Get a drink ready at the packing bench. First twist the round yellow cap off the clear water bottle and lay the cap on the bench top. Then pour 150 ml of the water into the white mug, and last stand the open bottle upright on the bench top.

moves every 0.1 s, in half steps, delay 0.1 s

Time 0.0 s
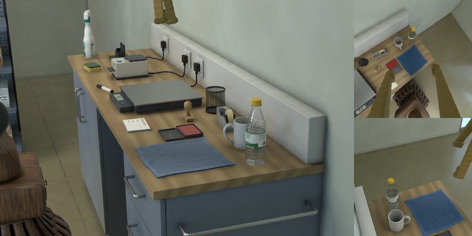C520 R492580709514597479479482404140

hold
R503500499501506498500
R507502497503514495496
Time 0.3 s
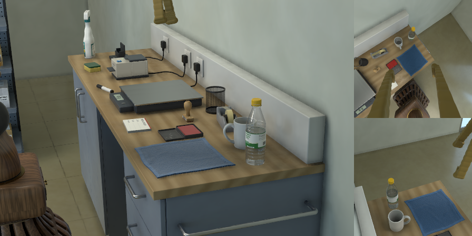C520 R492580709515597479477483404140

R513506494508530488500
R523510491513548484493
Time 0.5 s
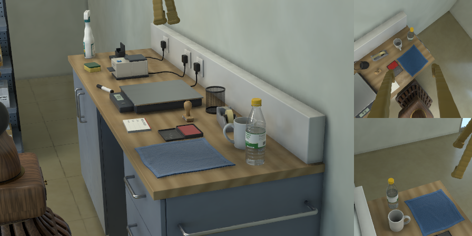C520 R493580709516597480471485406140

R529514488517566480500
R534518484521578475496
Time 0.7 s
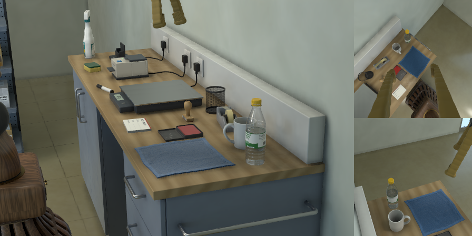C520 R496582708518597482450493413133

R536518485525582473500
R536518485526584474496
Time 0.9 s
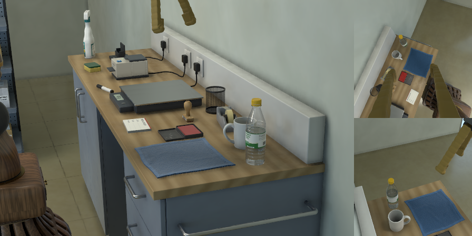C520 R500584706522596484426505433129

R537518483528584475500
R539518484530584476497
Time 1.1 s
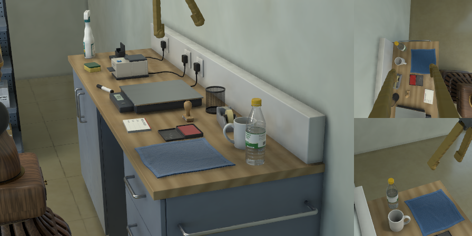C520 R504586704526596486410519462125

R537518483531584477500
R537516483531584477496
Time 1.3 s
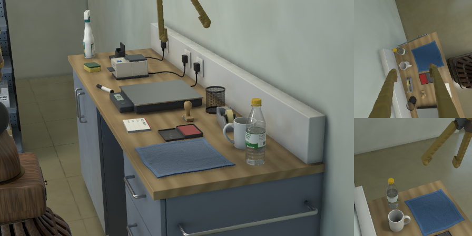C520 R509589702531594489405532504122

R537516483532584480500
R537518483534582481497
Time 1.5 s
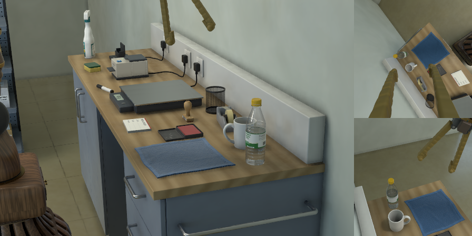C520 R514590700535593490415536538118

R537518483535580482500
R537518483534580484497
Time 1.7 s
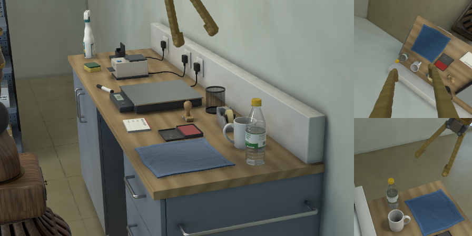C520 R517592699537592491428535560115

R537518483534578488500
R534516484533578490497
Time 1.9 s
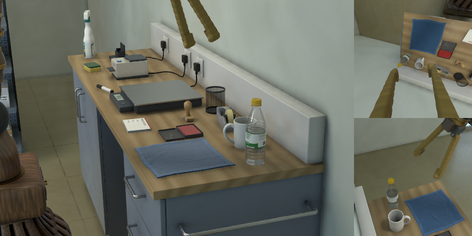C520 R522595697539592492458526587112

R535518482533578490500
R537518483533576490500
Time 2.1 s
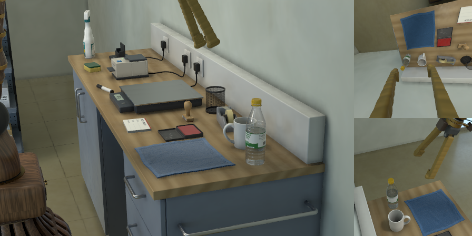C520 R526597695540591491487515598109

R537518483533576490500
R537518483533576490495
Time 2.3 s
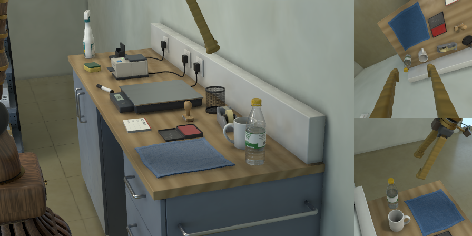C520 R529598693540591491509506599109

R537518483534576488500
R537518483534576488496
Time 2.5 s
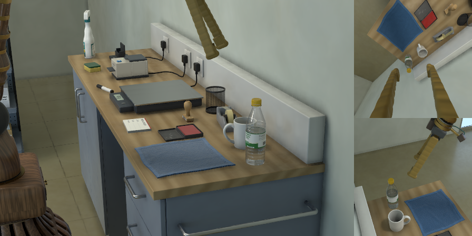C520 R534601691541591491545489589104

R535518482533576490500
R537516483533576490497
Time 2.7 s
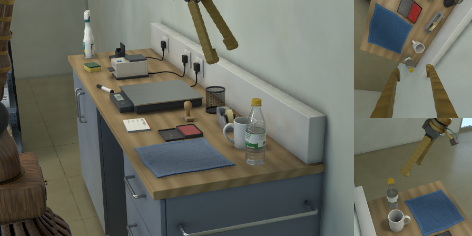C520 R537602690541591490562479575101

R537518483535576494500
R537518483534576498497
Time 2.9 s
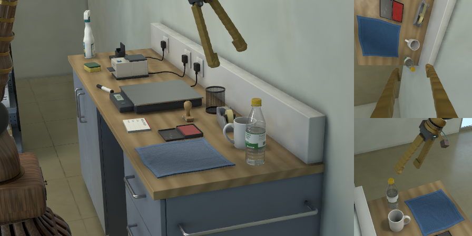C520 R541604688541591490581469551098

R536520485533578505500
R534518484533578507500
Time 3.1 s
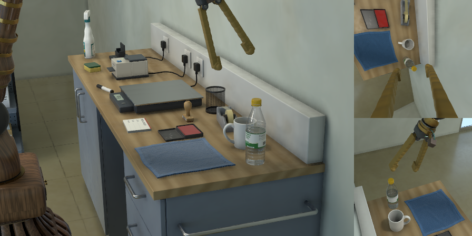C520 R546607686537592491591465520095

R535520482531578511497
R534520484528580511495
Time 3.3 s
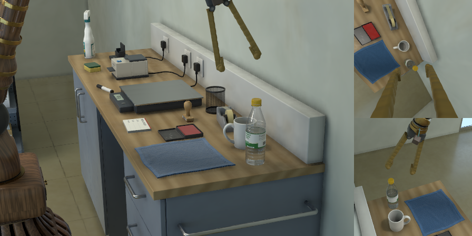C520 R549609684531595492594468488093

R534520484526582512500
R535518482523582512497
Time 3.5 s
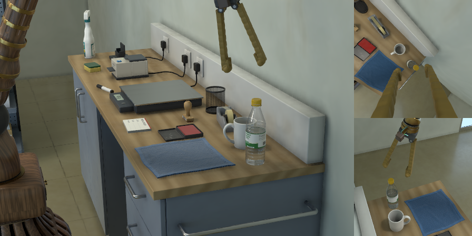C520 R553611682524597494587476456090

R535520482520582513500
R536518485517582514497
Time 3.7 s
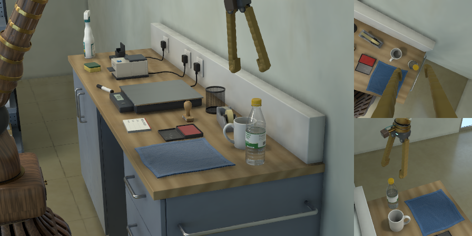C520 R557613680517598496569485430087

R534520484513582513500
R532520483510578514500
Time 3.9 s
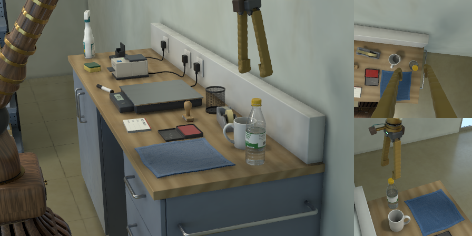C520 R561615679510599498544493411084

R528520487509568513500
R521524490505552510500
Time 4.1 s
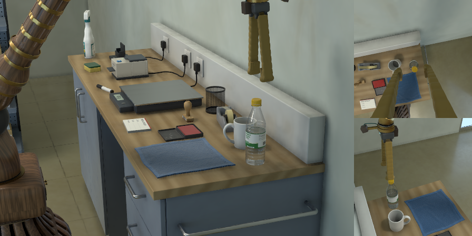C520 R565617677505600499517498401084

R513524494501534506500
R507522497501518503500
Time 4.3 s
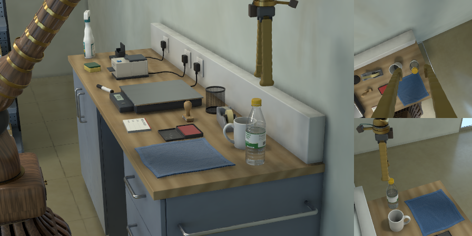C520 R567620676501600500499500400084

R503516499
R500512500
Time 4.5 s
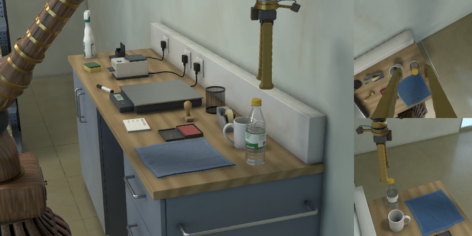C520 R567622676500600500494500400084

R500504500
R500502500
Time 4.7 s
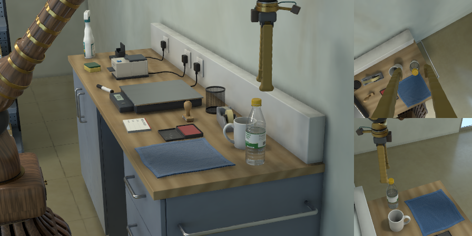C520 R567623676500600500494500400084

hold
hold
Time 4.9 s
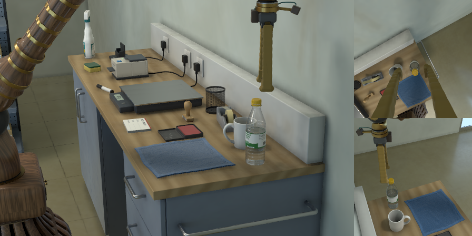C520 R567624676500600500495500400084

R498500499500500500493
R494502498
R489506498500502500481
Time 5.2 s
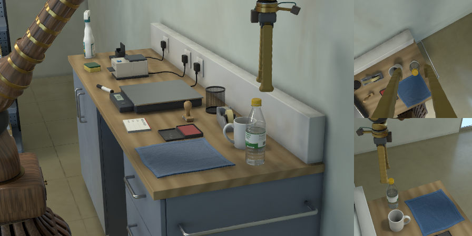C520 R567624676500600500495500400084

R485514497
R480522494500502500469
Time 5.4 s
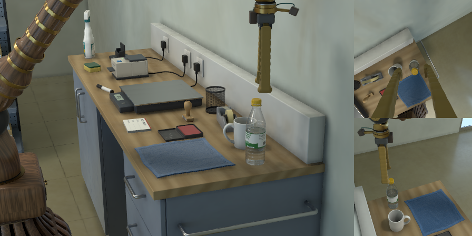C520 R566625675500600500494500400081

R480528494
R483530496500500500478
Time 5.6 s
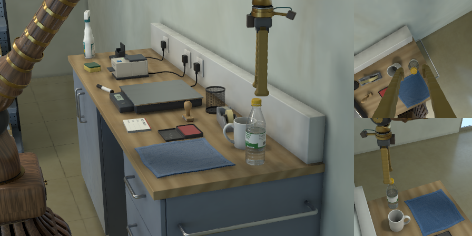C520 R563629675500600500493500400061

R489528498
R493524500500500500495
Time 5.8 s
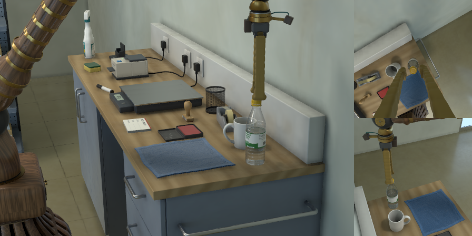C520 R562632674500600500493500400048

R499518502
R500510500
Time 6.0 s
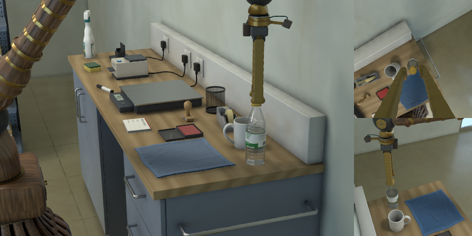C520 R561634674500600500493500400047

R500504500
hold
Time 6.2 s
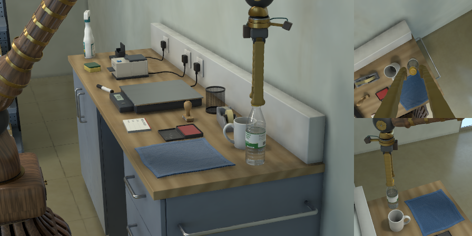C520 R561635674500600500493500400047

R500500500500500500460
R500500500500500500460
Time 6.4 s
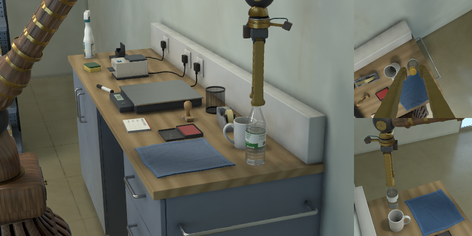C520 R561635674500600500493500400046

R500500500500500500460
R500498500500500500465
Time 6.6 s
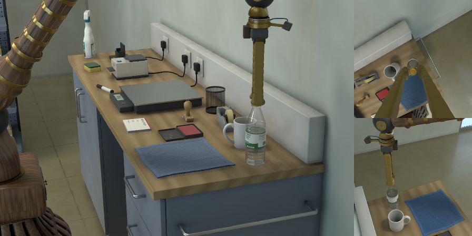C520 R561635674500600500493500400032

hold
hold
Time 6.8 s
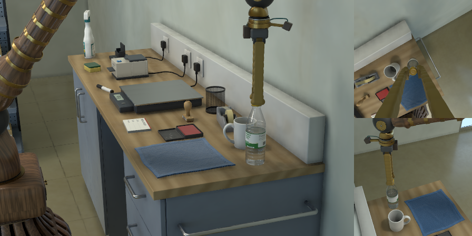C520 R561635674500600500493500400030

hold
hold
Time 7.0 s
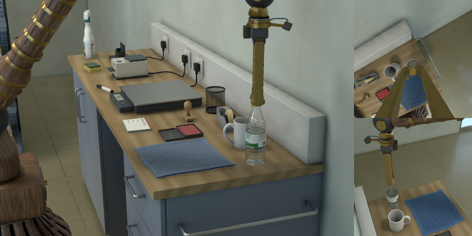C520 R561635674500600500493500400030

R500502500
R500506500
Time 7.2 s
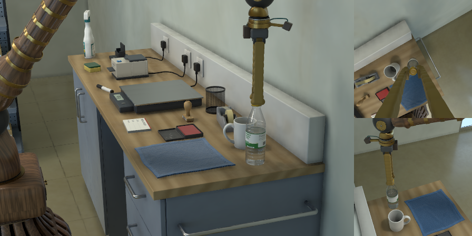C520 R562635674500600500493500400030

R500514500
R498524499
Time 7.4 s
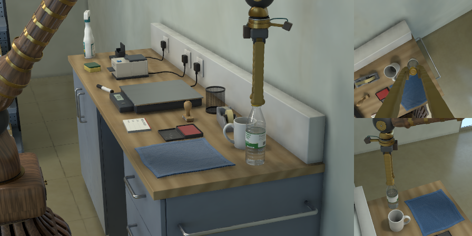C520 R562635674500600500493500400029

R498530499
R500536500
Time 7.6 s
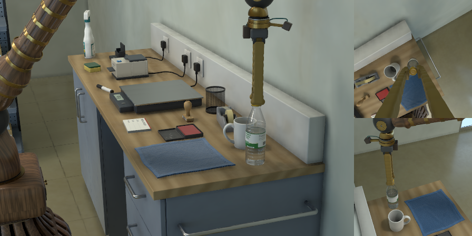C520 R561635674501600500493500400029

R500538500
hold
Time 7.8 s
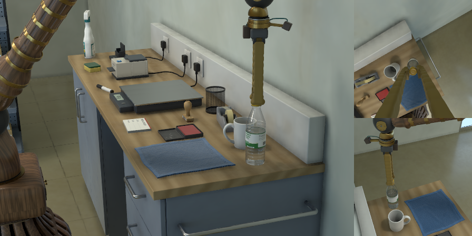C520 R561635674500600500493500400029

hold
R498542499
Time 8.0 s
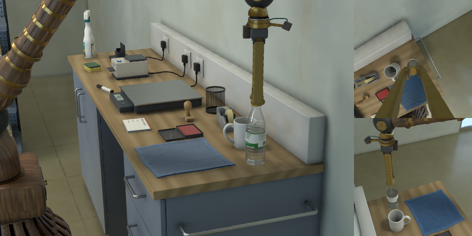C520 R561635674501600500493500400029

R498548499
R498550499499496502500
R498554499499490502500
R498554499500482500500
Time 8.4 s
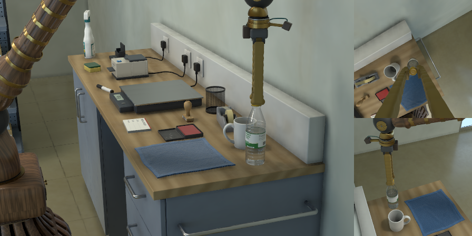C520 R561635674500600500494500400029

R498554499499472502500
R500554500501464503500
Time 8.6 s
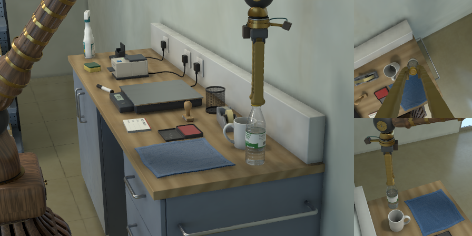C520 R561635674501600500499500400029

R501554498502458501500
R500554500499450502500
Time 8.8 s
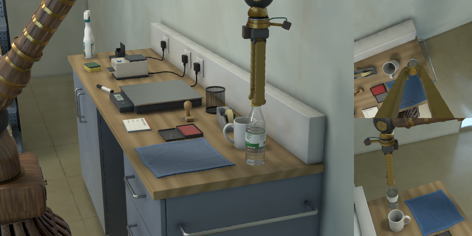C520 R561635674500600500511500401029

R500554500499444502500
R500554500502436501500
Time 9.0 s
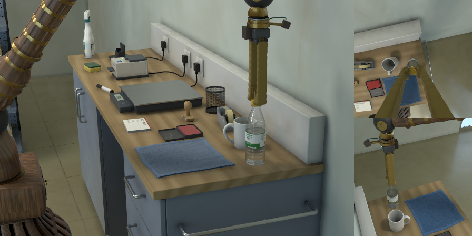C520 R561635674501600500528500404029

R500554500502430501500
R500554500499426502500
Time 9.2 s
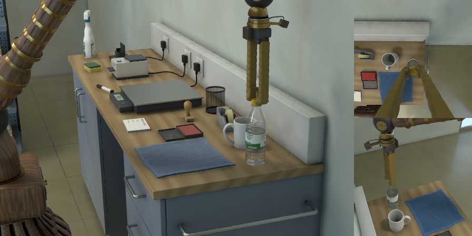C520 R561635674501600500549500413029

R500554500499422502500
R501554498500416500500
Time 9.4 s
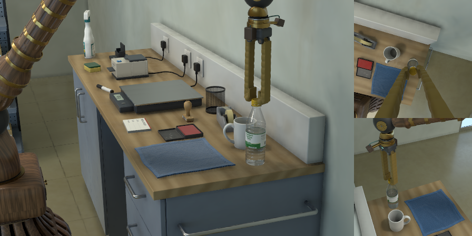C520 R561635674500600500571499429029

R501554498502414501500
R501554498499412502500
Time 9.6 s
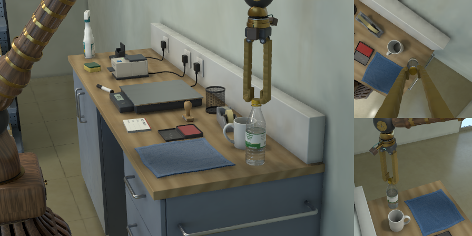C520 R561635675501600500589499455029

R501554498500412500500
R501550498500412500500
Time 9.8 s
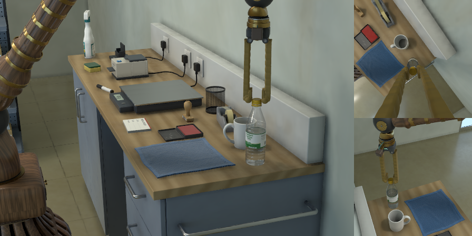C520 R561635675500600500599500486029

R504548498500412500500
R504542498500412500500
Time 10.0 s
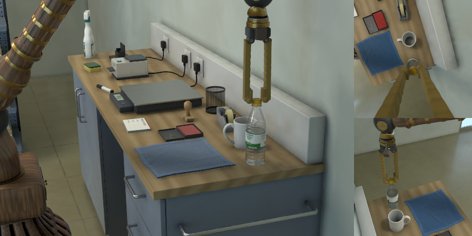C520 R561635675501600500598500519029

R503536499502412501500
R503532499500412500500
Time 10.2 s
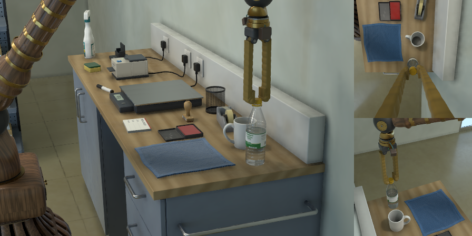C520 R561635674500600500587500550029

R502526501500412500500
R502522501500412500500
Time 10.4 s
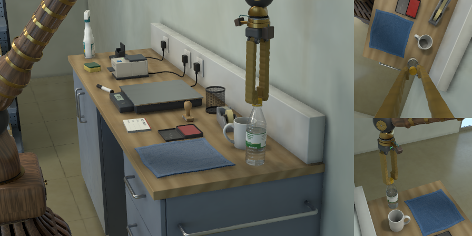C520 R561635674500600500559500580029

R500520500500412500500
R500520500500412500500
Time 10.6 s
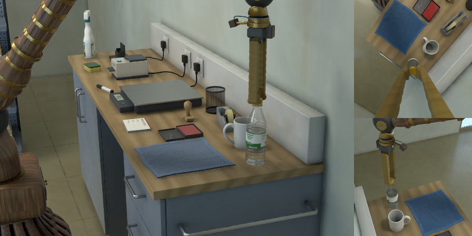C520 R561635674500600500538500593029

R502520501500412500500
R502518501500412500500
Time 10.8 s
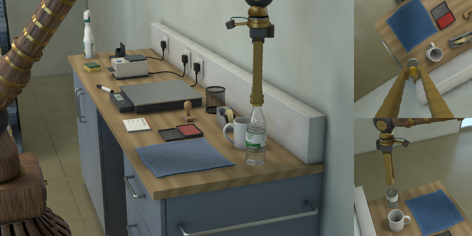C520 R561635674500600500505500600029

R502518501500412500500
R500518500500412500500
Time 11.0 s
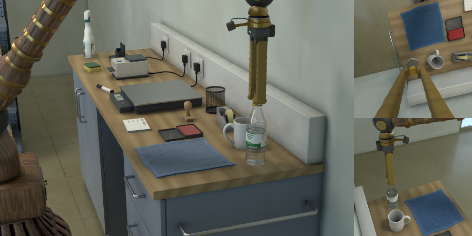C520 R561635674500600500465500594029

R500518500500412500500
R502518501500412500500
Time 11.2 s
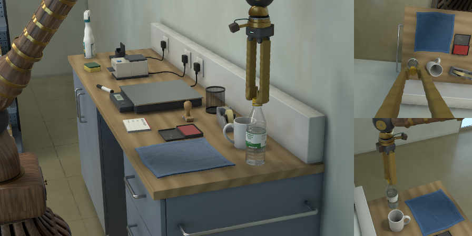C520 R561634674500600500443500582029

R502518501498412499500
R502518501498412499500
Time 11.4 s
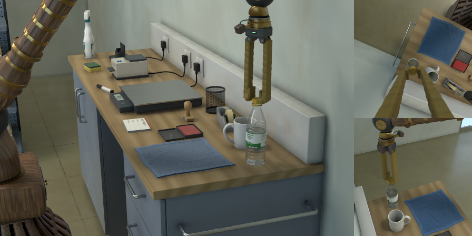C520 R561634674500600500419499559029

R502518501500412500500
R500518500500412500500
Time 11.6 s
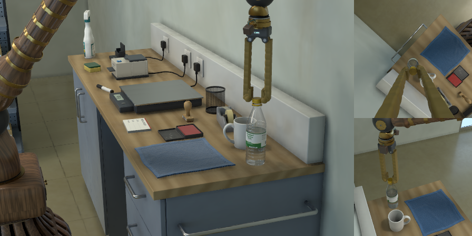C520 R561634674500600500404500529029

R499518502501412498500
R499518502501412498500
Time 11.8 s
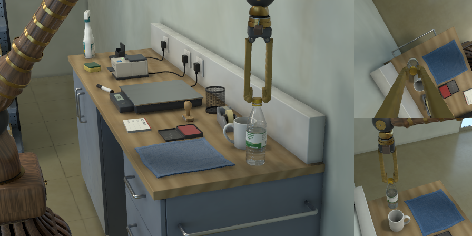C520 R561634674499600500400499496029

R501518503500412500500
R502518501500412500500
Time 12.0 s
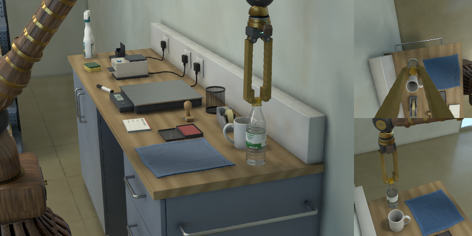C520 R561634674500600500407500464029

R502518501500416500500
R499516502501430498500
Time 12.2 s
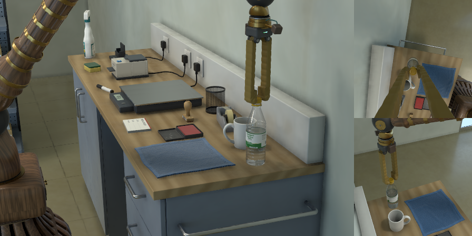C520 R561634674499600500424499435029

R499516502501448498500
R499508502501472498500
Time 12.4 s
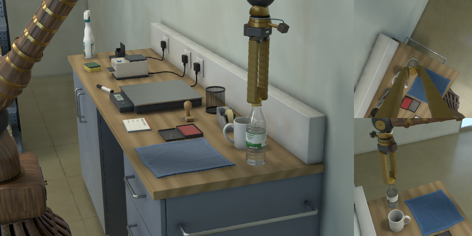C520 R561634674499600500444500417029

R499498502500490500500
R499484502
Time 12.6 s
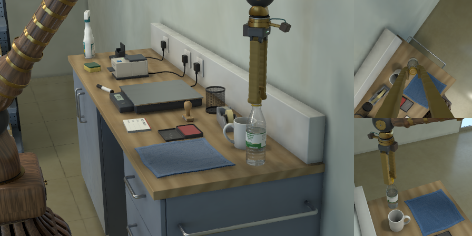C520 R561634674500600500454500411029

R500470500
R500466500
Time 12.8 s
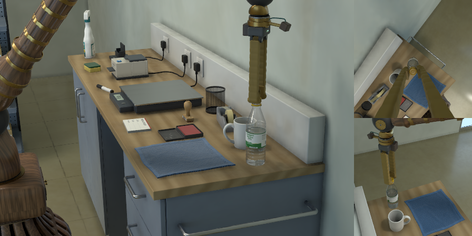C520 R561632674500600500455500411029

R500470500
R500476500
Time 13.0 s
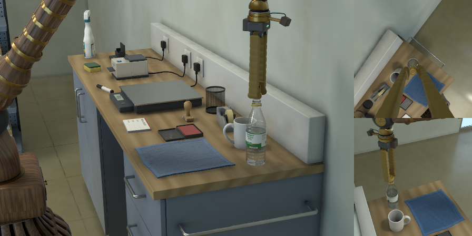C520 R561629674500600500455500411029

R500484500
R500490500
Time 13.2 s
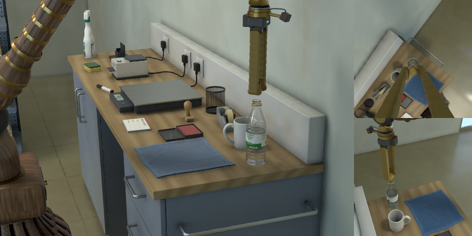C520 R561627674500600500455500411029

hold
hold
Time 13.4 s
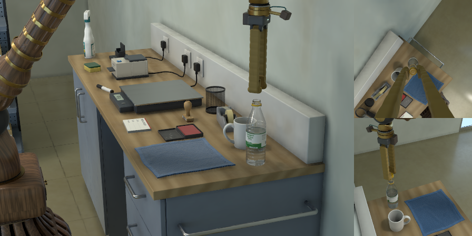C520 R561625674500600500455500411029

hold
R488502492500506500500
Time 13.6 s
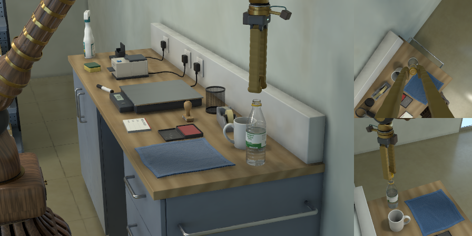C520 R561625674500600500455500411029

R476504482500514500500
R460512470501524498500
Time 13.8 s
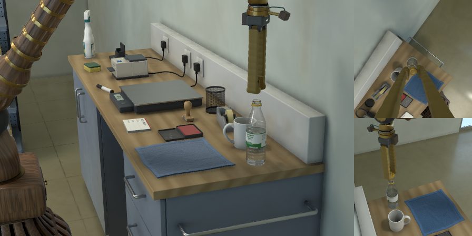C520 R560626673500600500452500412029

R445526460500536500500
R438546455500546500500
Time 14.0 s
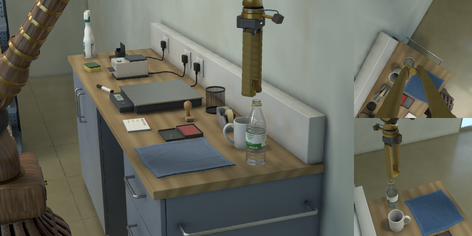C520 R555628669500600500443500418029

R441570459499550502500
R449590465499552502500
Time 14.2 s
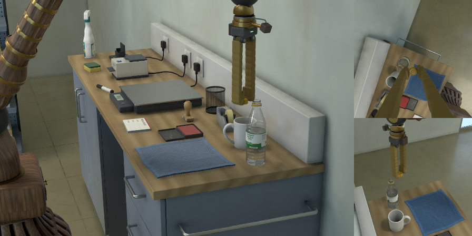C520 R546637663500600501425501434029

R459604471499552502500
R461612472499552502500
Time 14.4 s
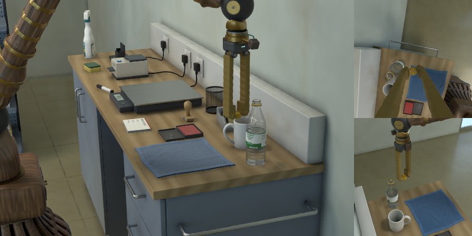C520 R542648660500600501413500450029

R462610473497554501500
R467606477498552499500
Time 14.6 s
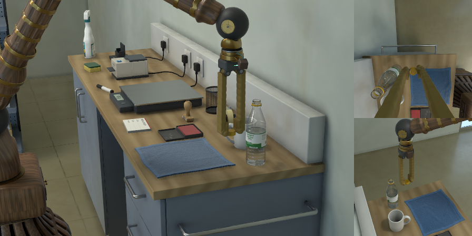C520 R538658658500600501407500464029

R473602480500550500500
R478590486500544500500
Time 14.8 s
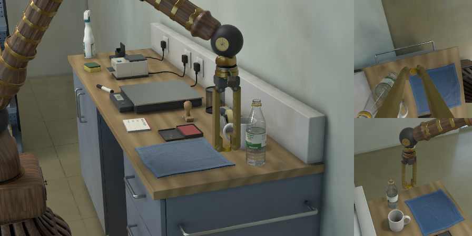C520 R534673654500600501401500489029

R485572493497534501500
R494550498497522501500
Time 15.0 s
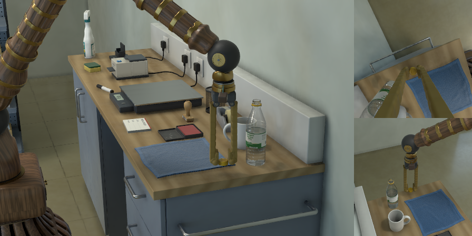C520 R533679654500600500400500500029

R500532500500512500500
R500518500500506500500
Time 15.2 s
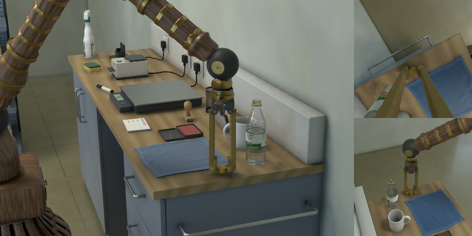C520 R532684654500600500400500507029

R500508500500502500513
R500502500
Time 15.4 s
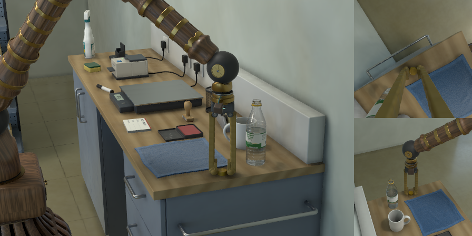C520 R532686653500600500400500509029

hold
hold
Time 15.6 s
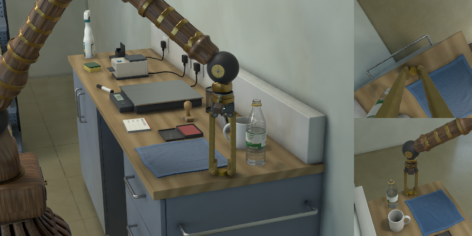C520 R533686653500600500400500509031

hold
hold
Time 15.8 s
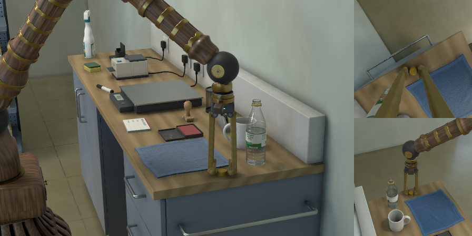C520 R533686653500600500400500509041

hold
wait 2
R499490502500508500504
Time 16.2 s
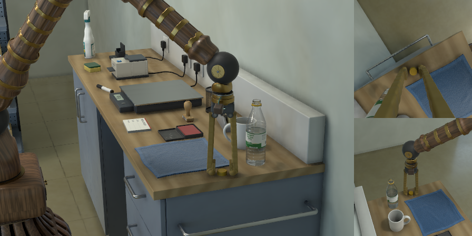C520 R533686653500600500400500508043

R499478502501518498509
R501466503499534497500
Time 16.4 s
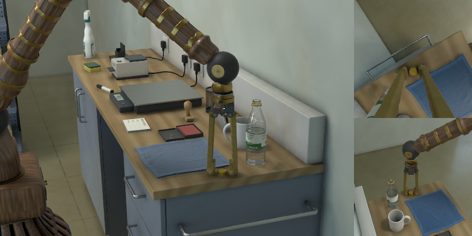C520 R532686654500600500401500511043

R502460504499550494514
R503460509499562487500
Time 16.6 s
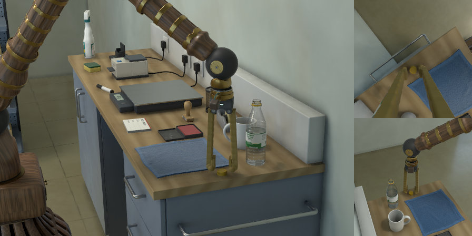C520 R532682654501600500403501523043

R506462513498572482514
R508472517499576476500
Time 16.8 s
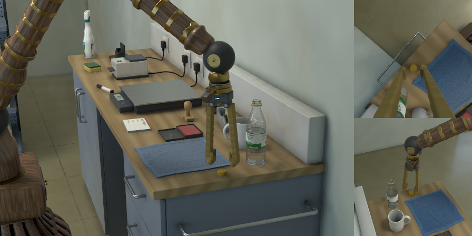C520 R533678655505600498411505545055

R507480519501578472504
R507484519505578470500
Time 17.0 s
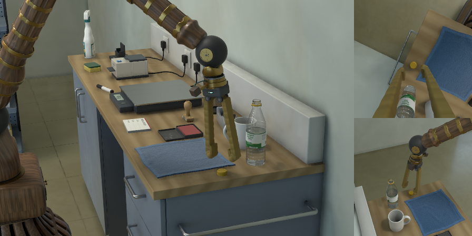C520 R534674657513599495429513569061

R509486520509576468505
R508484522513572468500
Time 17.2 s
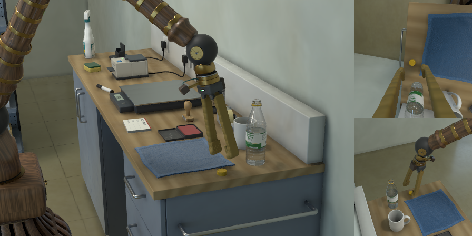C520 R535672659525596490461519590067

R508484522516570468506
R508484522518564464500
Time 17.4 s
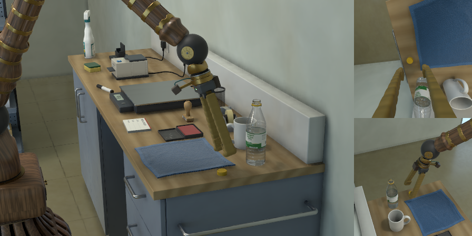C520 R535671661531594488483518597070

R511484524516554460508
R515480529510538454500
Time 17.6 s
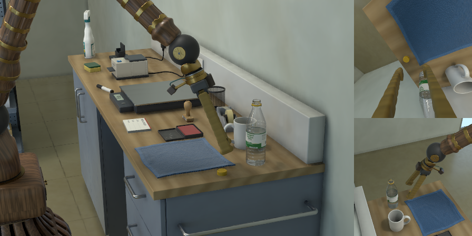C520 R536670664540590485509512599076

R514478533504522453512
R515472536495508452500
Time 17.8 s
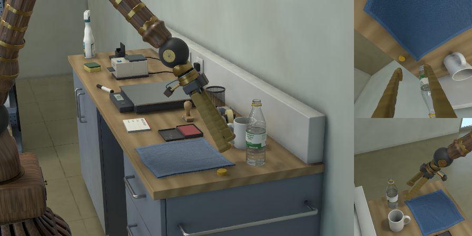C520 R538668667552583482526504596083

R514470540488498452511
R516468546487494454500
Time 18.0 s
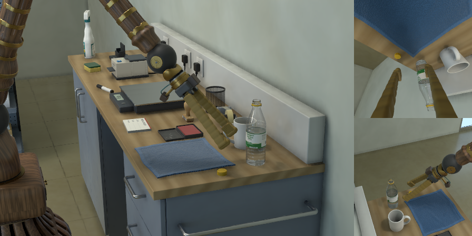C520 R539665670566572478531501595092

R516472539488494459504
R516480527490496467500
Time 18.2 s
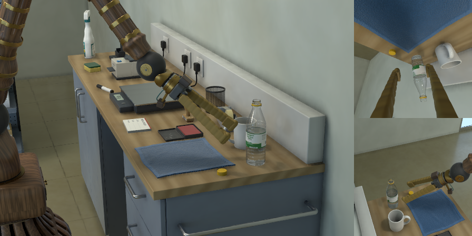C520 R541661675577559476529500596098

R516488515494496477500
R515496507497496486500
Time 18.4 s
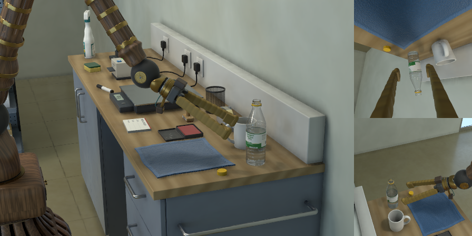C520 R542659678584548475528500596100

R511502502
R507502500
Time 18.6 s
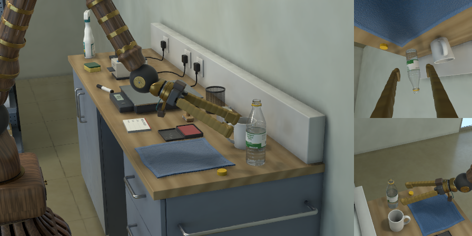C520 R544658679587543476527500596100

R504500498
R501500498
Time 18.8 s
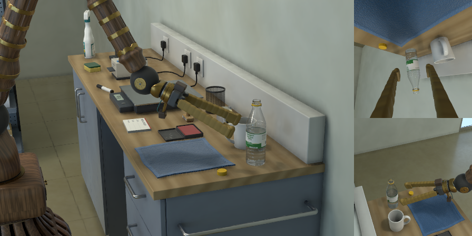C520 R545659679587542476527500596100

hold
hold
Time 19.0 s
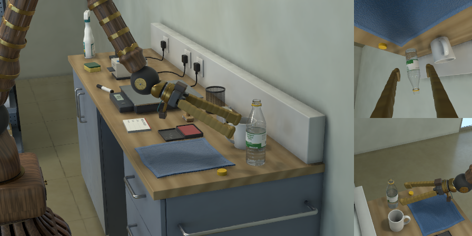C520 R545659679587542476526500596100

R506502499
R512506496500500500495
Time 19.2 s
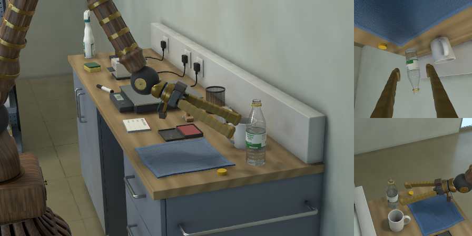C520 R545659679588542476526500596100

R523510494
R532514492500500500491
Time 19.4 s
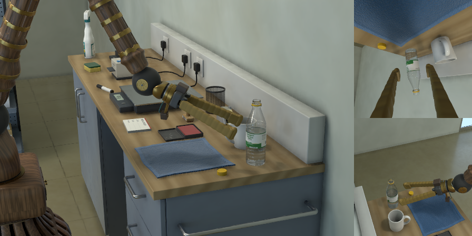C520 R548660678587542476526500596100

R538520489
R544522488500500500487
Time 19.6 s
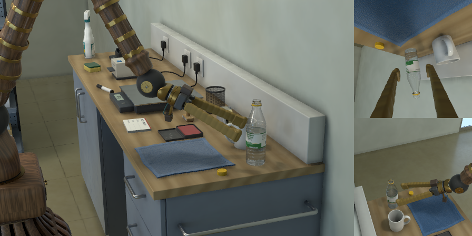C520 R551662677587542476526500596100

R544520488
R538518489500502500494
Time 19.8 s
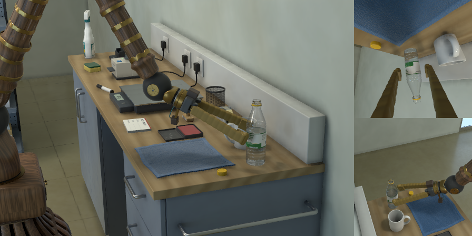C520 R556664676587543476526500596087

R532514492
R525512495
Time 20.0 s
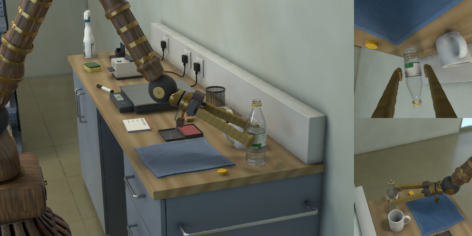C520 R560666675587543476527500596085

R518508495
R510506495
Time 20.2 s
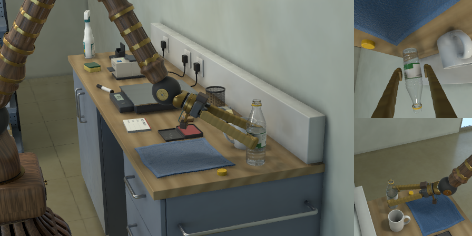C520 R563667674587543475527500596085

R504502498
hold
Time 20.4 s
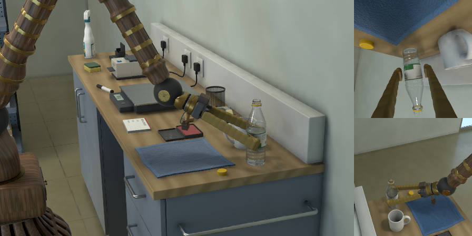C520 R564668674587543475527500596085

R500498500500500500472
hold
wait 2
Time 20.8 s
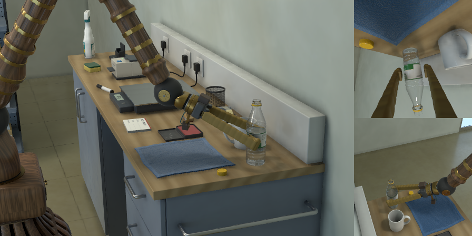C520 R564668674587543475527500596085

hold
hold
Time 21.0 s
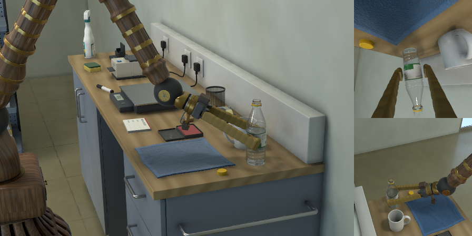C520 R564668674587543475527500596078

hold
hold
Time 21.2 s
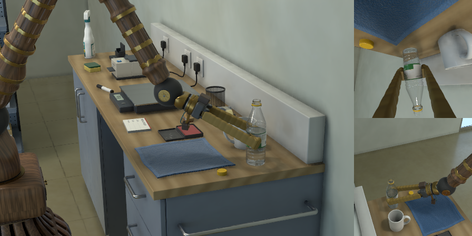C520 R564668673587543475527500596064

R499500502
hold
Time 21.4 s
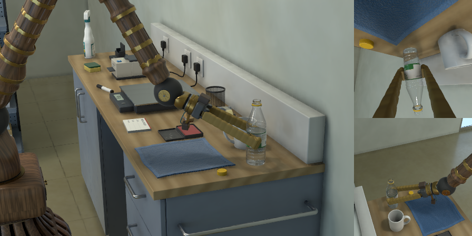C520 R564668673587543475527500596061

hold
hold
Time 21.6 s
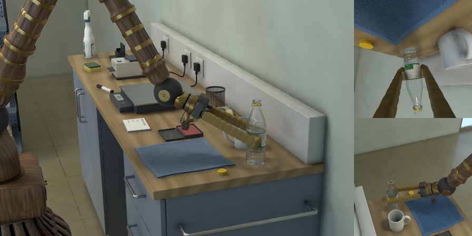C520 R564668674587542475527500596059

R500492500
R500482500498498499500
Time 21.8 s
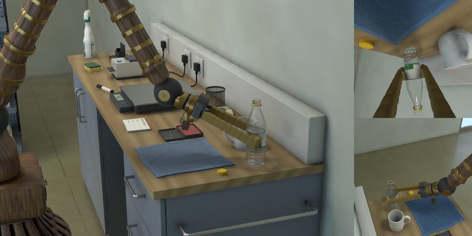C520 R564668674587543475527500596059

R499470502494496501500
R498466503491496503500
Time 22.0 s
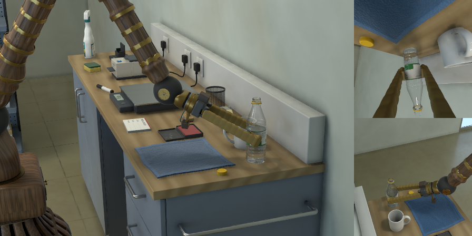C520 R564666674587542476526501596059

R497468505481490504500
R495476508471484508500
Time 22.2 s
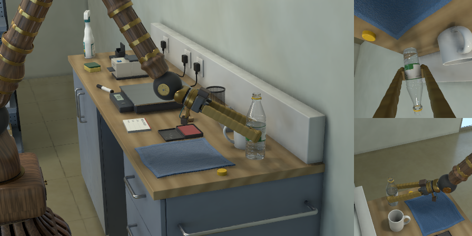C520 R563661674587542476522509597059

R492492509463482509500
R491502511459478509500
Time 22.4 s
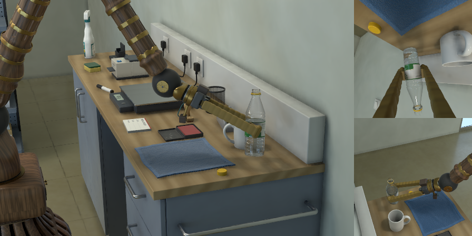C520 R563660675588542476517519597059

R491506511457476511500
R491506511456478512500
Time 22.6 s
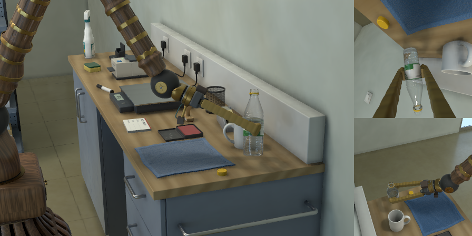C520 R562661676588541477508535593059

R491506513456478512500
R491506513457478511500
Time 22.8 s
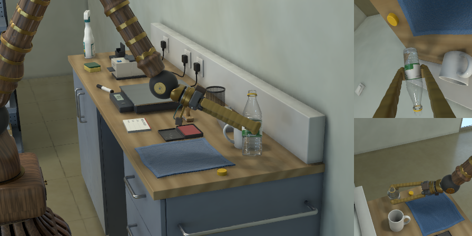C520 R560662678588542478495554584059

R493506510460480510500
R493504507467482510500
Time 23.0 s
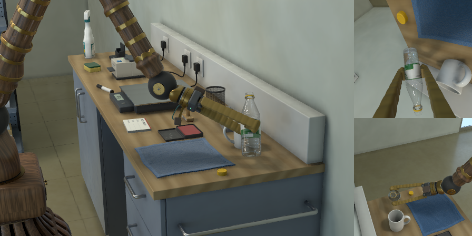C520 R560663679588542478489564576059

R494502506477486506500
R495500504485492505500
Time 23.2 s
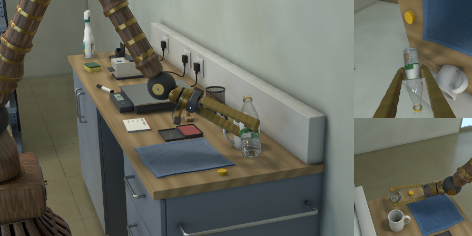C520 R559663680588542479482572567059

R499500502
hold
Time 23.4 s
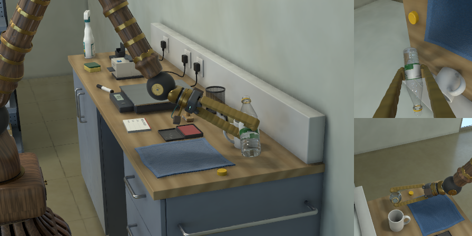C520 R559663680588542479479574563059

hold
R500498500498500499500
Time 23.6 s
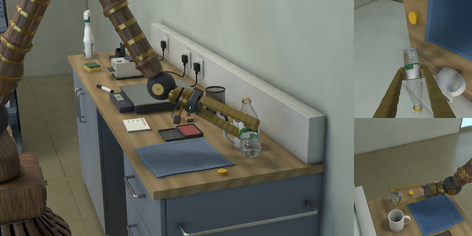C520 R559664680588542479479574564059

hold
hold
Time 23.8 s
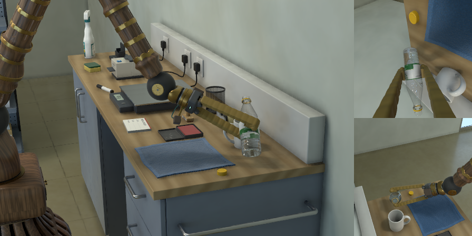C520 R559664680588542479479575563059

R499498497496498502500
R500498496492496502500
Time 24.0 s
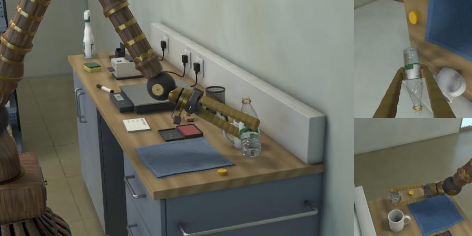C520 R559664680588542479479575563059

R504500491485492505500
R506502487478490505500
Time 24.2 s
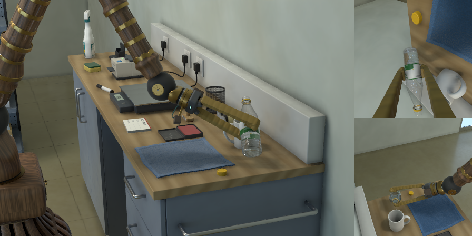C520 R559664679588542479477577559059

R508500488472488506500
R512502489468486508500
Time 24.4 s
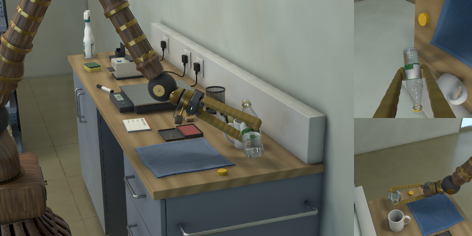C520 R560664678588542479473582551059

R514502490467484507500
R514500490467484507500
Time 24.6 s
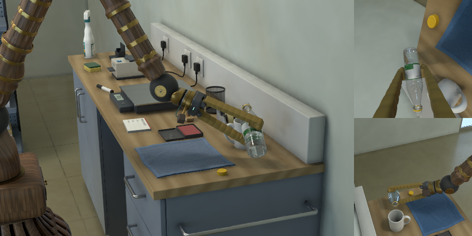C520 R562665676588542479468587538059

R514498493467484507500
R514496497468486508500
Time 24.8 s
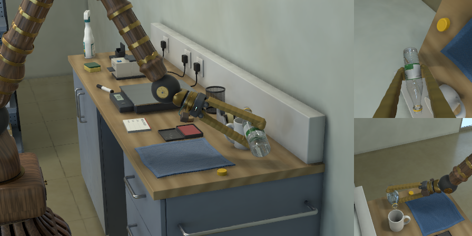C520 R563665675588542479463590525059

R513492499471488508500
R510484499475488505500
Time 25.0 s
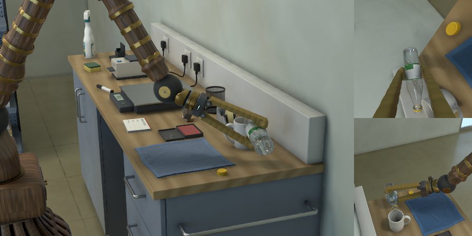C520 R565664675588542479459591509059

R507484500483492504500
R504488500489496502500
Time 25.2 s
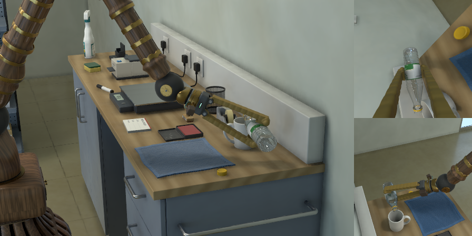C520 R566663675588542479457590502059

R503492502
R502494501497498501500
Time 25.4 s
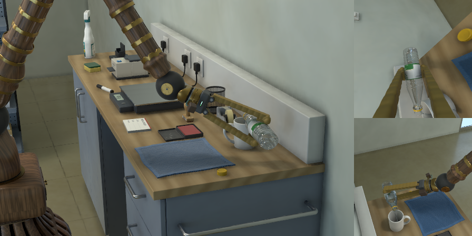C520 R566662675588542479457590499059

R502496501497498501500
R500496500497498501500
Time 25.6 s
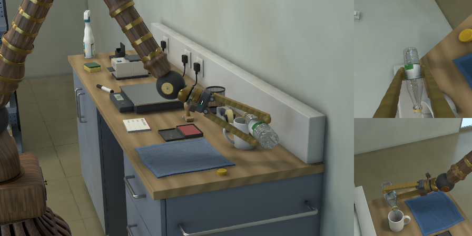C520 R567661675588542479456590498059

R500496500496498500500
R502494501494498501500
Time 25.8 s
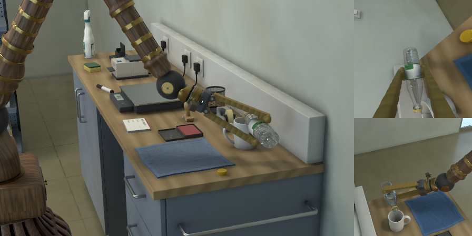C520 R567661675588542479456590495059

hold
R502494501497498501500
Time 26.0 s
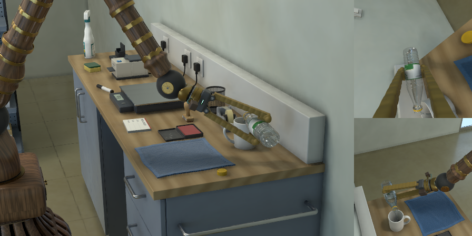C520 R567661675588542479456589494059

R502496501497498501500
R500496500497498501500
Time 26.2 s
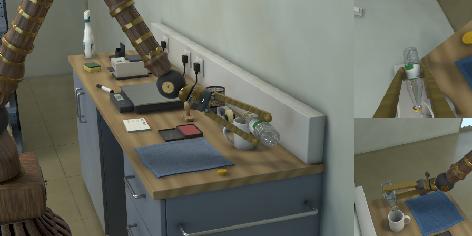C520 R567661676588542479455589493059

R502494501497498501500
R502494501497498501500
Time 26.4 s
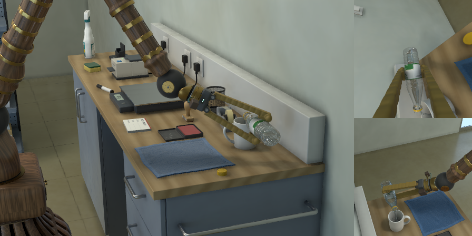C520 R567660676588542479455589492059

R502496501494498501500
R502496501
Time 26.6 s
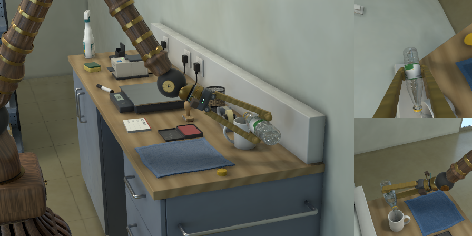C520 R568660676588542479455589490059

R502494501497500501500
R502494501497498501500
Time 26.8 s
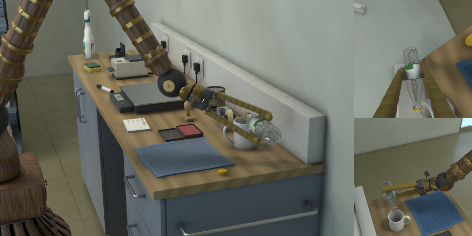C520 R568660676588542479455588488059

R502496501497498501500
R500496500497500501500
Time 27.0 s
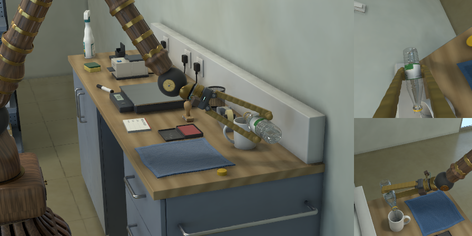C520 R568659676588542479455588487059

hold
hold
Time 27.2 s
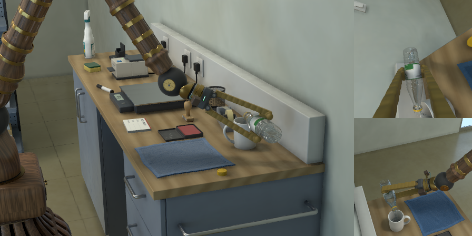C520 R568659676588542479454588486059

hold
hold
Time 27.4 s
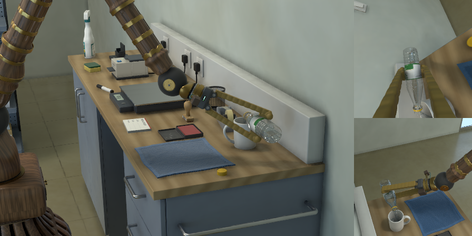C520 R568659676588542479454588486059

hold
hold
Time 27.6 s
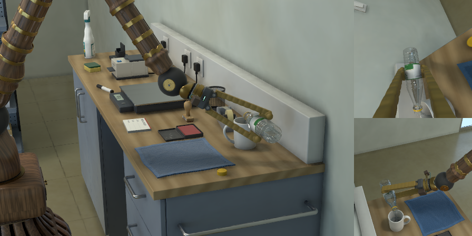C520 R568659676588542479454588486059

hold
hold
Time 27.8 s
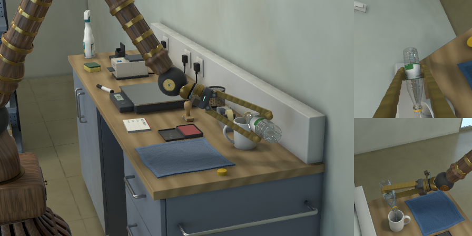C520 R568659676588542479454588486059

hold
hold
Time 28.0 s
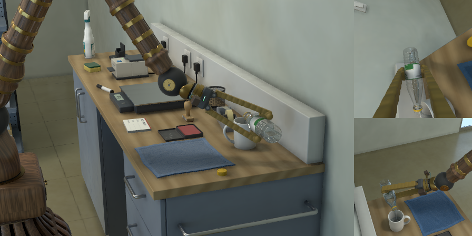C520 R568659676588542479454588486059

hold
hold
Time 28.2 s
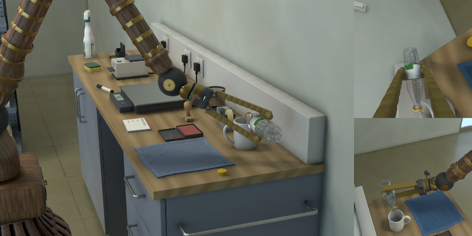C520 R568659676588542479454588486059

hold
hold
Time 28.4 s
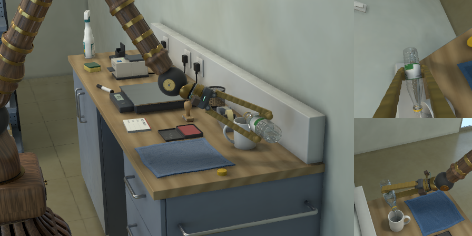C520 R568659676588542479454588486059

hold
hold
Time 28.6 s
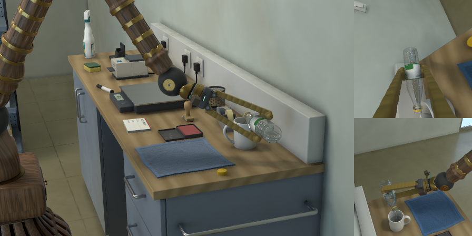C520 R568659676588542479454588486059

hold
hold
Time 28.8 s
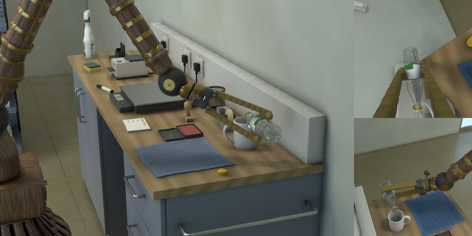C520 R568659676588542479454588486059

hold
hold
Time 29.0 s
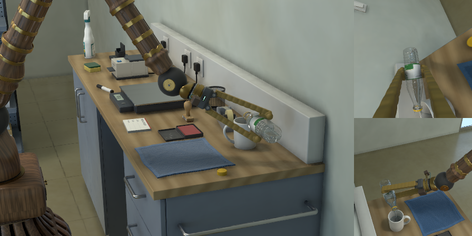C520 R568659676588542479454588486059

R496504500506502499500
R492510497514506497500
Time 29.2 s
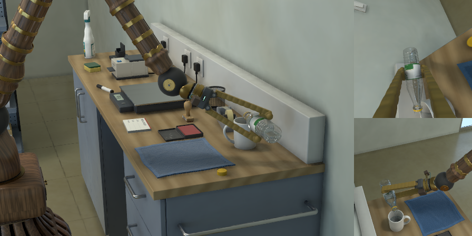C520 R568659676588542479455588487059

R489518495523510494500
R485522497529514492500
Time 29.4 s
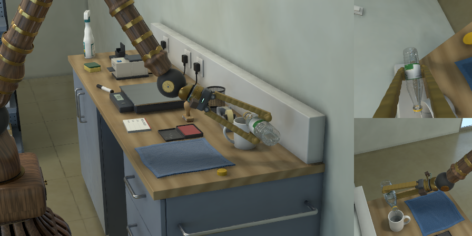C520 R567661676588542479456589494059

R481520500533516493500
R483512501536518492500
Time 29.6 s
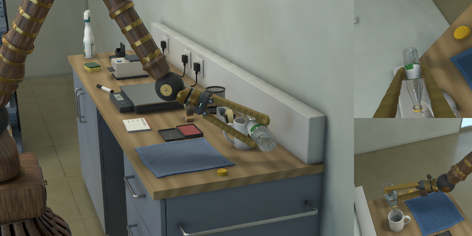C520 R565663675588542479458591508059

R483504504537518491500
R483498508537518491500
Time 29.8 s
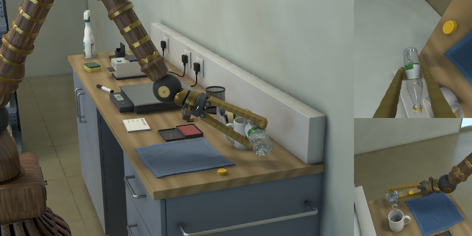C520 R563665676588542479464589527059

R484494511536518492500
R487494513534516491500
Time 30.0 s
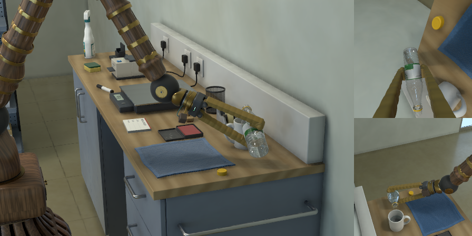C520 R561664677588542479469585542059

R489494514532514492500
R491496513526512493500
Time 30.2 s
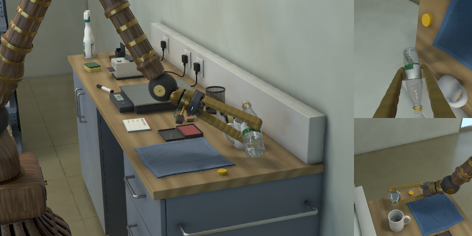C520 R560664678588542479473581552059

R493496510519510496500
R496498507511506498500
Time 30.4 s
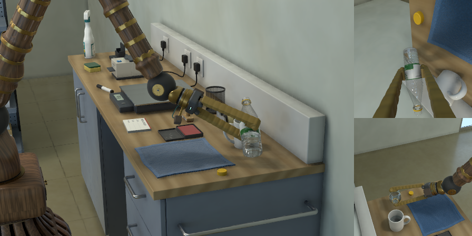C520 R559664679588542479478577560059

R498498503
hold
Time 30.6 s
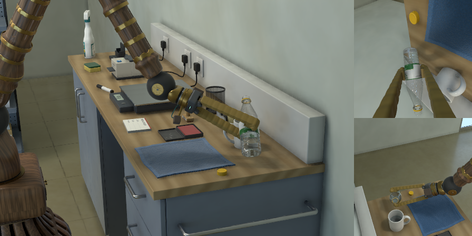C520 R559663680588542479480575563059

hold
R500498500500500500500
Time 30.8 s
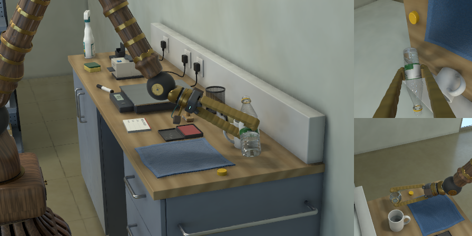C520 R559663680588542479479575563059

hold
hold
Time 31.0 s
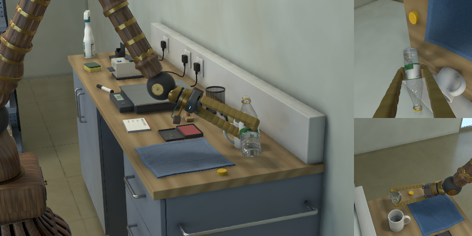C520 R559663680588542479480575563059

hold
hold
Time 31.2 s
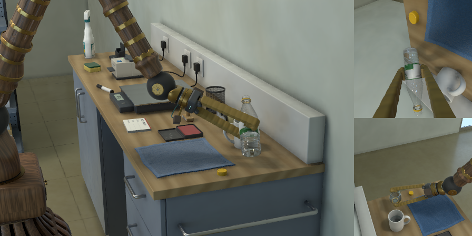C520 R559663680588542479480575563059

hold
hold
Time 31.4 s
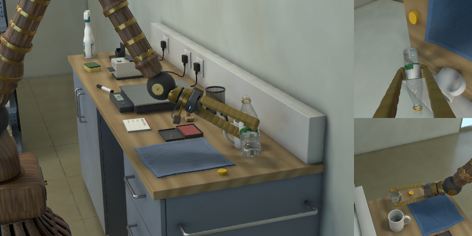C520 R559663680588542479480575563059

hold
R499498497506502499500
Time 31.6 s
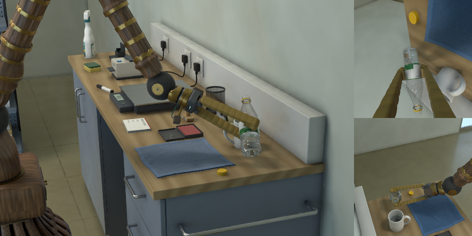C520 R559663680588542479480575563059

R502498497511506498500
R503494495520512494500
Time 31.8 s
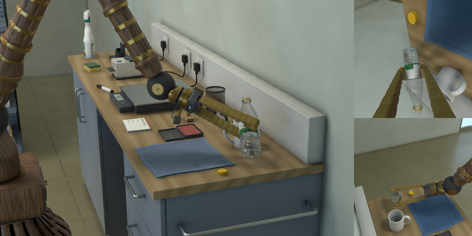C520 R559663680588542479481573566059

R504492493530516491500
R507492490538520489500
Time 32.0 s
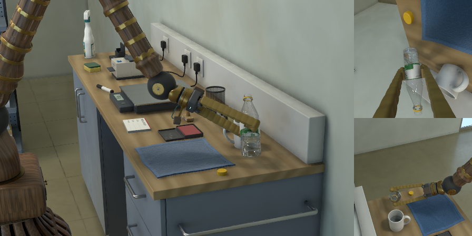C520 R559663679588542478486566573059

R509492489544524488500
R510490488545524489500
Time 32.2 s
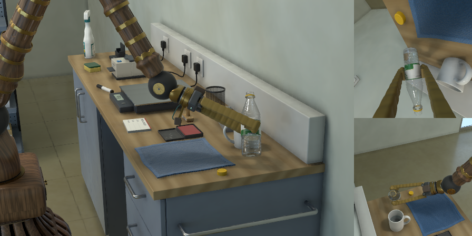C520 R560662678588542478496554584059

R509490487545524489500
R508490488544524488500
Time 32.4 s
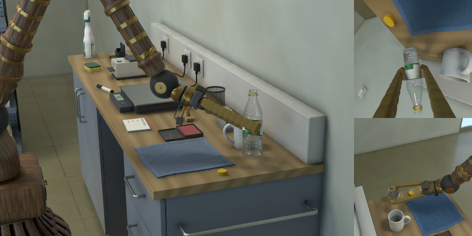C520 R562661676588542477506538592059

R508492491544522488500
R507502490537520491500
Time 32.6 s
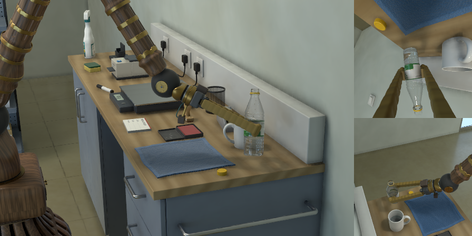C520 R562660675588542476516521596059

R505514492529516492500
R503522495519510493500
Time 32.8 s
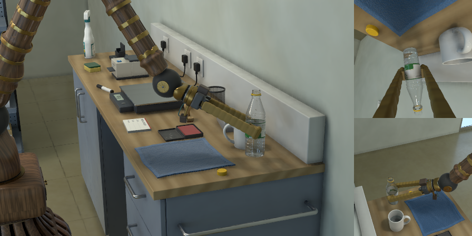C520 R563661674587542476523508597059

R502528497509504497500
R500524500503502499500
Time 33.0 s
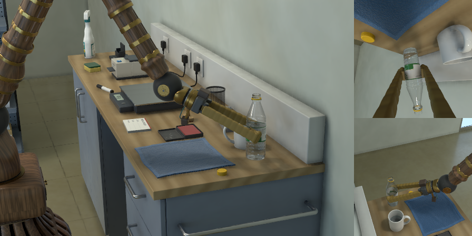C520 R564664674587542476526501596059

R500518500
R500512500500500500500
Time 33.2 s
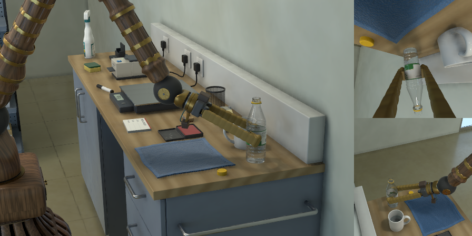C520 R564666674587542475527500596059

R500506500500500500516
hold
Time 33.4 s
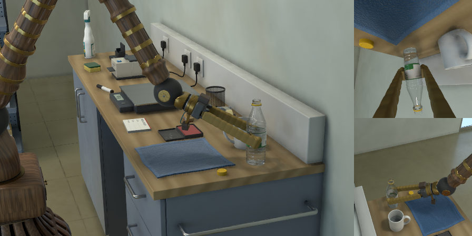C520 R564668674587542475527500596059

hold
hold
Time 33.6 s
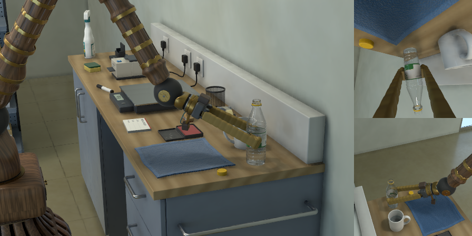C520 R564668674587542475527500596063

R499500502
hold
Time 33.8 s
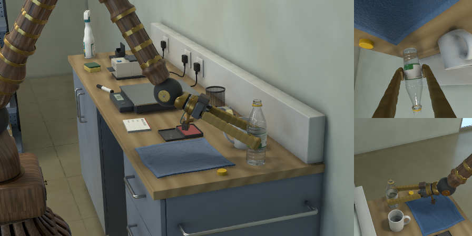C520 R564668674587542475527500596074

hold
hold
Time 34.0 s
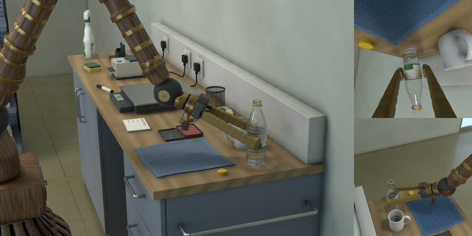C520 R564668674587542475527500596075

R493496500500500500503
R485492505500500500515
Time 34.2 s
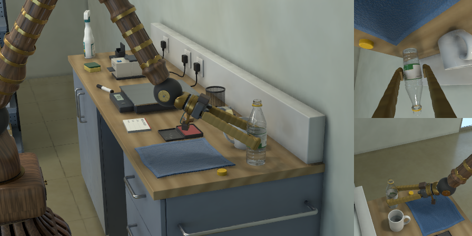C520 R563668674587542475527500596075

R473486509
R462478511500500500530
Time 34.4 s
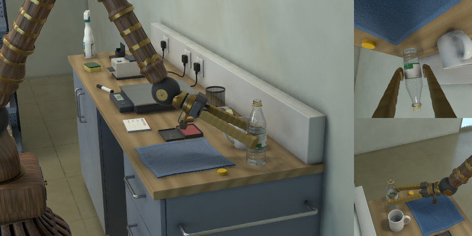C520 R561667674587542475527500596075

R452464512
R445454515502500501540
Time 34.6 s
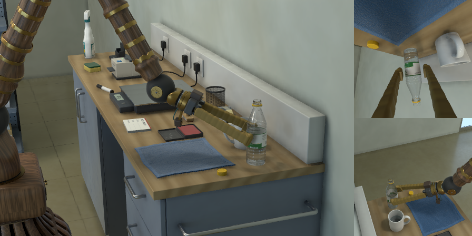C520 R555663676587542475527500596086

R441440517502500501533
R443426515500500500536
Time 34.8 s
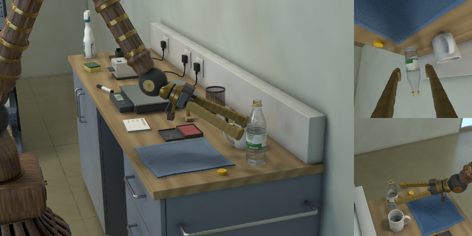C520 R550658677587542476527500596099

R445414515
R451406513500500500525
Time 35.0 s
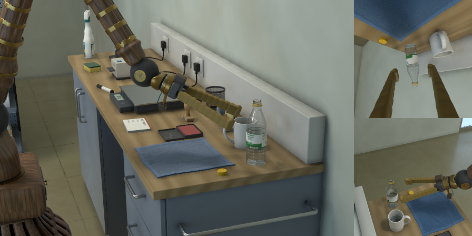C520 R542647679588542475527500596121

R456410512
R462422511501500503510
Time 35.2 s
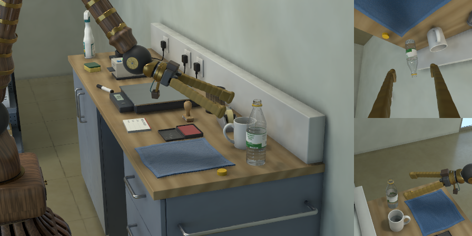C520 R538639681588542475527500596135

R473444509
R485466505500500500500
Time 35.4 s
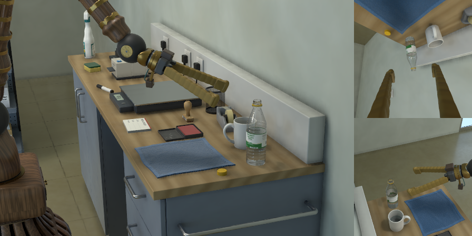C520 R534631682587542476527500596140

R494484501
hold
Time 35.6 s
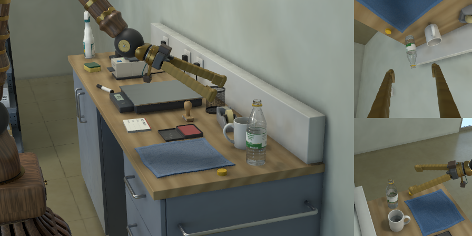C520 R533628682587542476527500596140

hold
hold
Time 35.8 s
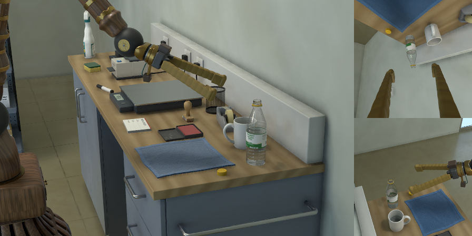C520 R533628682587542476527500596140

hold
hold
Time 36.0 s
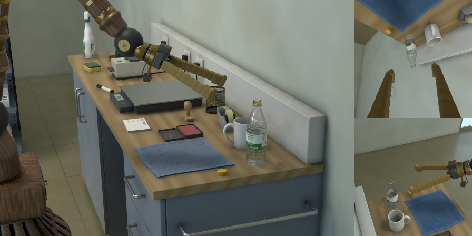C520 R533628682587542476527500596140

hold
hold
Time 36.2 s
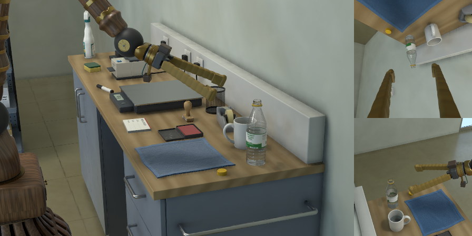C520 R533628682587542476527500596140

hold
hold
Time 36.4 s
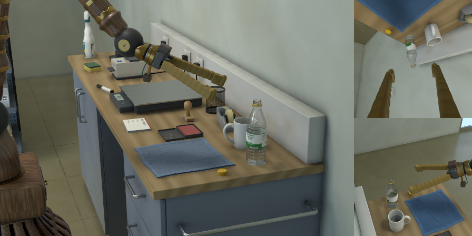C520 R533628682587542476527500596140

hold
hold
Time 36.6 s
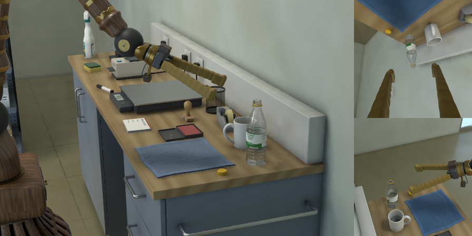C520 R533628682587542476527500596140

hold
hold
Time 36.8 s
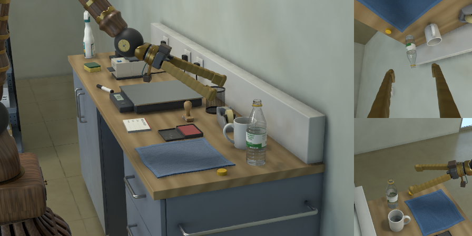C520 R533628682587542476527500596140

hold
hold
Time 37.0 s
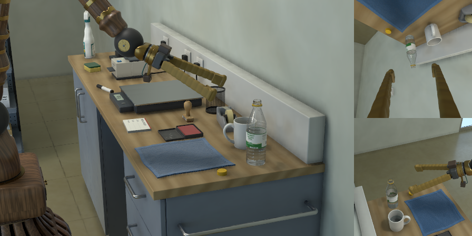C520 R533628682587542476527500596140

done
